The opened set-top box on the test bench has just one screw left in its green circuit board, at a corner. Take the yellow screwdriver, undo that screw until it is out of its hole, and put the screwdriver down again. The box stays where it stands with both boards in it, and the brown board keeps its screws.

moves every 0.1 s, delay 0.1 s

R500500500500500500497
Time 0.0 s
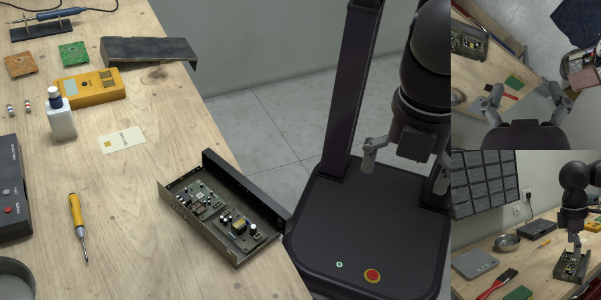C545 R552614351500600500591500459070e561565373

R492500503499505499500
R480500507497512499494
R466500511496520498500
R454499516494528496497
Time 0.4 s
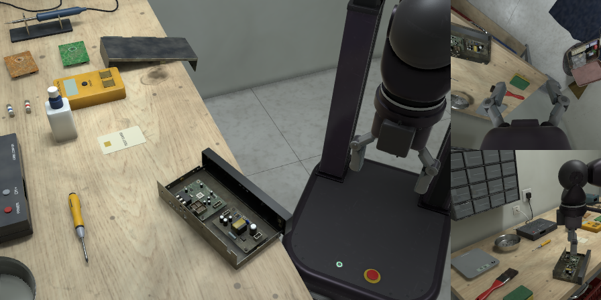C545 R546614353502600497586497448064e558565375

R448499518493532495500
R446498519494533494497
R446498518495533493500
R447498518495533493497
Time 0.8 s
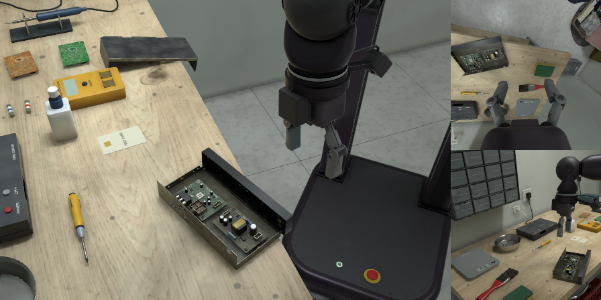C545 R524613360506599487552485416058e538565385

R447497518495532492500
R447497519495532491497
R446497519496531490500
R446496519496530489497
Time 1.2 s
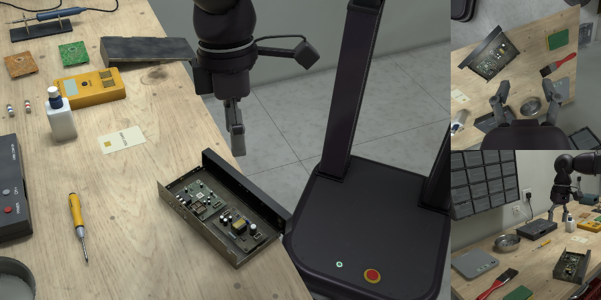C545 R501612368510596475504475403052e517565396

R447496518496530489500
R447495519496530488497
R447495519497529487500
R446495519497527486497
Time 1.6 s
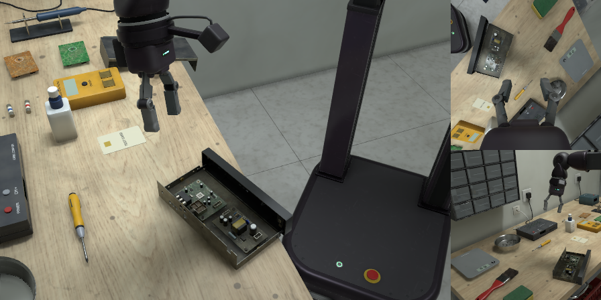C545 R478610377514592464457473414047e494565407

R446495519497527486500
R447494519497526486497
R447494520497525485500
R446493520498524484497
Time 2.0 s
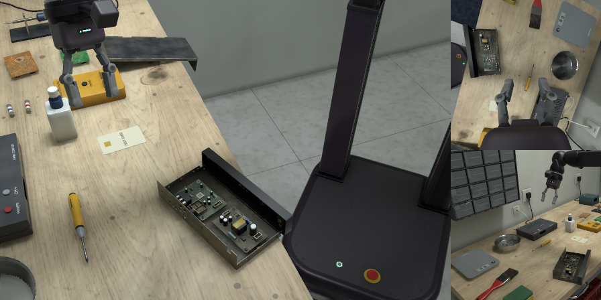C545 R455608385517587454423483439041e471565417

R452494517498521486500
R463495513499516489500
R478497509499510493500
R491498504
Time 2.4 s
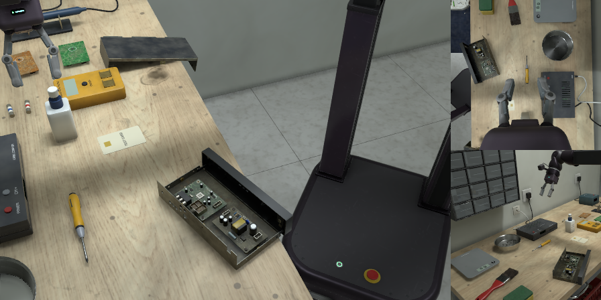C545 R436605392520582447407499464038e450565426

hold
hold
hold
hold
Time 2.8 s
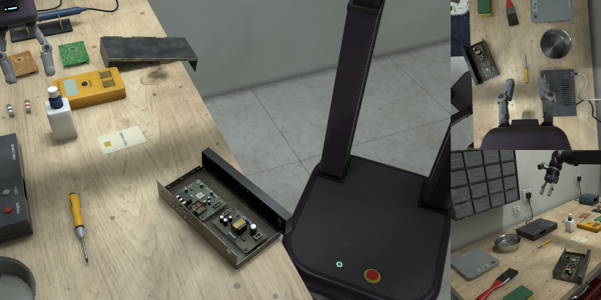C545 R435605392520582446406500465038e448565428

R500501500
R500505499e500505499
R500510499e500510499
R500515500e500515500
R500519500e500519500
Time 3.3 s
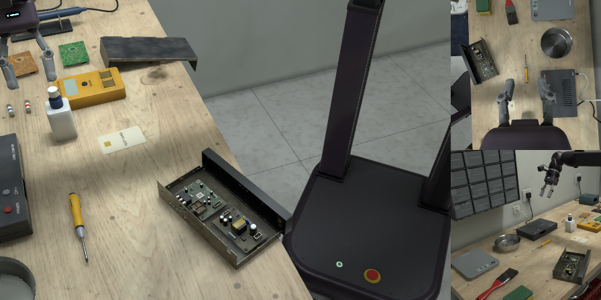C545 R435608392520582446406500465038e448567427

R500524500e500521499
R500528500e500522497
R500529500e500522498
R500528500e500522498
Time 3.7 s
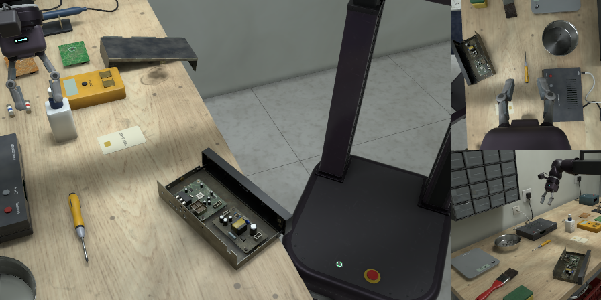C545 R435618392519583447406500465038e448576427

R500526500e499522499
R500526500e499522500
R500527500e500522499
R500527500e500522499
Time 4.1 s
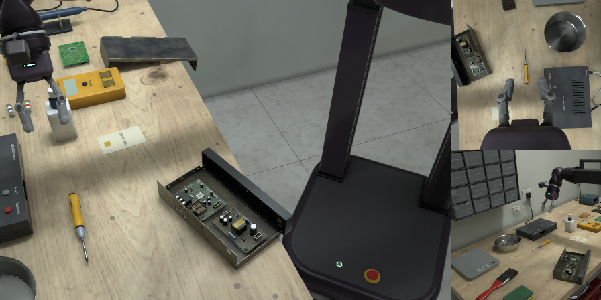C545 R435628392519583447406500465038e449586427

R500527500e499522499
R499526500e499522500
R499526500e499522500
R500527500e500522499
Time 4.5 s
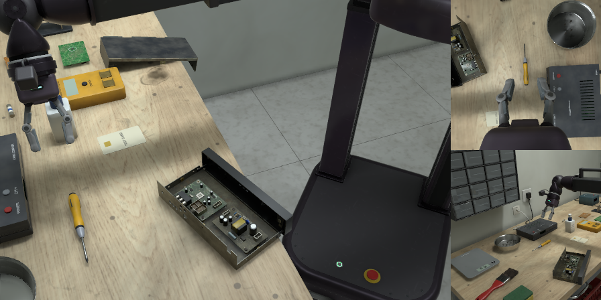C545 R435638392519583447406500465038e448596427

R501527500e500522499
R500527500e500522499
R500527500e500522500
R500527500e500522499
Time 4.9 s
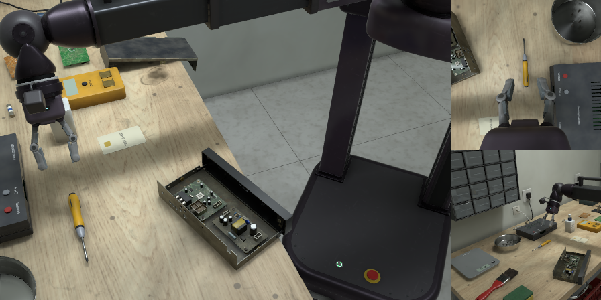C545 R435648392519583448406500465038e448606427

R500526500e500522500
R500526500e499522500
R500525500e499522500
R500522500e499522501
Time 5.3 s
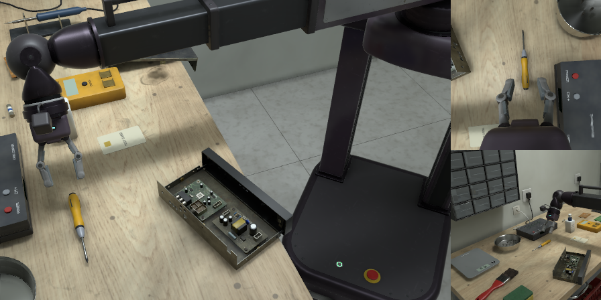C545 R435658392519583447406500465038e448616427

R500517500e499518502
R500510500e499511501
hold
R500500500
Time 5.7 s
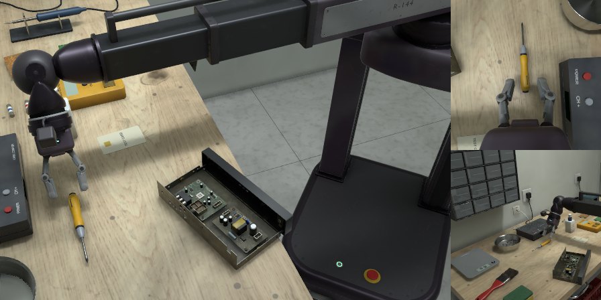C545 R435664392520582446406500465038e448624428

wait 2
R501500501
R501500502500499499500
R501500502
hold
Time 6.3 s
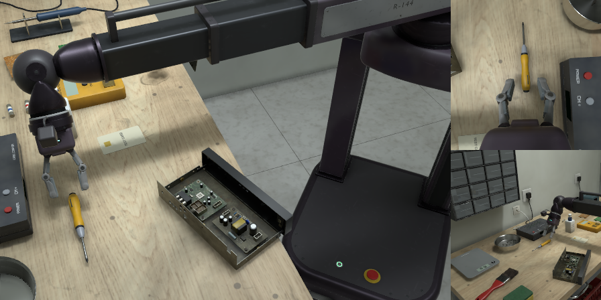C545 R435664393520582446406500465038e448624428

hold
hold
R500503500
R500509500e501509500
R500516500e501516500
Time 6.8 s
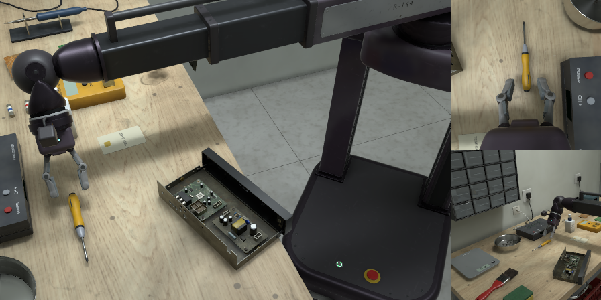C545 R436664393521582446407500464038e448624428

R500519500e501519500
R500516500e501516500
R500508500
hold
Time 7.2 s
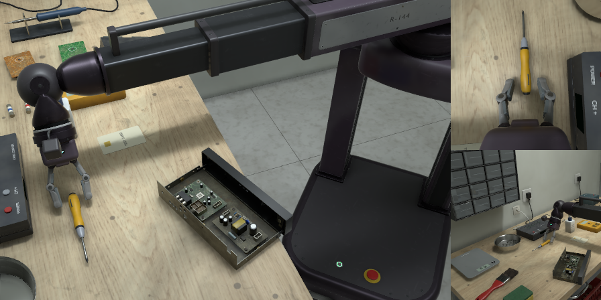C545 R436671393521582446407500464038e448631428

hold
hold
hold
R500500500500500500462
hold
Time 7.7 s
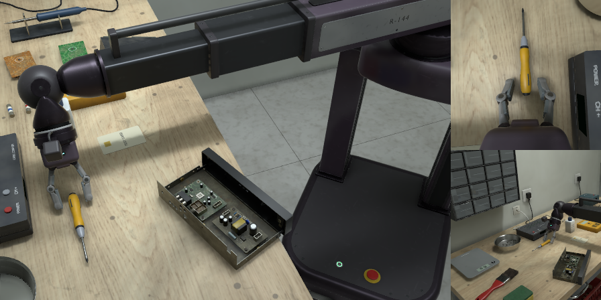C545 R436672393521582446407500464038e448632428

hold
hold
hold
hold
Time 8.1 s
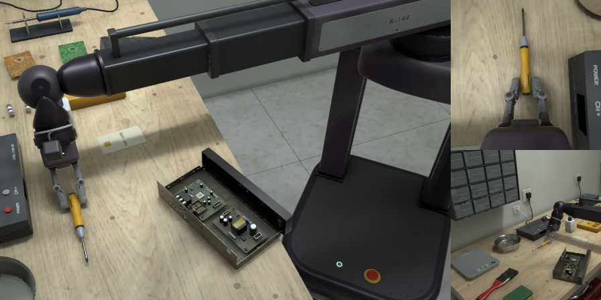C545 R436672393521582446407500464018e448632428

hold
hold
R500498500
R500492500e501491500
R500484500e501484500
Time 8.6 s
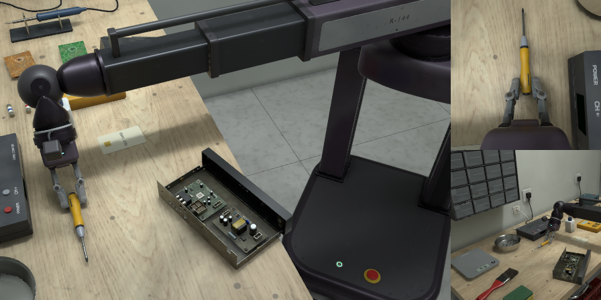C545 R436671393521582446407500464018e448631428

R500480500e501480499
R500483500e501482500
R500490500e501490500
hold
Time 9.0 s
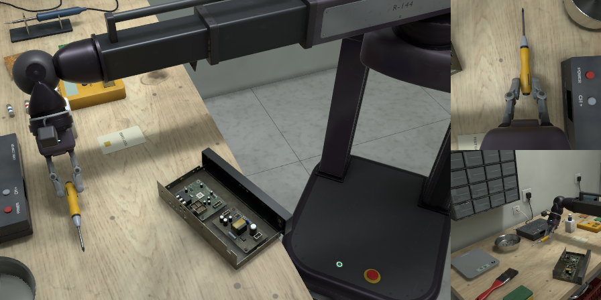C545 R436664393521582446407500464018e448624428

hold
R503496493494493503500
R505490486487485508500
R507485482480476515500
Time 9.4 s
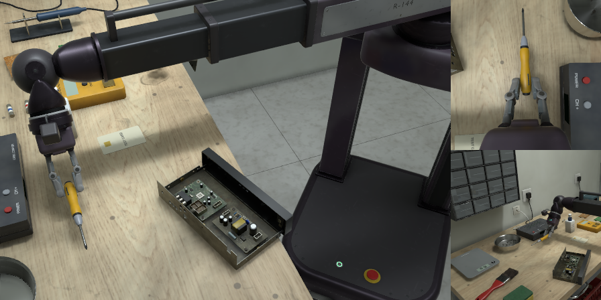C545 R436662391522579443409495458018e448624428

R508481480475469522500
R508479480472467526500
R507478481471468529500
R507477482470471531500
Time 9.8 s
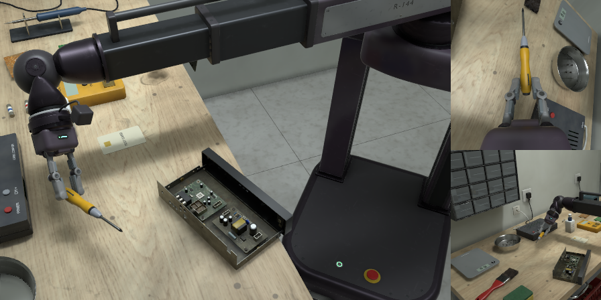C545 R440654383527563427444449435018e449624427

R506475483470474532500
R506474485470476534500
R505474487469478535500
R504474489469482536500
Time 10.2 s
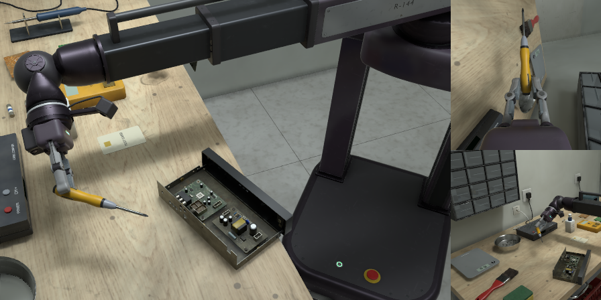C545 R442644376532542415503410457018e449624427

R504473490468485537500
R504472491468487539500
R502474492469490539500
R501483495474492541500
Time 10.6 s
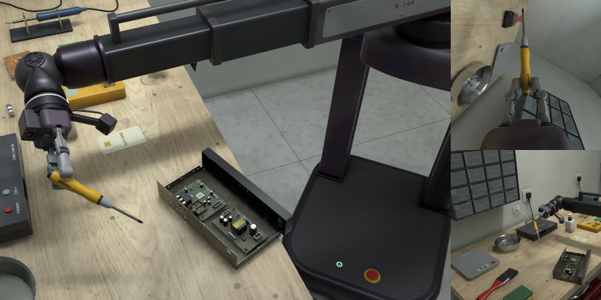C545 R444633372534519408558419505018e450624426

R501493497479493544500
R501499498482494546500
R501503498485494544500
R500512500496495532500
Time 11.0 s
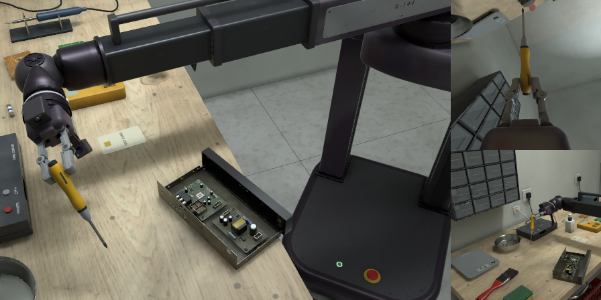C545 R444630370534512407592476531018e450624425

R499522502507497520500
R498526505513499512500
R498527507514499508500
R497522508512500506500
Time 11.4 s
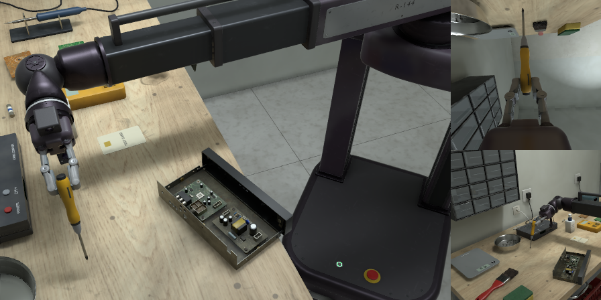C545 R444639372533531411594499534018e450624425

R496515508509500504500
R496509511505500502500
R495506514504500501500
R494507516504500501500
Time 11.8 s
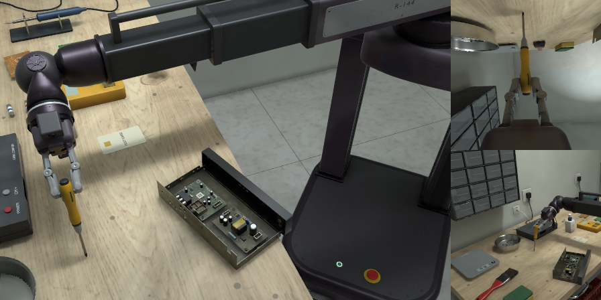C545 R442644376531542415594500534018e450624426

R494508516505500501500
R494509515505500501500
R495509514505500502500
R495510514506500502500
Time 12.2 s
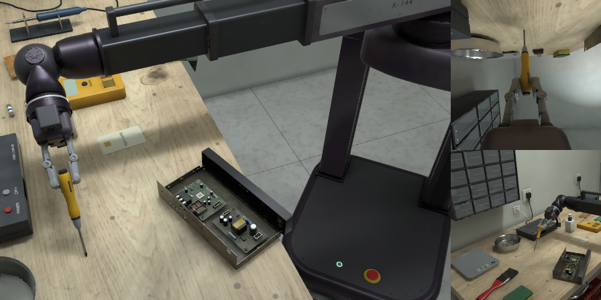C545 R440647383530548417594500534018e448624431

R495510513506500502500
R495510512506500502500
R496509511506500502500
R497509510506500502500
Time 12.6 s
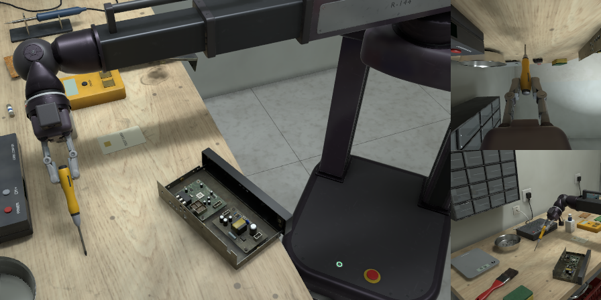C545 R438651388528555422594500534018e447624434

R497508508506500502500
R497507506505500502500
R498505505504500502500
R499503503
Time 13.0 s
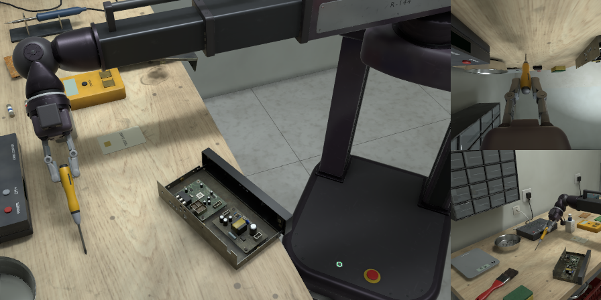C545 R436654392527562426594500534018e446624436

hold
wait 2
R499497500
R500491500e499491500
R500483500e500484500
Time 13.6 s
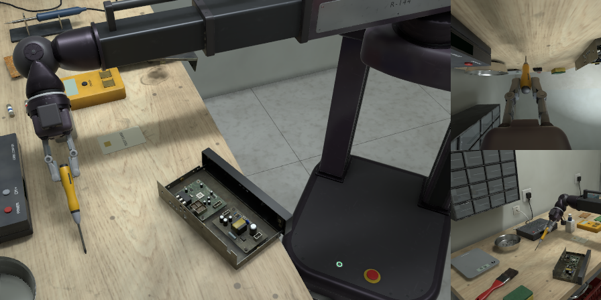C545 R436654392527563427594500534018e446623436

R500477500e500479501
R500472500e499477502
R500470500e499478502
R500472500e499478501
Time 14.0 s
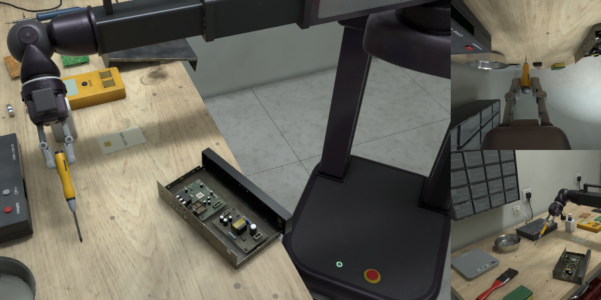C545 R436645392527562426594500534018e446615436

R500473500e499478500
R500473500e500478500
R500474500e500478500
R500473500e500478500
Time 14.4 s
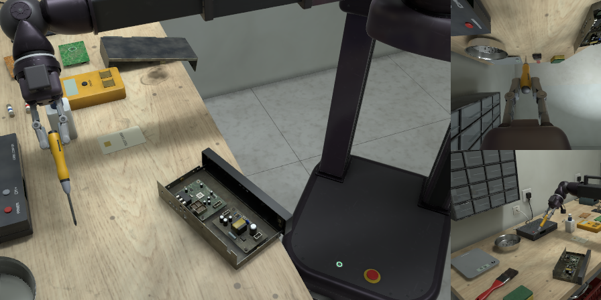C545 R436634392527561425594500534018e446605436

R500474499e500478500
R500474500e500478500
R500475500e500478500
R500478500e500478499
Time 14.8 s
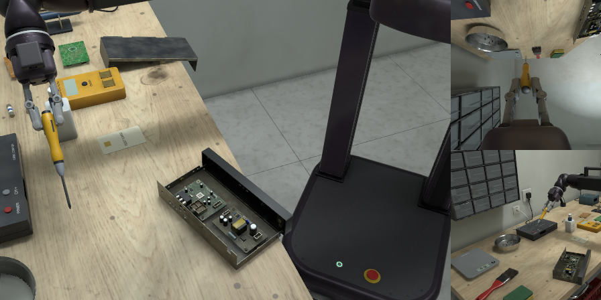C545 R436625392527561426594500534018e446595436

R500484500e500482498
R500492500
hold
hold
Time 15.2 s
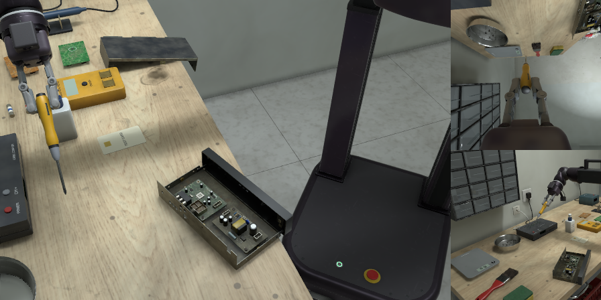C545 R436618392526563427594500534018e446587436

hold
hold
R511502501505507492500
R523505503511516484500
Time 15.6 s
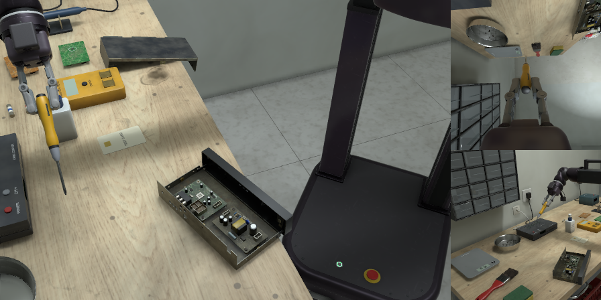C545 R436618392526563427594499533018e446588436

R534508505516524478500
R539511506519529474500
R540512505520532473500
R538512504519534474500
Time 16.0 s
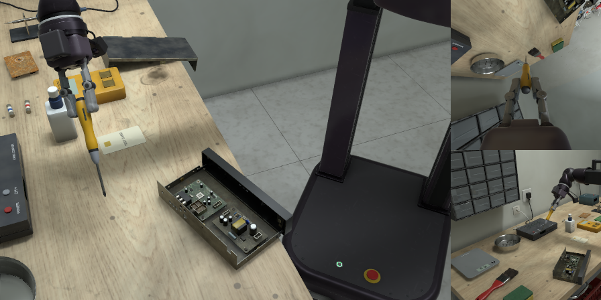C545 R451622394524572434592462492018e460587435

R536511504519535475500
R535510504518535476500
R533509502518536478500
R532509501518537479500
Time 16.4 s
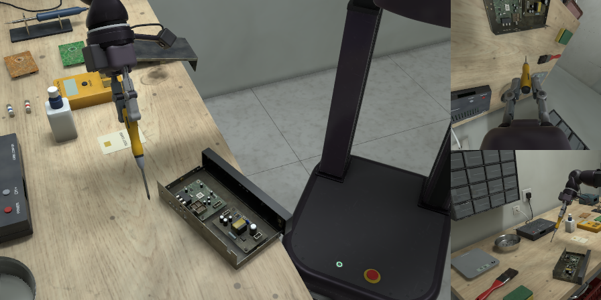C545 R467627396520581444556444439018e478587434

R530509501517538480500
R527508500516538482500
R525508499515538484500
R522507497515539485500
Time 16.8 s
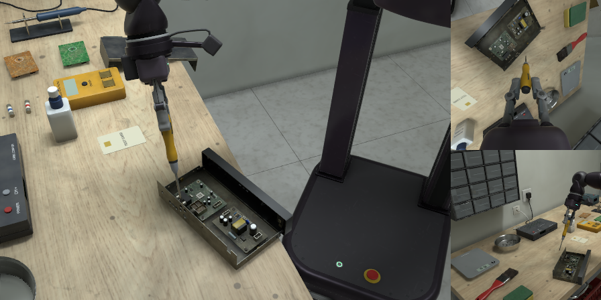C545 R479631396516589456497456410018e492587430

R519507496515540486500
R513506495514540488500
R509505493514541489500
R506504491513542490500
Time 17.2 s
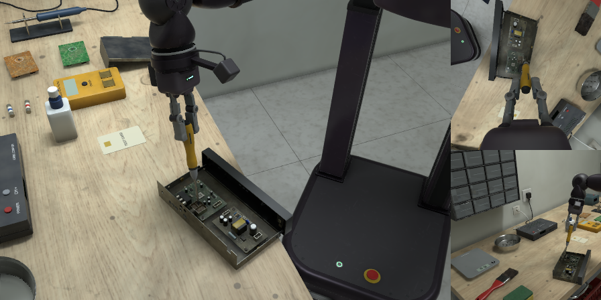C545 R487634394511594469440481423018e501588424

R505504490513542492500
R505504490512542493500
R504503490511543495500
R504502490511543497500
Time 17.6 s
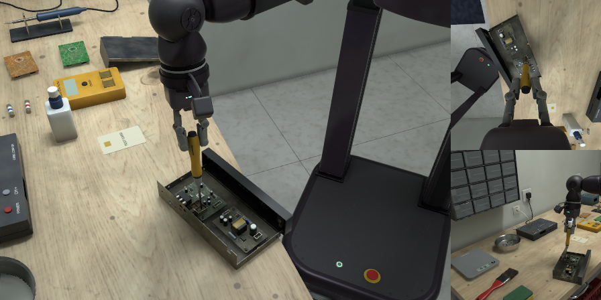C545 R489635390507598482404501472018e505587415

R504502490511543498500
R505502490510542499500
R504501491508536500500
R503500493506529501500
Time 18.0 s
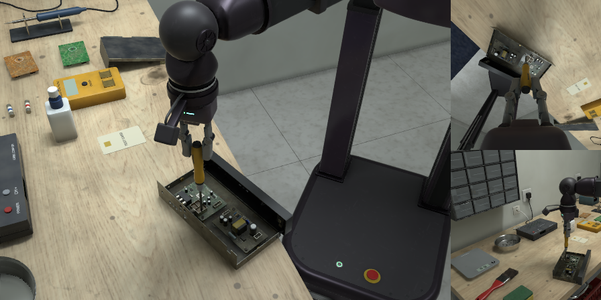C545 R491636386502600496406503533018e508587405

R502499496503518501500
hold
R500500500
hold
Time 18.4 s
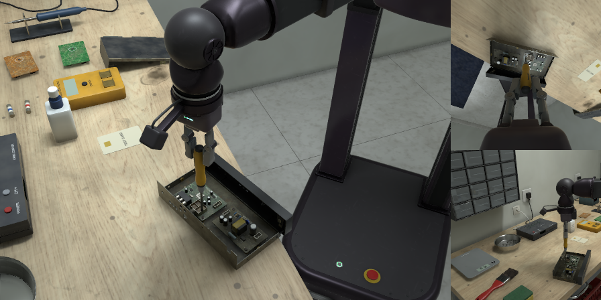C545 R491636385500600500415500553018e510587401

hold
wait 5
R501500499
hold
R500500499
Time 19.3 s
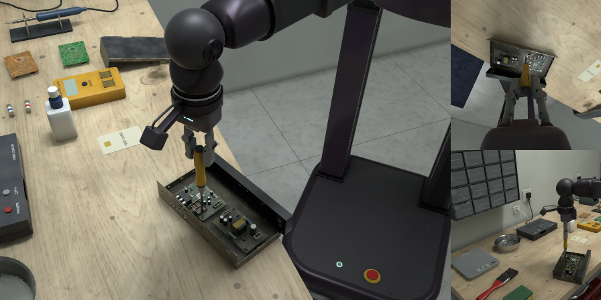C545 R492636384500600499415500552018e510587401

hold
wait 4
R500504500e500504499
R500510500e500510499
R500512500e500512499
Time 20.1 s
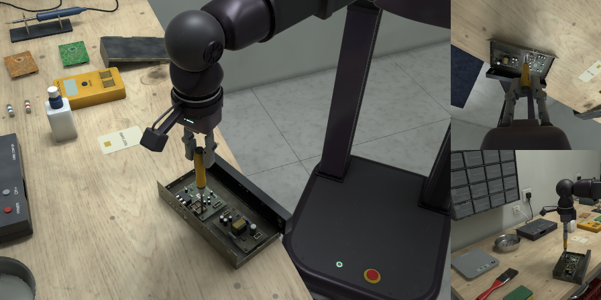C545 R491637384500600499415500552018e510588401

R500508500e500508499
hold
hold
hold
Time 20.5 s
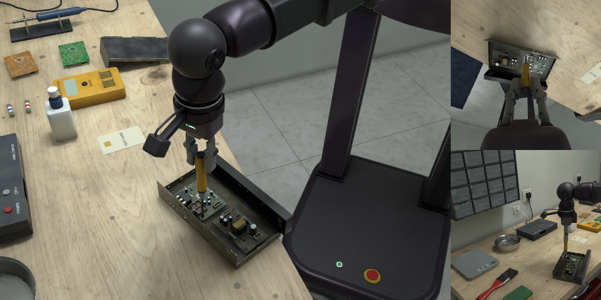C545 R492640385500600499415500552018e510591401

hold
R499501498500481500500
R499501498501461500500
R498501498501452500500
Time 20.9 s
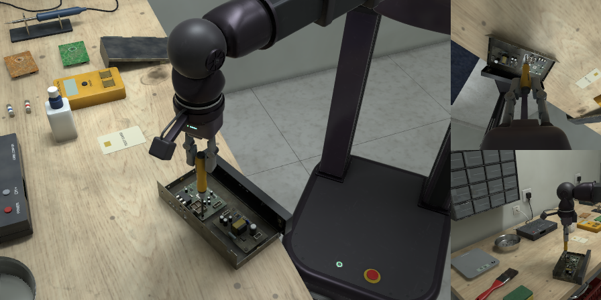C545 R492640384500600499407500536018e510591401

R498501498500451500500
R498501498500451500500
R499501498500452500500
R499501498500452500500
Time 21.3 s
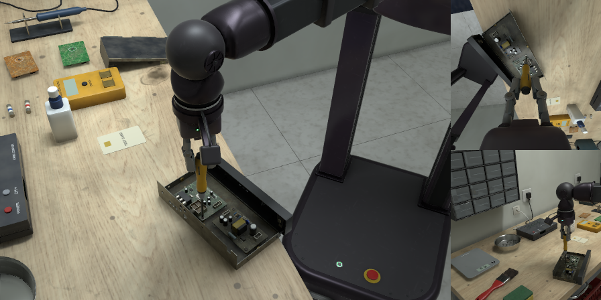C545 R492640384500600500406500466018e509591401

R499501498500451500500
R499501498500451500500
R499501498500452500500
R499501499500452501500
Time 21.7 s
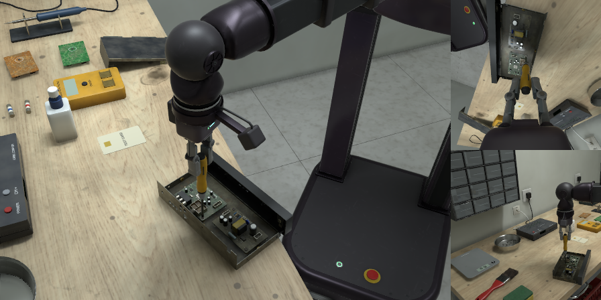C545 R492640384500600500451500413018e509591400

R499501499500451501500
R498501499500451500500
R498501499500452500500
R499501499500452501500
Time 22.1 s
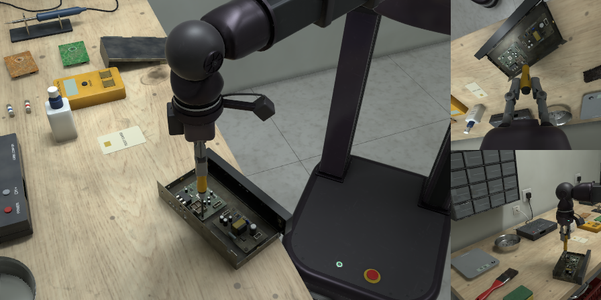C545 R492640384501600500519500402018e509591400

R499501498500451501500
R499501498500451500500
R498501498500451500500
R499501499500452500500
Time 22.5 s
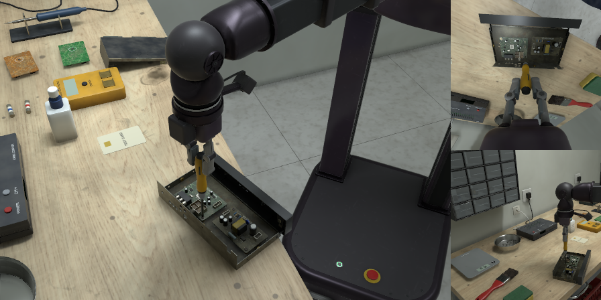C545 R492640384500600500579500438018e509591400

R499501499500452500500
R499501499500451500500
R499501499500451500500
R499501498500452500500
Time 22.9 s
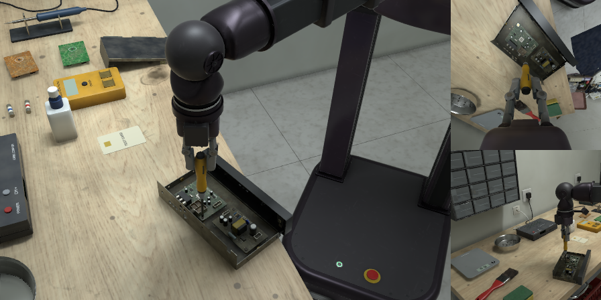C545 R492640384500600500600500505018e509591400

R499501498500452500500
R499501498499451500500
R498501499499451500500
R498501499500452500500
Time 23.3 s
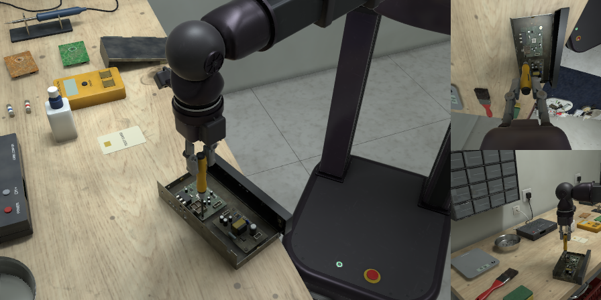C545 R492640384500600500572500569018e509591400

R499501499500452501500
R499501499500451501500
R499501499500451500500
R498501499500452500500
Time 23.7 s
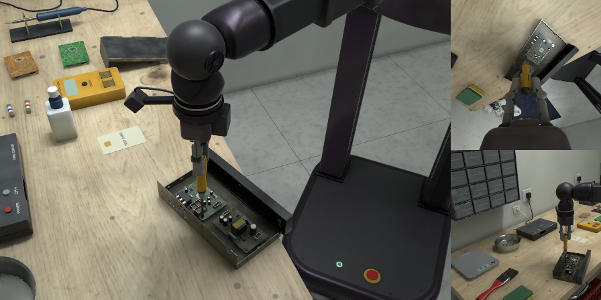C545 R492640384500600500510500600018e509591400

R498501498500453500500
R499501498500467501500
hold
R499501499500497500500
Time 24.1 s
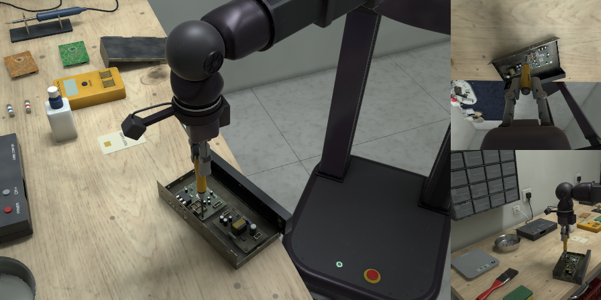C545 R492640384500600500457500590018e509591400

hold
hold
R499499499
R499497499
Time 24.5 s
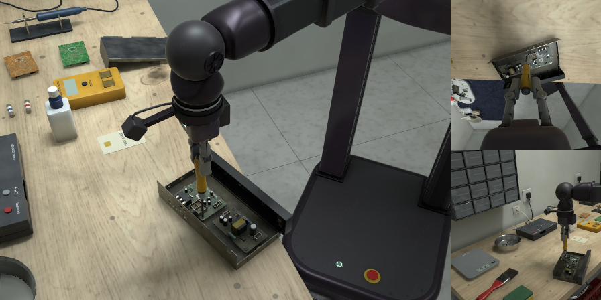C545 R492640384500600500456500590018e509591400

R499496499
hold
hold
hold
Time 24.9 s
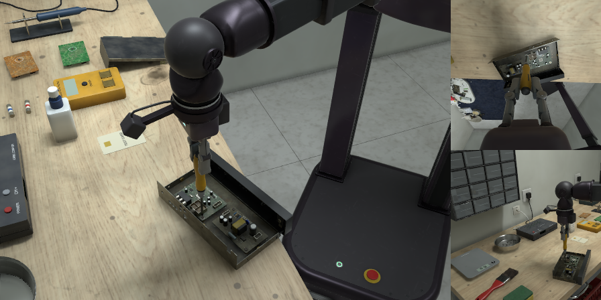C545 R491639384500600500456500590018e509590400

R500500500500520500500
R500500500500539500500
R500500500499547500500
R500500500499548500500
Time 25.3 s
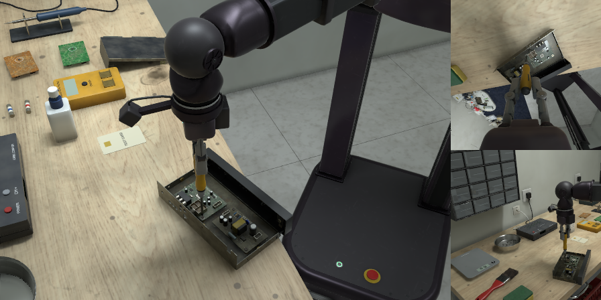C545 R491639384500600500491500600018e509590400

R500500501500548500500
R500500501500547499500
R500500500500547499500
R500500500500548500500
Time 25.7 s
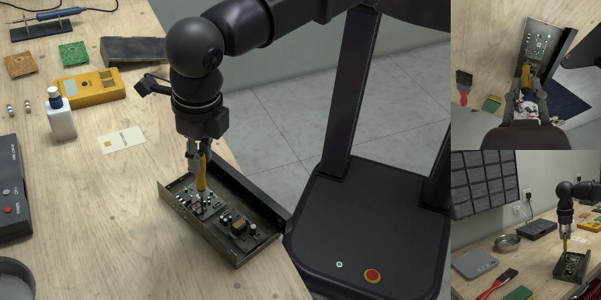C545 R491639384500600499558500581018e509590400

R501500500500548500500
R501500500500548500500
R500500500500548499500
R500500500500548499500
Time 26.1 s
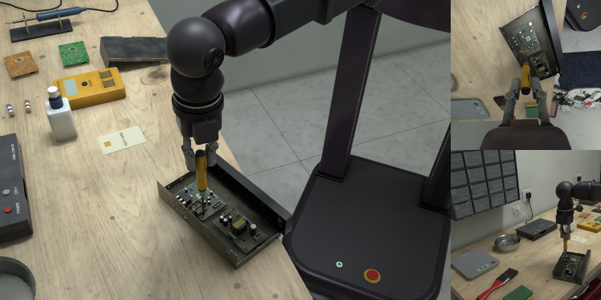C545 R492639384500600500597500523018e510590400

R500500500500548500500
R500500500500547500500
R500500500499547500500
R500500500499548500500
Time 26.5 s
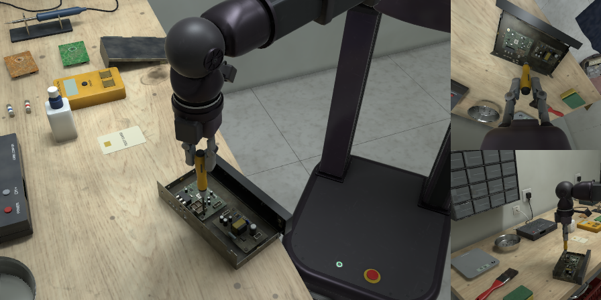C545 R492639384500600500589500455018e510590400

R500500500500548500500
R500500500500548499500
R500500500500548499500
R500500501500548500500
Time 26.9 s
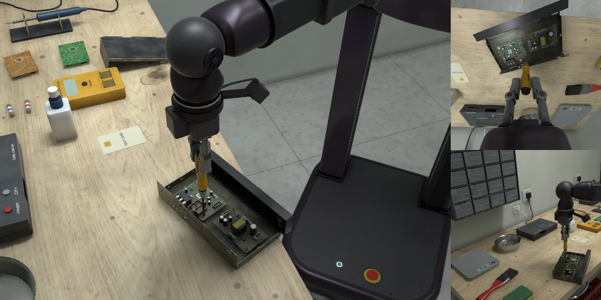C545 R492639384501600500538499407018e510590400

R501500500500548500500
R501500500500548500500
R500500500500548500500
R499500500499548500500
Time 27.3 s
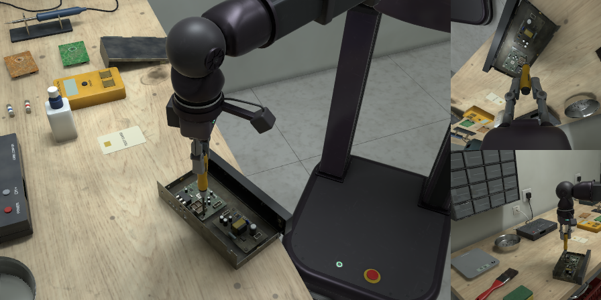C545 R492639384500600500468500405018e510590400

R500500500499547500500
R500500500500547500500
R500500500500548499500
R500500500500548499500
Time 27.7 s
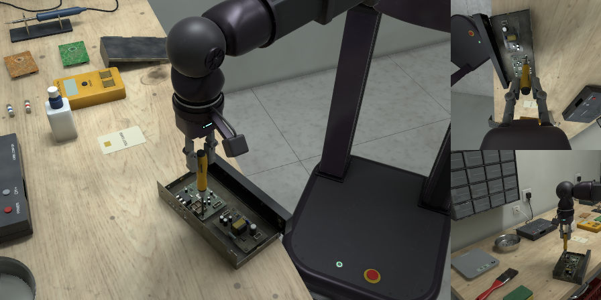C545 R492639384500600500414500449018e510590401

R500500500500548500500
R500500500500548500500
R500500500500548500500
R500500500500546500500
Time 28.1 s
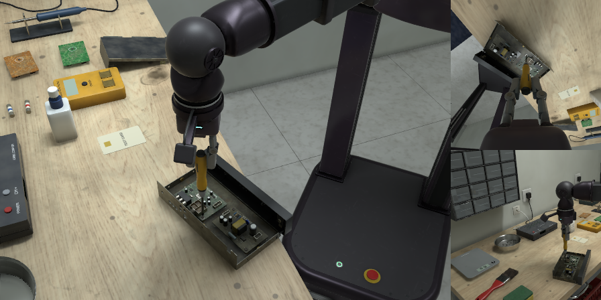C545 R492639384500600500402500518018e510590401

R500500500500532500500
hold
hold
R500500500500500500500
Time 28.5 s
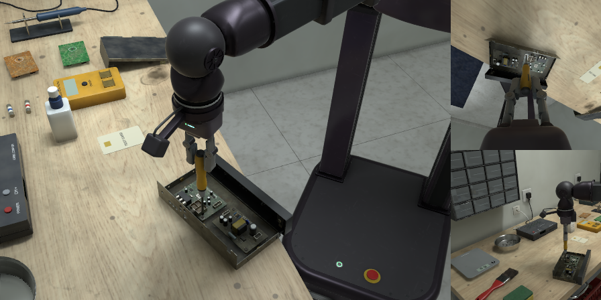C545 R492639384500600500415500552018e510590401

hold
hold
R500500499
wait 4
R499503500
R499505500
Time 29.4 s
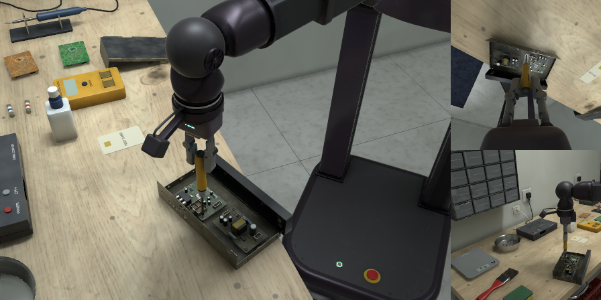C545 R492639384500600500415500552018e510590400

hold
hold
R500501499
hold
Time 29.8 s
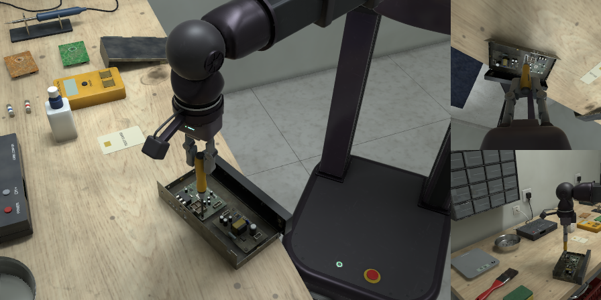C545 R492640384500600500415500552018e510591400

hold
R499501499500481500500
R499501499500461500500
R499501499500452500500
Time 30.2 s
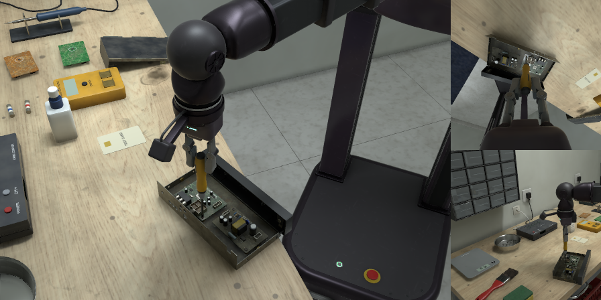C545 R492640384500600500407500536018e510591400

R499501499500451500500
R498501499500452500500
R498501498500452500500
R498501498500451500500
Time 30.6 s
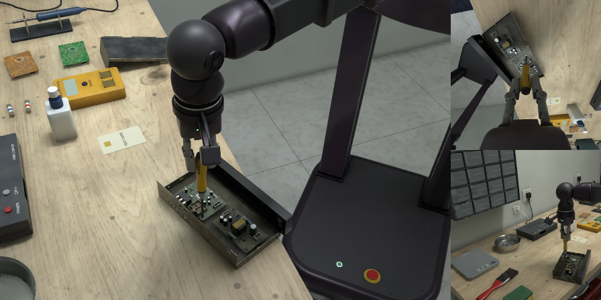C545 R492640384500600500406500466018e509591400

R499501499500451500500
R499501499500452500500
R499501499500452500500
R499501499500451500500
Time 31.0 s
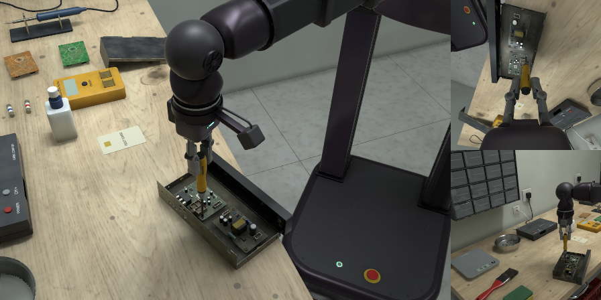C545 R491640384500600500451500413018e509591400

R499501499500451501500
R499501498500451501500
R499501498500451500500
R499501499500452500500
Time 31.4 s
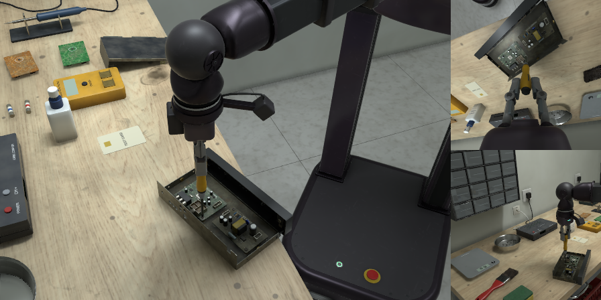C545 R491640384500600500520500402018e509591400

R499501499500452500500
R499501499500451501500
R499501498500451501500
R499501499500452500500
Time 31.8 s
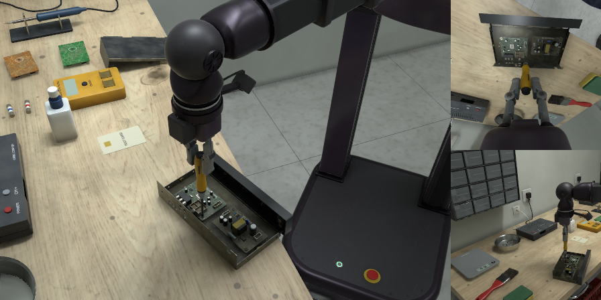C545 R492640384500600499579500439018e509591400

R499501499501452500500
R499501499500451500500
R499501499500451500500
R499501499500451500500
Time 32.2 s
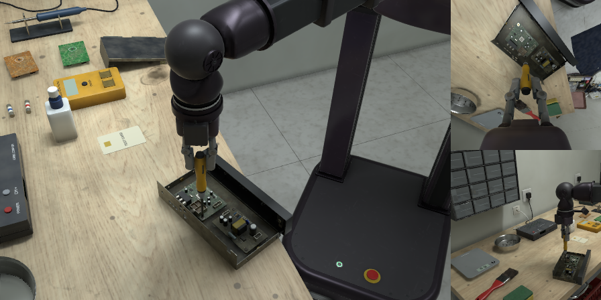C545 R491640384500600499600500505018e509591400

R499501498500452501500
R499501498500452501500
R499501498500451500500
R499501499500451500500
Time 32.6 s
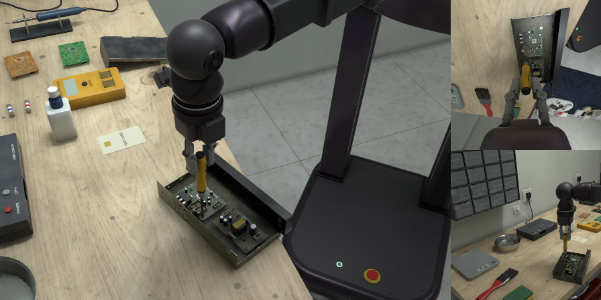C545 R491640384500600499573500569018e509591400

R499501499500451500500
R499501499500452501500
R499501499500452501500
R499501499501451500500
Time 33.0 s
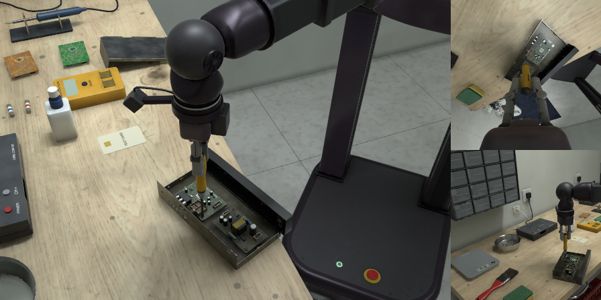C545 R492640384500600499510501599018e509591400

R499501498501452500500
R499501498500467500500
R499501499
R499501499500497500500
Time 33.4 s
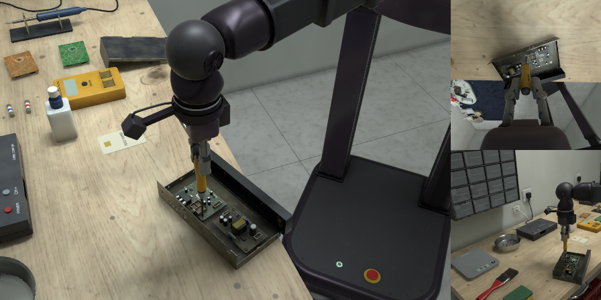C545 R492640384500600500456501590018e509591400

hold
hold
R498499499
R498497499
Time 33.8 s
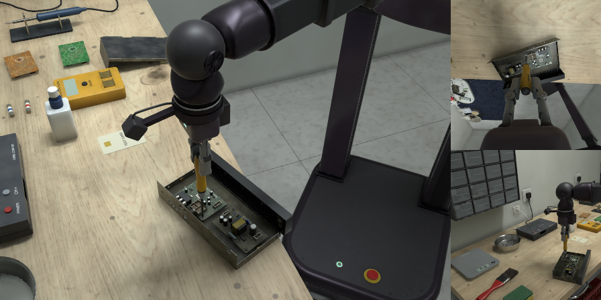C545 R492640384500600500455500589018e509591400

R499496499
hold
hold
hold
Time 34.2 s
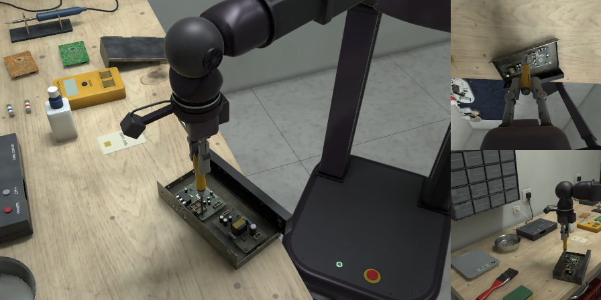C545 R491639384500600500455500589018e509590400

R500500500500520500500
R500500500500540500500
R500500500500547500500
R500500500500547500500
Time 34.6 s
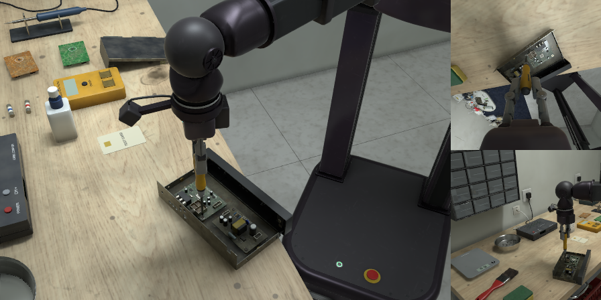C545 R491639384500600500491500600018e509590400

R500500500499548500500
R500500500499548499500
R500500500500548499500
R500500500500547500500
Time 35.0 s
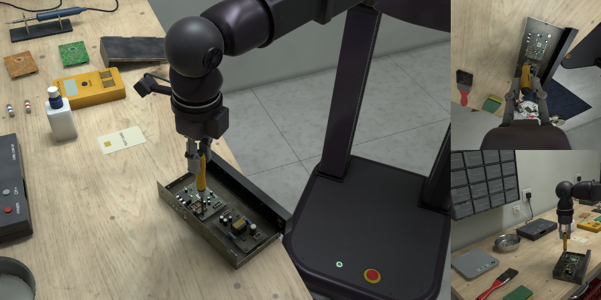C545 R491639384500600499558500581018e509590400

R501500500500547500500
R501500500500548500500
R500500500500548499500
R500500500500548499500
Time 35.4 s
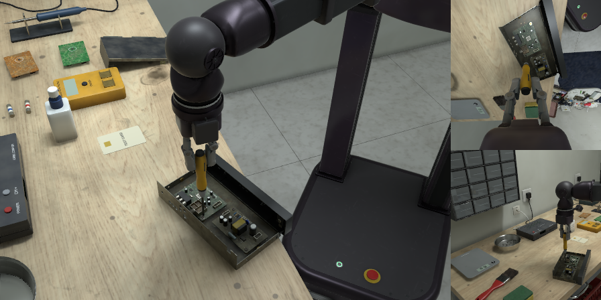C545 R492639384500600500597500524018e510590400

R500500500500548500500
R500500500500548500500
R500500500499548500500
R500500500499548500500
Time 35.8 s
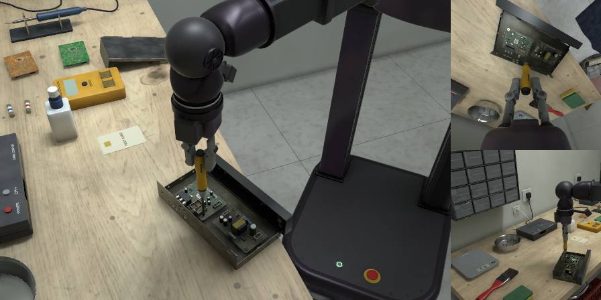C545 R492639384500600500589500455018e510590400

R500500500500548500500
R500500500500548499500
R500500500500548499500
R500500500500548500500
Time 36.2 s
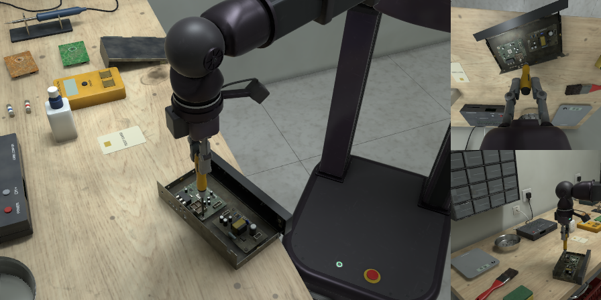C545 R492639384500600500538499407018e510590400

R500500500500547500500
R500500500500547500500
R500500500499548500500
R500500500499548500500
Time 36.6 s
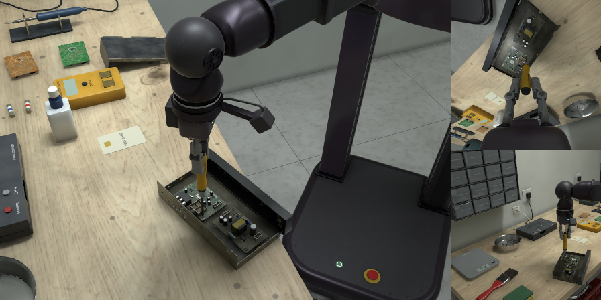C545 R492639384500600500468500405018e510590400

R500500500500548499500
R500500500500548499500
R500500500500548500500
R500500500500548500500
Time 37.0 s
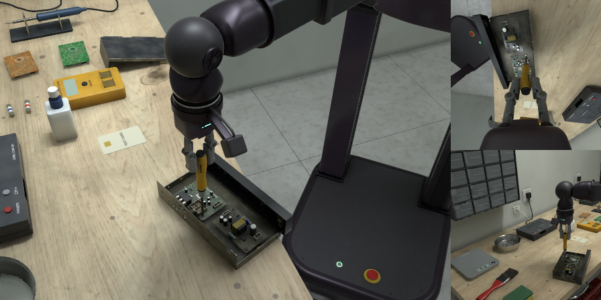C545 R492639384501600500414500449018e509590400

R500500500500548500500
R500500500500548500500
R500500500500548500500
R500500500500546500500
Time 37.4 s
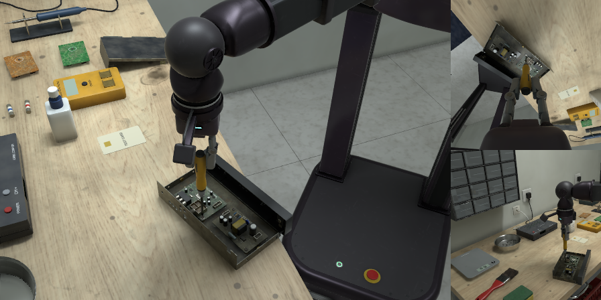C545 R492639384500600500402500518018e510590400

R500500500500532500500
hold
hold
R500500500500500500500
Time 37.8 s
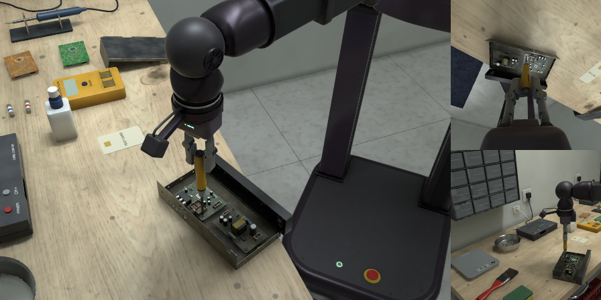C545 R492639384500600500415500552018e510590400

hold
hold
R500502500
R500504500
R500504500
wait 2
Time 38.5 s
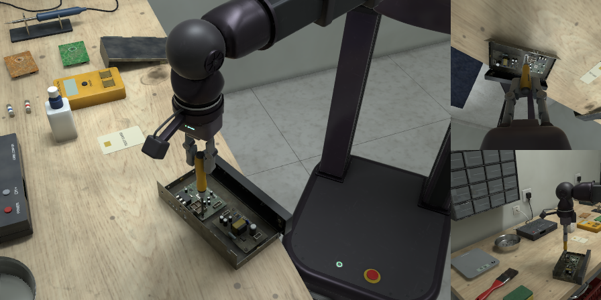C545 R492639384500600500415500552018e510591400

hold
R499501499500481500500
R499501499500461500500
R498502498500452500500
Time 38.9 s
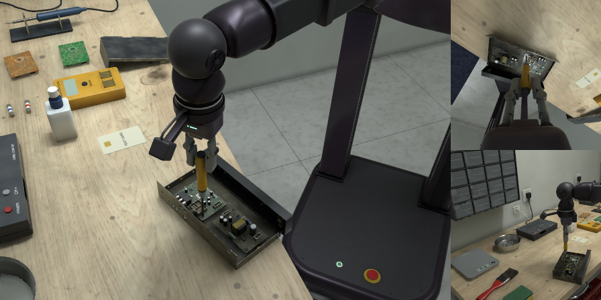C545 R492640384500600500407500536018e510591400

R498502498500451500500
R498501498500452500500
R498501499501452500500
R498501499501451500500
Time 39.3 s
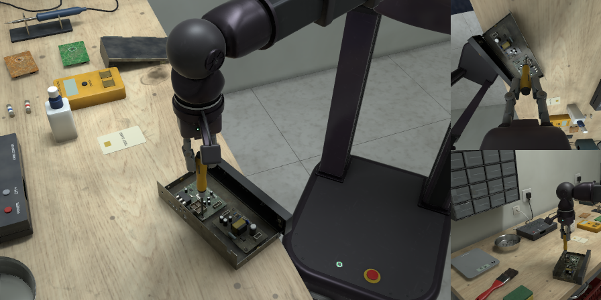C545 R492640384500600499406500467018e510591400

R499501499501451500500
R499501499500452500500
R499501499500452500500
R499501499500451500500
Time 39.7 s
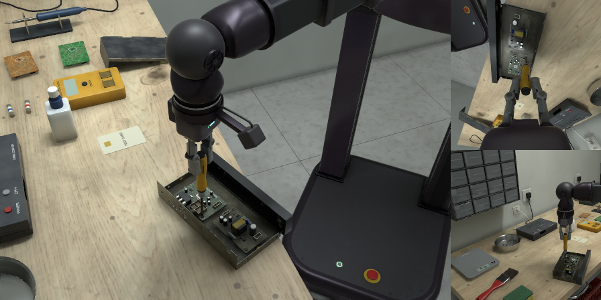C545 R492640384500600499450500413018e509591400

R498501498500451500500
R498501498500451500500
R499501499500451501500
R499501499500452501500
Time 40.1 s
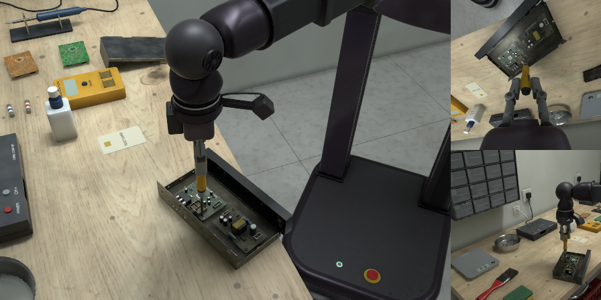C545 R492640384501600499520499402018e509591400

R499501499500452501500
R498501498501451500500
R498501498501451500500
R499501498500451500500
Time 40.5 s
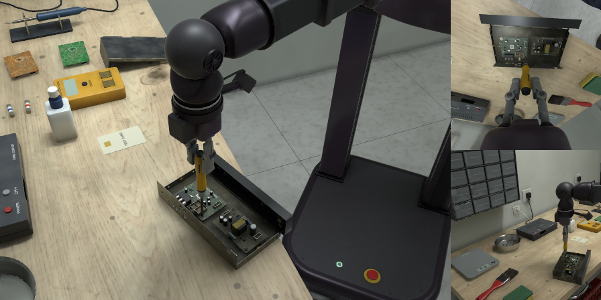C545 R492640384501600500579499439018e509591400

R499501499500451501500
R499501499500452501500
R499501498500452500500
R498501498500451500500
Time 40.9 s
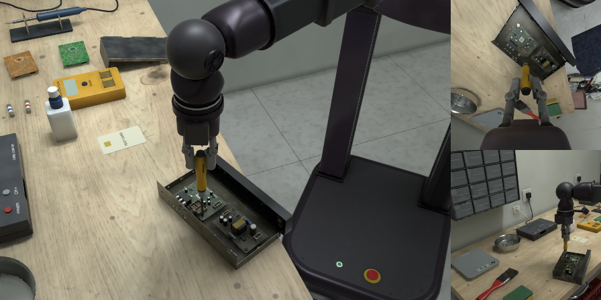C545 R492640384500600500600500505018e509591400

R499501498500451500500
R499501499500452500500
R499501499500452500500
R499501499500451500500
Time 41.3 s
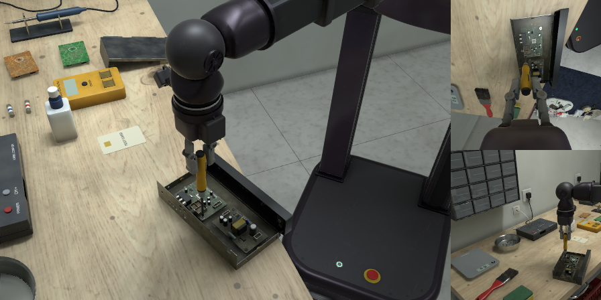C545 R492640384500600500573500569018e509591400

R499501498500451500500
R499501498500451500500
R499502498500451500500
R499501499500452500500
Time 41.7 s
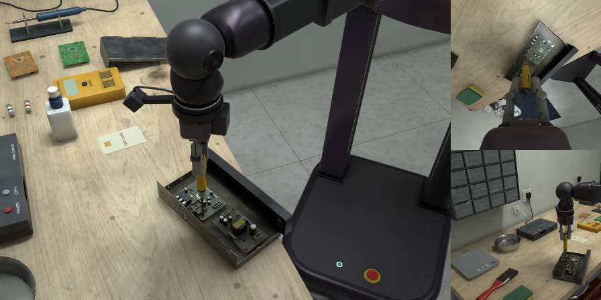C545 R492640384500600500510500600018e509591400

R499501499500453500500
R499501499500467500500
R499501499500486500500
hold
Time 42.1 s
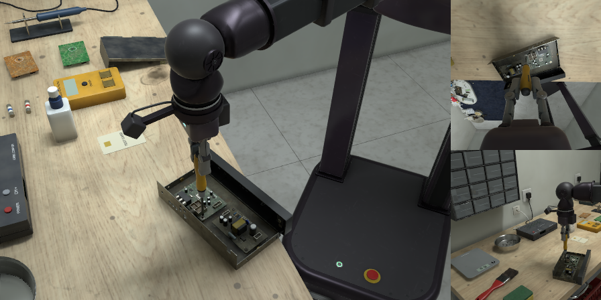C545 R492640384500600499456501590018e509591400

hold
hold
R499498499
R499496499
hold
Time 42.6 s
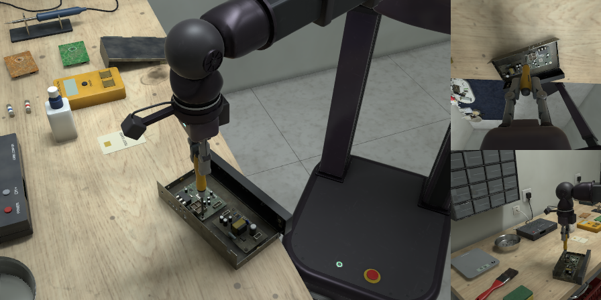C545 R491639384500600499456501590018e509591400

hold
hold
hold
hold
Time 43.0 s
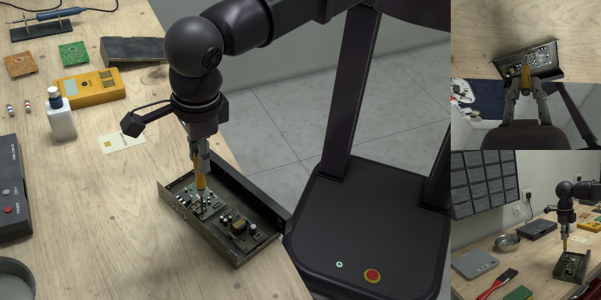C545 R491639384500600499456501590018e509590400

R500499500500519500500
R500500500500539500500
R500500500500547500500
R501500500500548500500
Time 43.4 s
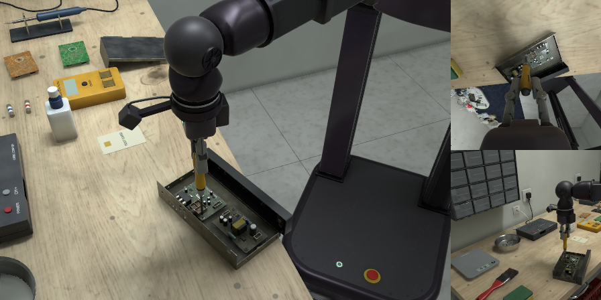C545 R491639384500600499482501598018e509590400

R501499500500548500500
R500499500500548500500
R500500500500548499500
R500500500499548499500
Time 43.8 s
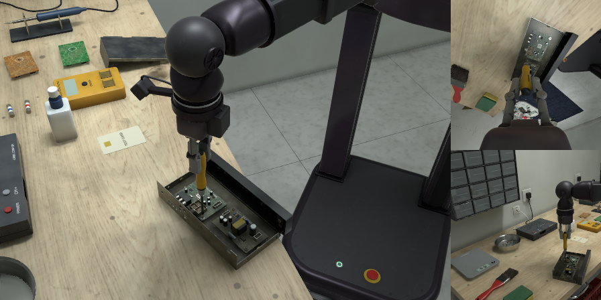C545 R491638384500600500551500586018e510590400

R500500500499548500500
R500500500500548500500
R500500500500547500500
R500500500500547499500
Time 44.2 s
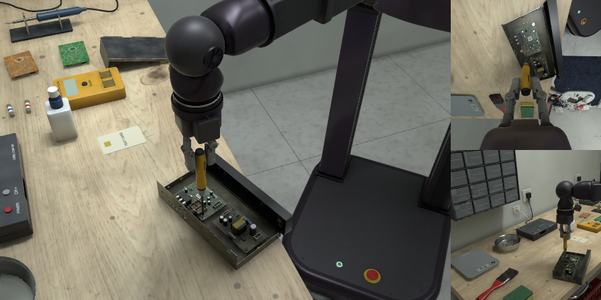C545 R491638384500600499595500532018e510590400

R500500500500548499500
R500500500500548500500
R500500500500548500500
R500500500500548500500
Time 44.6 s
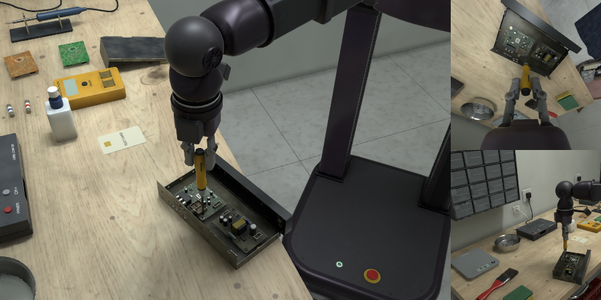C545 R491639384500600500593500463018e509590400

R500500500500548500500
R501500500499548500500
R501500500499548500500
R500500500500548499500
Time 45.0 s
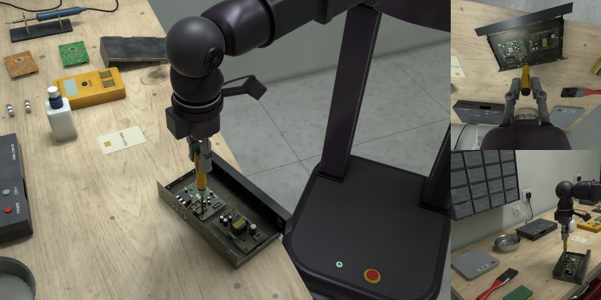C545 R492639384500600500546500411018e510590400

R499500500500548499500
R500500500500547500500
R500500500500547500500
R500500500499548500500
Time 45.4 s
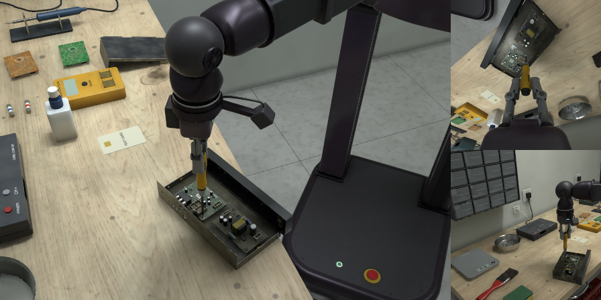C545 R492639384500600500477500403018e510590400

R500500500499548500500
R500500500500548500500
R500500500500548499500
R500500500500548499500
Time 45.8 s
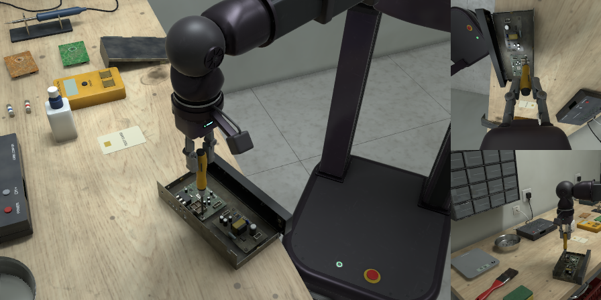C545 R492638384500600500419500442018e510590400

R500500500500548500500
R500500500500548500500
R500500500500548500500
R500500500500546500500
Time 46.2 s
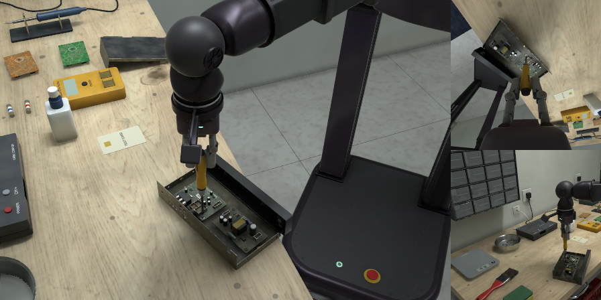C545 R492638384500600500400500509018e510590400

R500500500500532500500
hold
hold
R500500500500500500500
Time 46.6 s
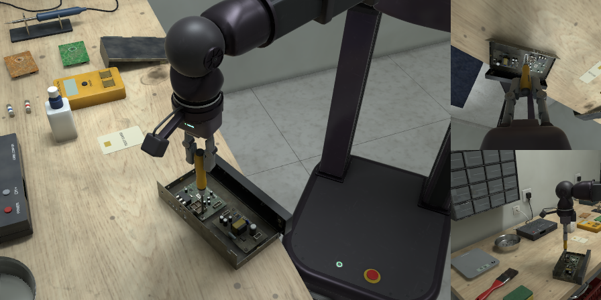C545 R492638384500600500415500552018e510590400

hold
hold
R500500499
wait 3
R499501500
R499503500
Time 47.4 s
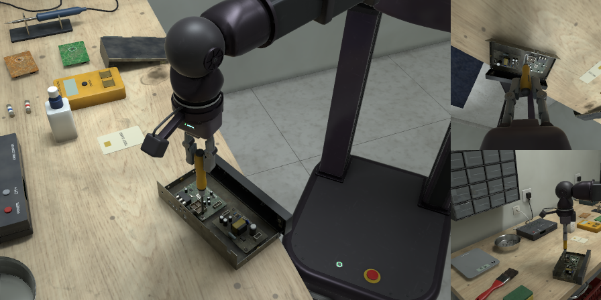C545 R492639384500600500415500552018e510590400

R500505500
R500504500
hold
R500501499
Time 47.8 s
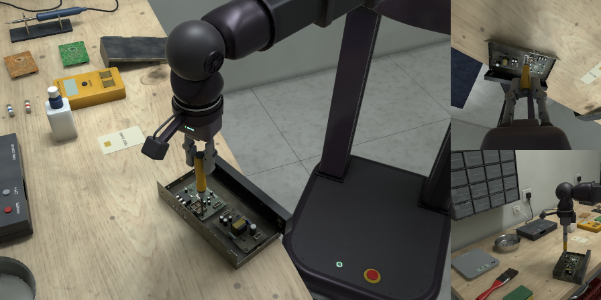C545 R492640384500600500415500552018e509591400

hold
hold
R500501499500481500500
R499501499500461500500
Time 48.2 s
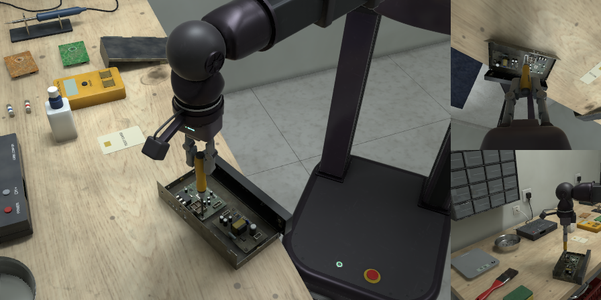C545 R492640384500600500413500550018e510591400

R499501499500452499500
R499501499500451499500
R500501499500452500500
R500501499500452500500
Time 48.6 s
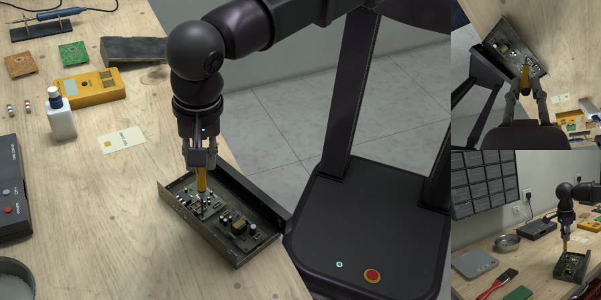C545 R492640384500600500401500483018e509591400

R499501499500451500500
R499501499500451500500
R499501499500452500500
R499501498500452500500
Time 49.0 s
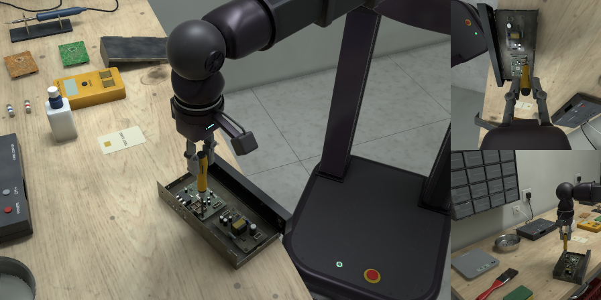C545 R492640384500600500436500423018e510591400

R499501498500451500500
R499501499500451500500
R499501499500451500500
R499501499500452500500
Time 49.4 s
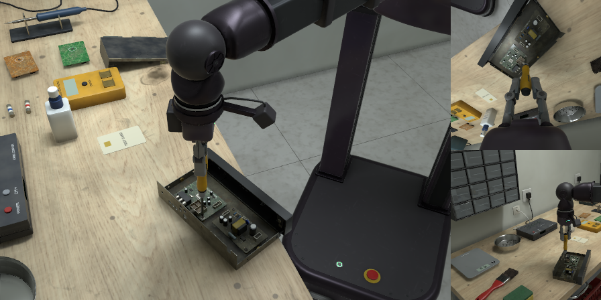C545 R492640384500600500502500400018e510591400

R499501499500452500500
R499501499500451500500
R499501498500451500500
R499501498500451500500
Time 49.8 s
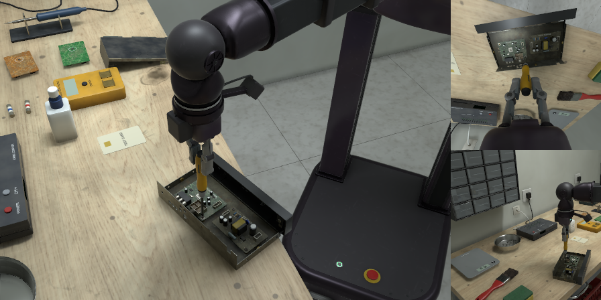C545 R492640384500600500567500426018e509591400

R499501498500452500500
R499501498500452500500
R499501498499451500500
R499501499499451500500
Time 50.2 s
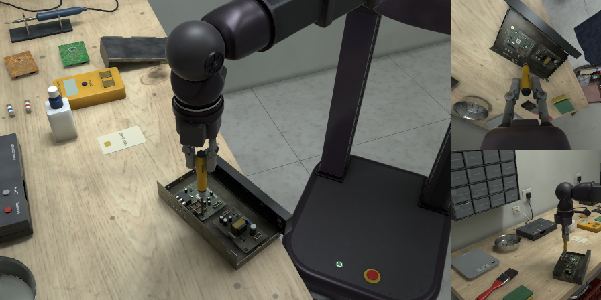C545 R492640384500600500599500487018e509591400

R499501499499451500500
R499501498500451500500
R499501498500452500500
R499501498500452500500
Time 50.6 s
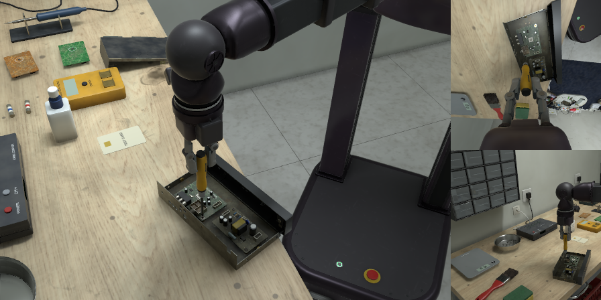C545 R492640384500600500583500555018e509591400

R499501499500451500500
R499501499500451500500
R499501499500452500500
R499501498500452500500
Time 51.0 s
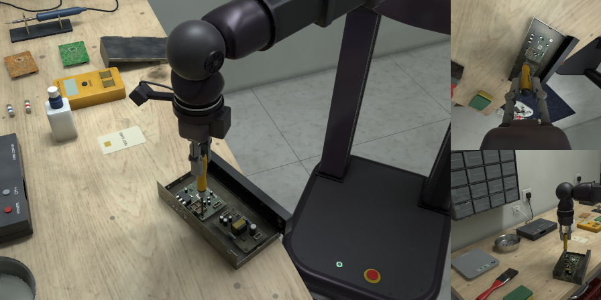C545 R492640384500600500527500596018e509591400

R499501498500451500500
R499501499500452500500
R499501499500467500500
hold
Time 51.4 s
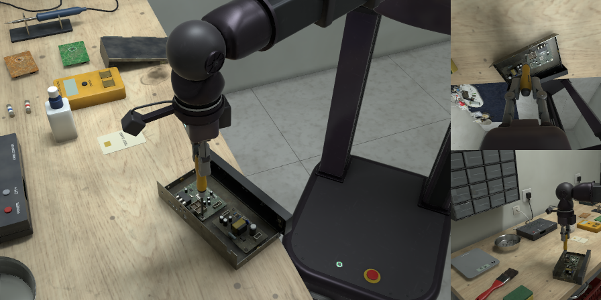C545 R492640384500600500461500592018e510591400

R498501499500497500500
hold
hold
R499499498
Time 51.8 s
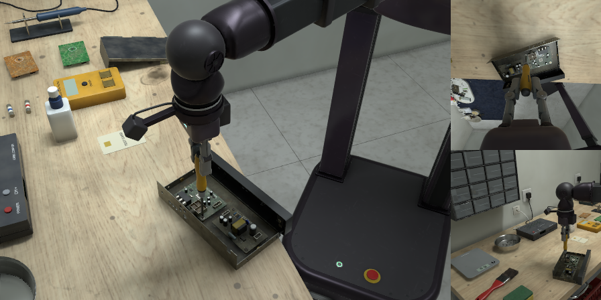C545 R492640384500600500455500589018e509591400

R499497498
R499496499
hold
hold
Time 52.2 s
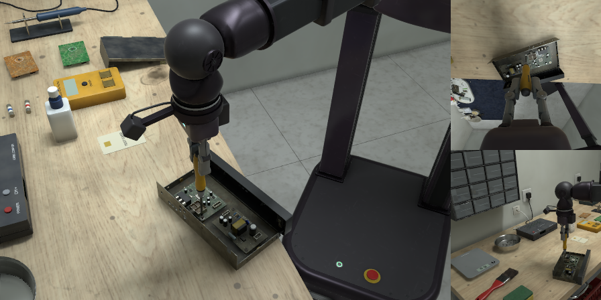C545 R491639384500600500455500589018e509590400

hold
R500500500500520500500
R500500500500540500500
R500500500499547500500
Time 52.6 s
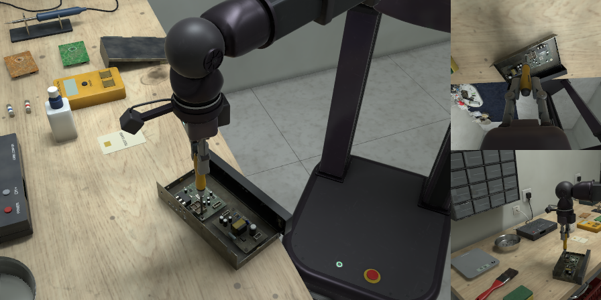C545 R491639384500600500474500597018e510590400

R500500500499547500500
R500500500500548499500
R500500500500548499500
R500500500500548500500
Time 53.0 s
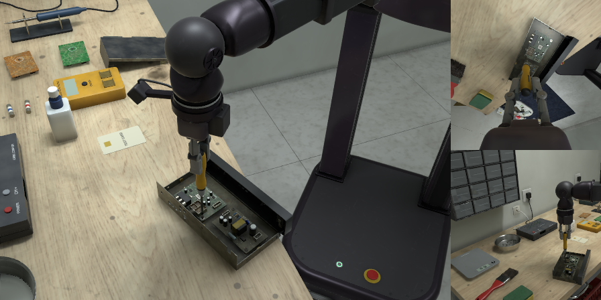C545 R491639384500600500543500590018e510590400

R500500501500547500500
R501500501500547500500
R500500500500548499500
R500500500500548499500
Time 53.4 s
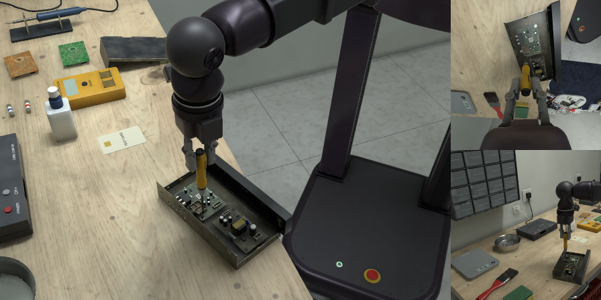C545 R492639384500600500591500541018e510590401

R500500500500548500500
R500500500500548500500
R500500500499548500500
R500500500499548500500
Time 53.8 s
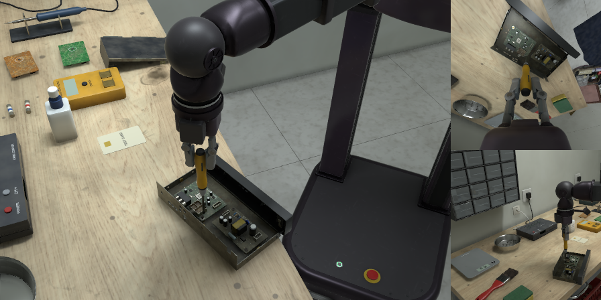C545 R492639384500600500596500471018e510590400

R500500500500548500500
R500500500500548499500
R500500500500548499500
R500500501500548500500
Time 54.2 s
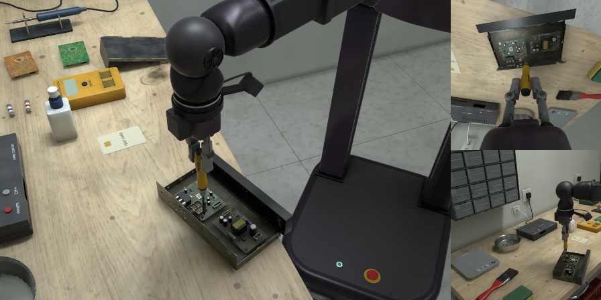C545 R492639384501600499553499415018e510590401

R500500500500548500500
R500500500500547500500
R500500500500547500500
R500500500499548500500
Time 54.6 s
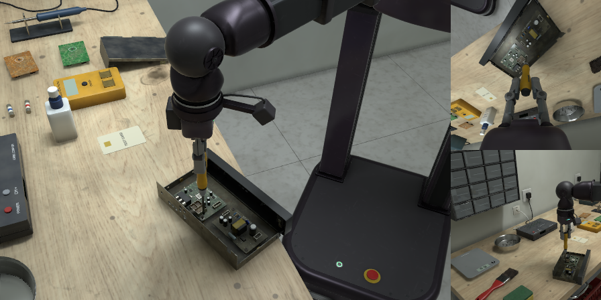C545 R492639384500600500486500401018e510590401

R500500500499548500500
R500500500500548499500
R500500500500548499500
R500500500500548500500
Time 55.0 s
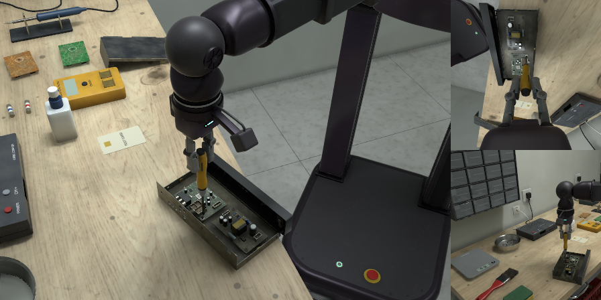C545 R492639384501600500424500435018e510590401

R500500500500548500500
R500500500500548500500
R500500500500548500500
R500500500500548500500
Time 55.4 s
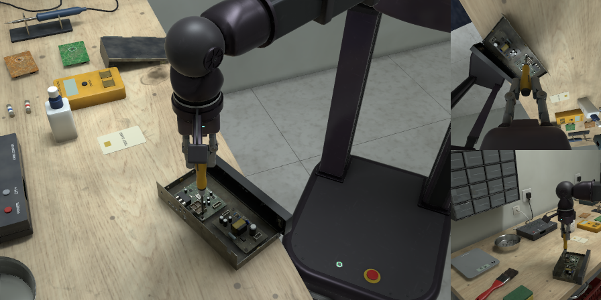C545 R492639384500600500400500500018e510590401

R500500500499546500500
R500500500499532500500
R500500500500513500500
hold
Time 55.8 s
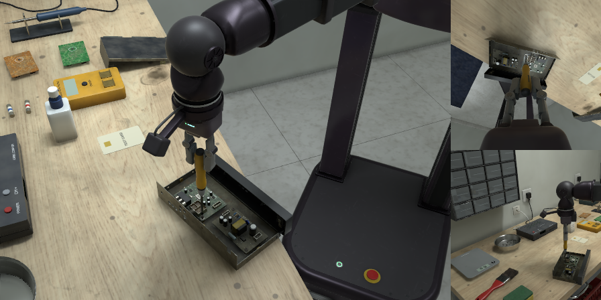C545 R492639384500600499415500552018e510590401

hold
R500501500500500500500
R500503500
R500504500
R500503500
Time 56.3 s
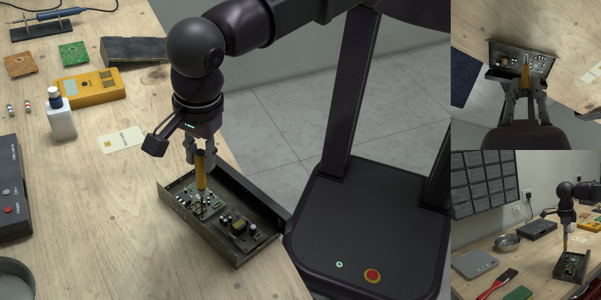C545 R492639384500600500415500553018e510590401

hold
hold
R499502498501480499500
R499502498501461500500
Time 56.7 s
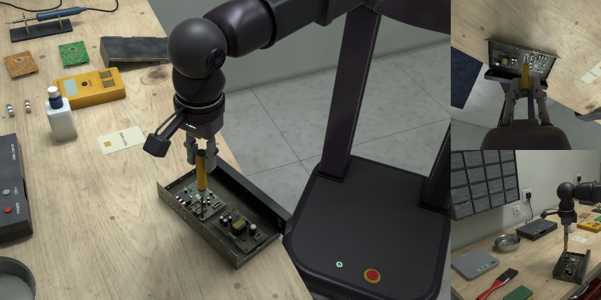C545 R492640385500600499415500553018e510591401

R498502498500453500500
R498502498500452500500
R498502497500452499500
R499501497500452499500
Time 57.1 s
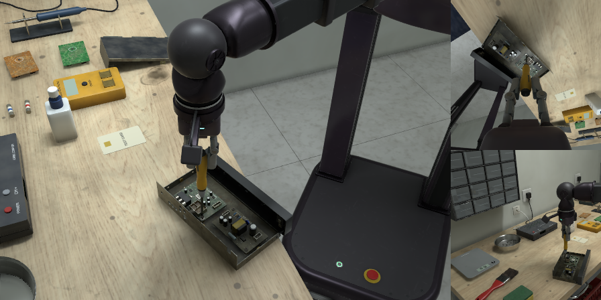C545 R492640385500600500400499493018e510591401

R499501497500452500500
R499501498500451500500
R499501499500451500500
R499502499500452499500
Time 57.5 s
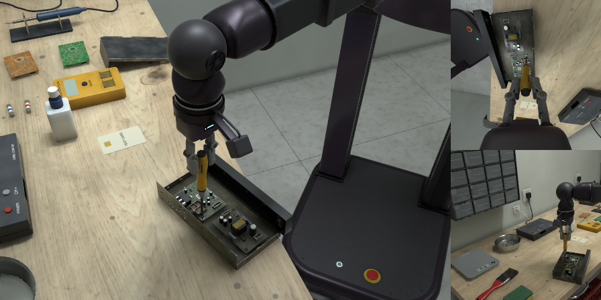C545 R492640384499600500429499430018e510591400

R499501498501452500500
R498501498501452500500
R498501498501452500500
R498501499500452500500
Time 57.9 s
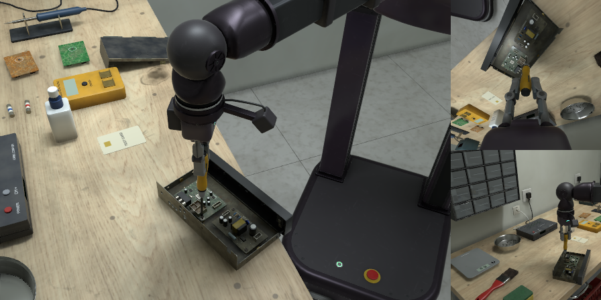C545 R492640384500600500491500400018e510591400

R499501499500452500500
R499501499500452500500
R499500499500452500500
R500499501500452501500
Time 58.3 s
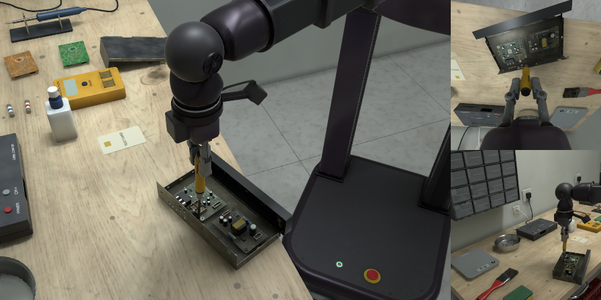C545 R491640383500600500558500419018e509591400

R500500500500452501500
R500500500500453500500
R500500500500453500500
R500500500500452500500
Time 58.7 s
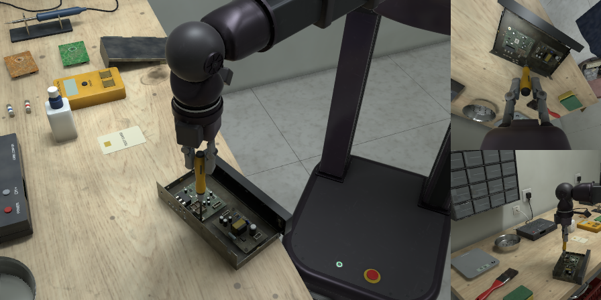C545 R491640384500600500597500476018e509591400

R500500500500452500500
R500500500501453501500
R500500500500453501500
R500500500500453500500
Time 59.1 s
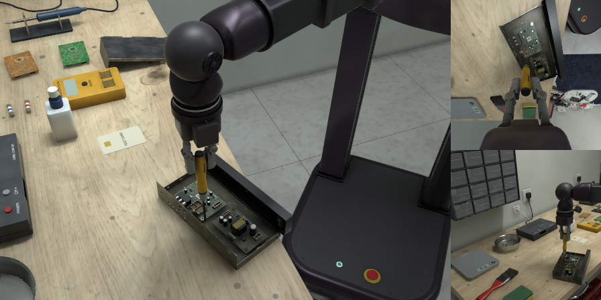C545 R491640384500600500589500545018e509591400

R500500500500453500500
R500500500500452500500
R500500500500461501500
R500500500500480501500
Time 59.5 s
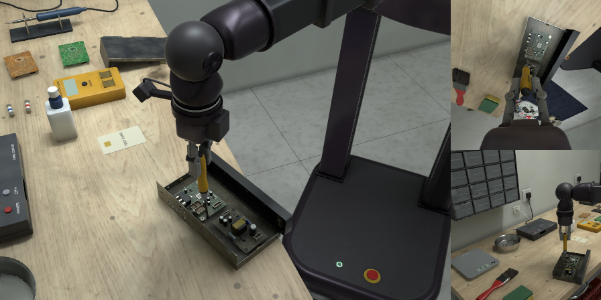C545 R491640384501600499539500592018e509591400

R500500500500494500500
hold
hold
R500498500
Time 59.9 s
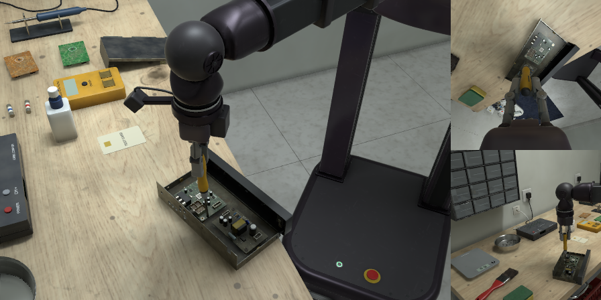C545 R491640384500600499522501598018e509591400

R500492500e500492499
R500485500e500485499
R500481500e500482499
R500485500e500485499
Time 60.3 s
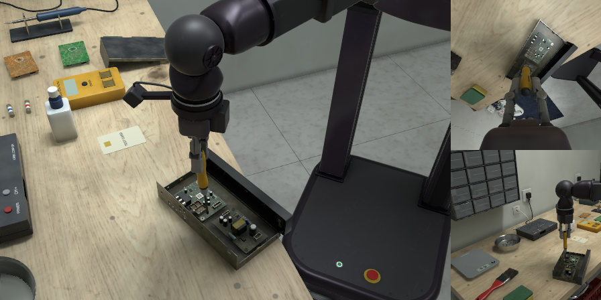C545 R491637384500600499522501598018e509588400

R500493500
hold
hold
hold
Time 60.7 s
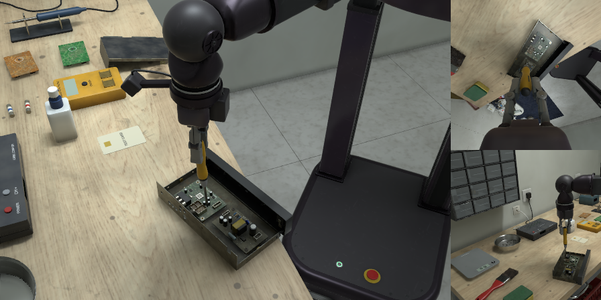C545 R491633384500600499522501598018e509584400

R500500500500502500500
R499500502498511499500
R498500505496523497500
R497499510493537494500
R496498512491546492500
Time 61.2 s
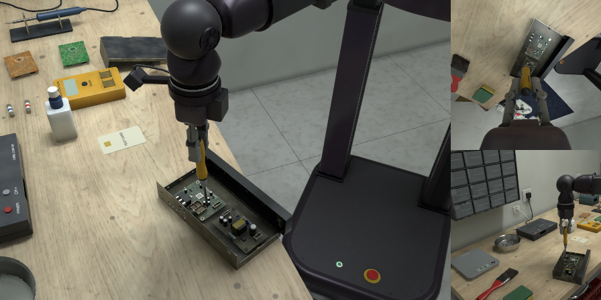C545 R491633385502600496538503592018e508584403

R495497514490550490500
R495496514491551487500
R495495513492551484500
R494494512494550482500
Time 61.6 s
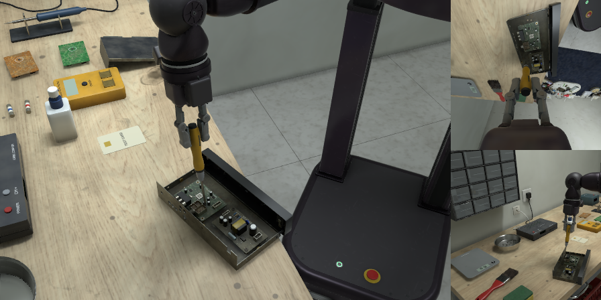C545 R489632390508597479590502543018e505584415

R493493512495549480500
R491492511495549478500
R485491507495548476500
R477490503496546474500
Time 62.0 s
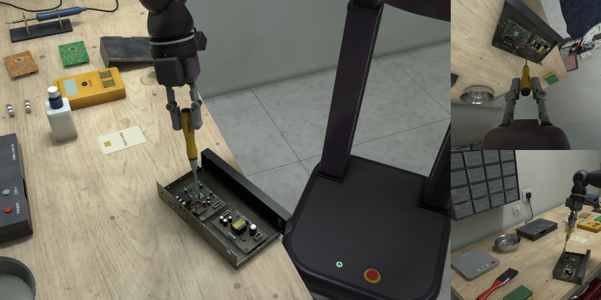C545 R486629395514592462593474473018e500584426

R468489498497544472500
R462489494498543470500
R458488492498541468500
R456486491499539467500
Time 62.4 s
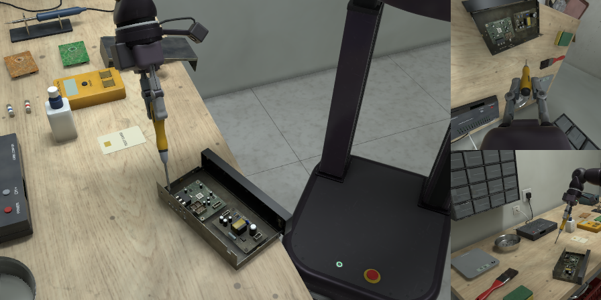C545 R473624395520582447540444428018e486584432

R455485489499537466500
R455485489500536465500
R458485490500534463500
R461484491500532462500
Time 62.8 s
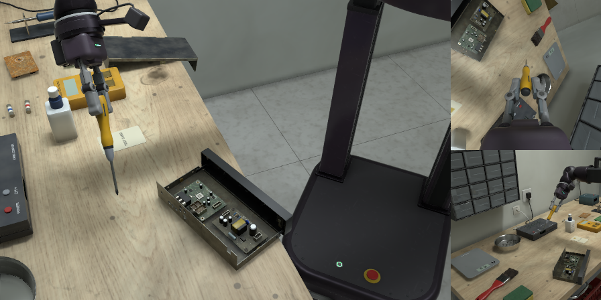C545 R454618391525570433467442426018e464584433

R468482493501529461500
R475482496501527461500
R484485499501522467500
R492489501500515475500
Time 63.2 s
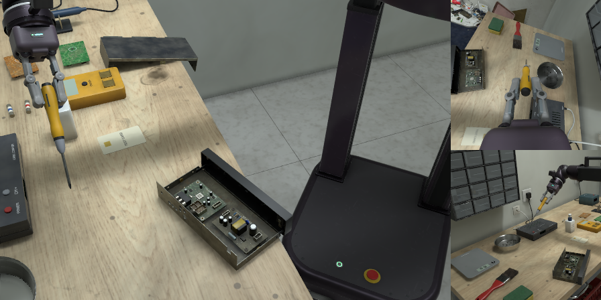C545 R440611388529555422415479453018e448584434

R498494501500508486500
hold
R500499500
hold
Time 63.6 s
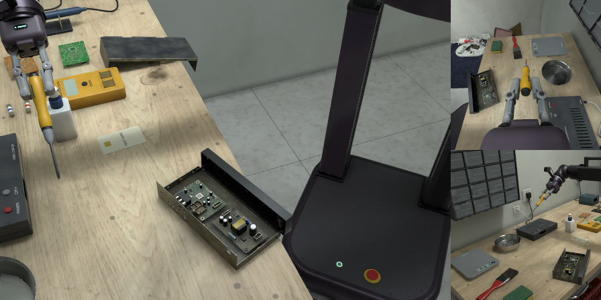C545 R438608388530548418406500465018e446585436

hold
R500502500
R500508500e500507500
R500514500e500514500
R500520500e500519500
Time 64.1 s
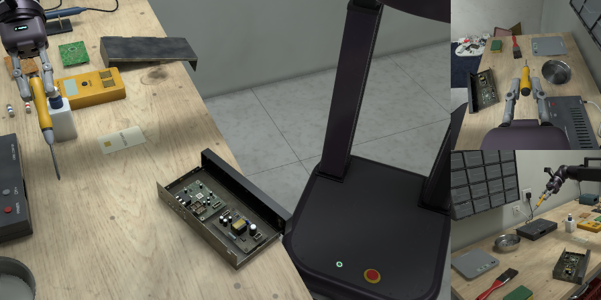C545 R438609388530549418406500465018e446586436

R500524500e501522499
R500529500e501523498
R500528500e501522499
R500527500e501522499
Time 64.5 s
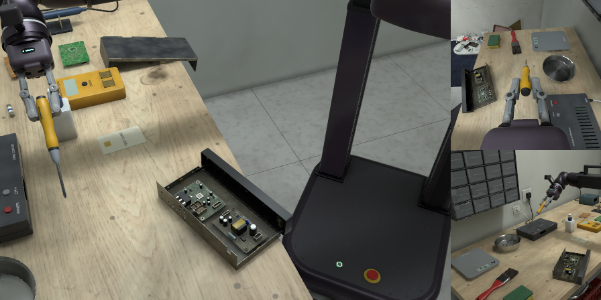C545 R438619388530550419406500465018e446595436

R500525500e500522500
R500526500e500522500
R500525500e500522500
R500525500e500522500
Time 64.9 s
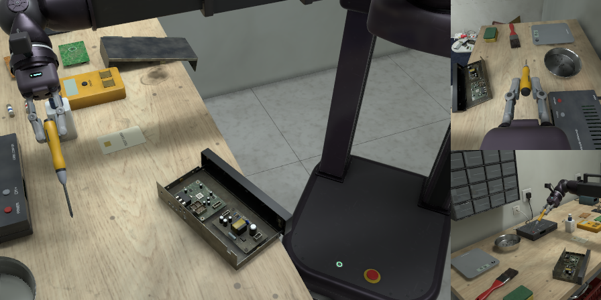C545 R438630388530551419406500465018e446605436

R500526500e500522500
R500525500e500522500
R500526500e500522500
R500525500e500522500
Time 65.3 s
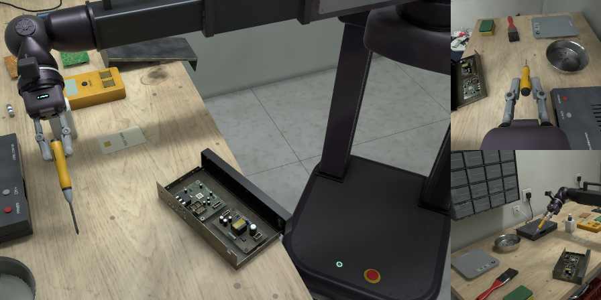C545 R438640388530550419406500465018e446615436

R500525500e500522500
R500525500e500522500
R500523500e500522500
R500518500e500521501
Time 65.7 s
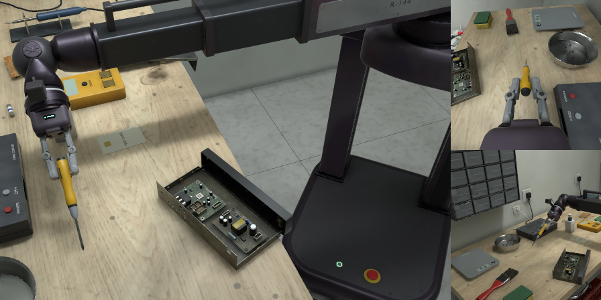C545 R438649388530550419406500465018e446625436

R500512500e500514501
R500505500
hold
hold
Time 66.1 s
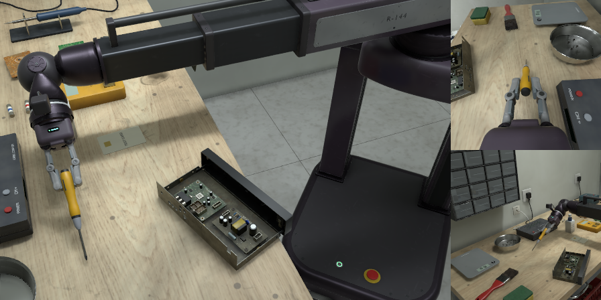C545 R438655388530549418406500465018e446631436

hold
R500504498503500501500
R500509498506501502500
R500512500507501502500
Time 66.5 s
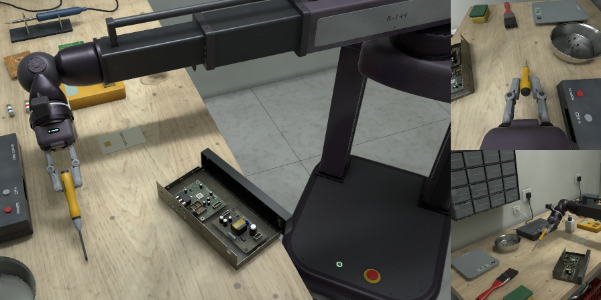C545 R438656388530551419406500465018e446631436

R499513504508500503500
R498514506510500504500
R498514506511500504500
R498514505511500504500
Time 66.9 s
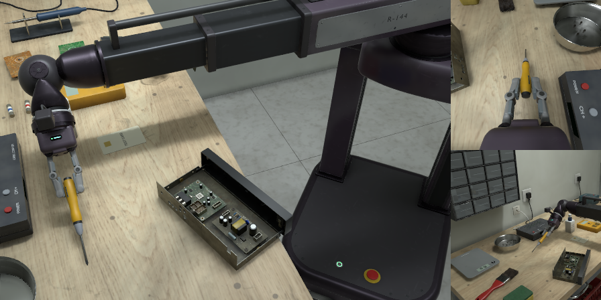C545 R437661390527562426406500466018e447631434

R498514504511500504500
R499513503510500504500
R499512503510500504500
R499511502510500503500
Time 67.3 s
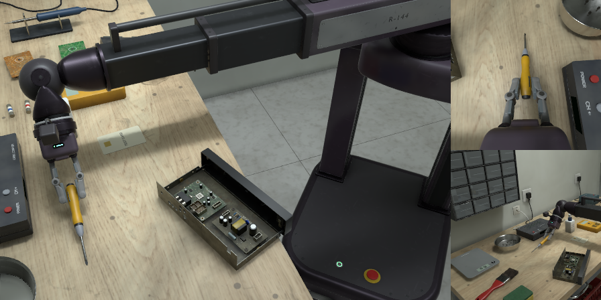C545 R437667391523573436406500466018e448631432

R499510502509500503500
R499508501508500503500
R500506500506500502500
R500504500
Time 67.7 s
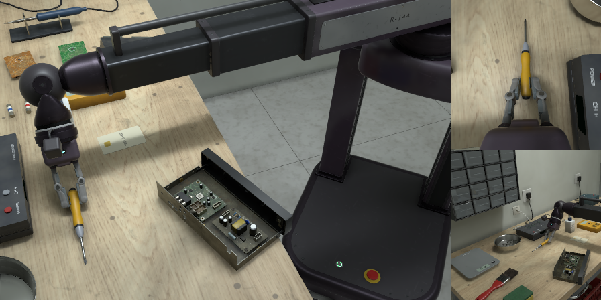C545 R436670392520581445406500466017e449631428

hold
hold
hold
R500500499500500500518
hold
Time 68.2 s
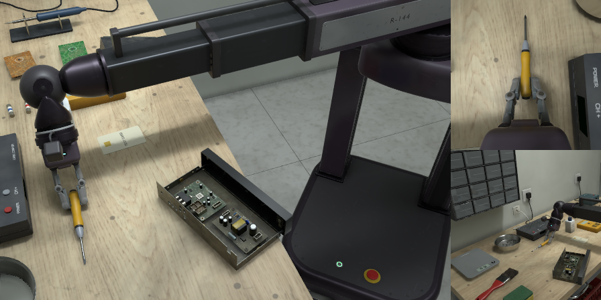C545 R436671392520582446406500466017e449631428

hold
hold
hold
hold
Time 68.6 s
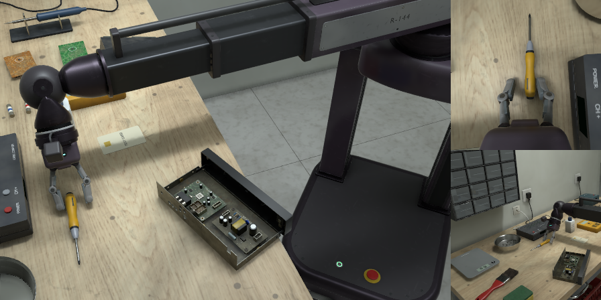C545 R436671392520582446406500466035e449631427

hold
hold
R500498500
R500493500e500493501
R500486500e500486501
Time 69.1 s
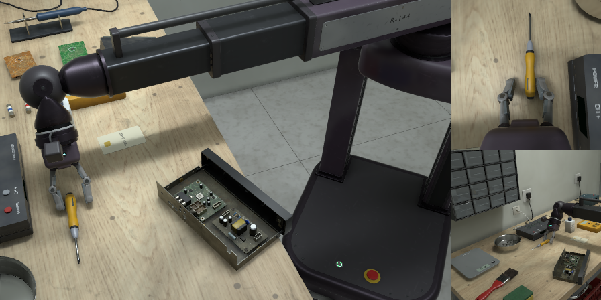C545 R436671392520582446406500466035e449631427

R500479500e500481501
R500473500e499478502
R500470500e499477503
R500471500e499478502
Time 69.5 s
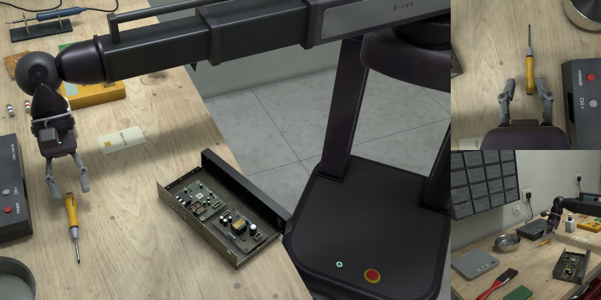C545 R436663392520581446406500466035e449623428

R500474500e500478501
R500473500e500478501
R500473500e500478500
R500473500e500478501
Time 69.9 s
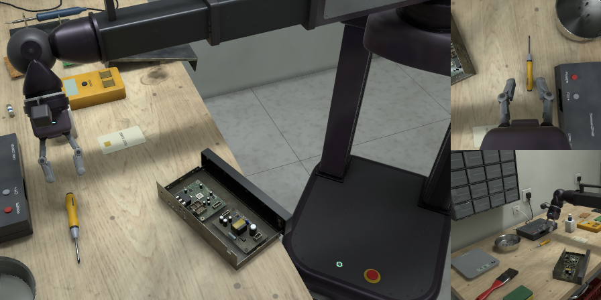C545 R436653392520581445406500466035e449613428

R500474500e500478500
R500477499e501478498
R500484499e501482497
R500493500
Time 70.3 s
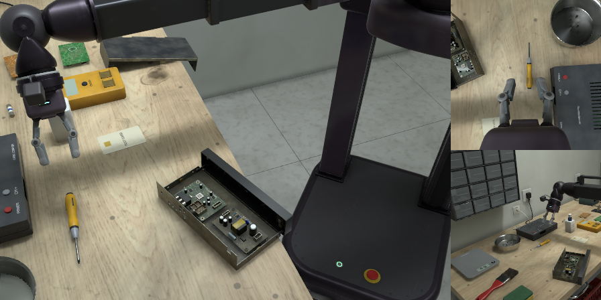C545 R436643392520581445406500466035e449603428

hold
hold
hold
hold
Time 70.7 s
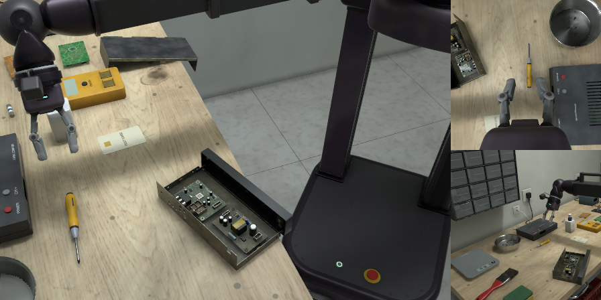C545 R436641392520582446406500466035e449601427

hold
hold
hold
hold
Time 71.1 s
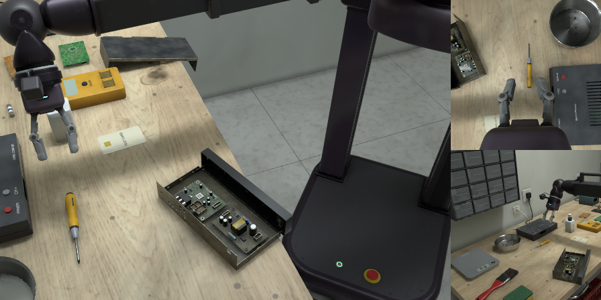C545 R436641392520582446406500466035e449601427

hold
hold
hold
hold
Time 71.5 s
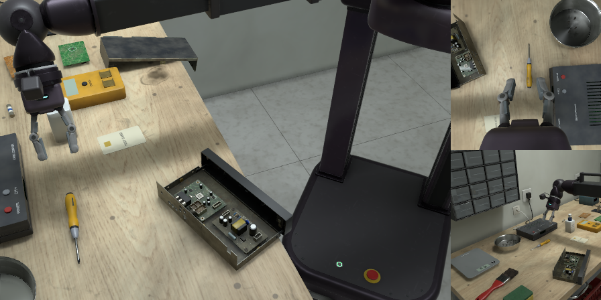C545 R436641392520582446406500466035e449601427

done
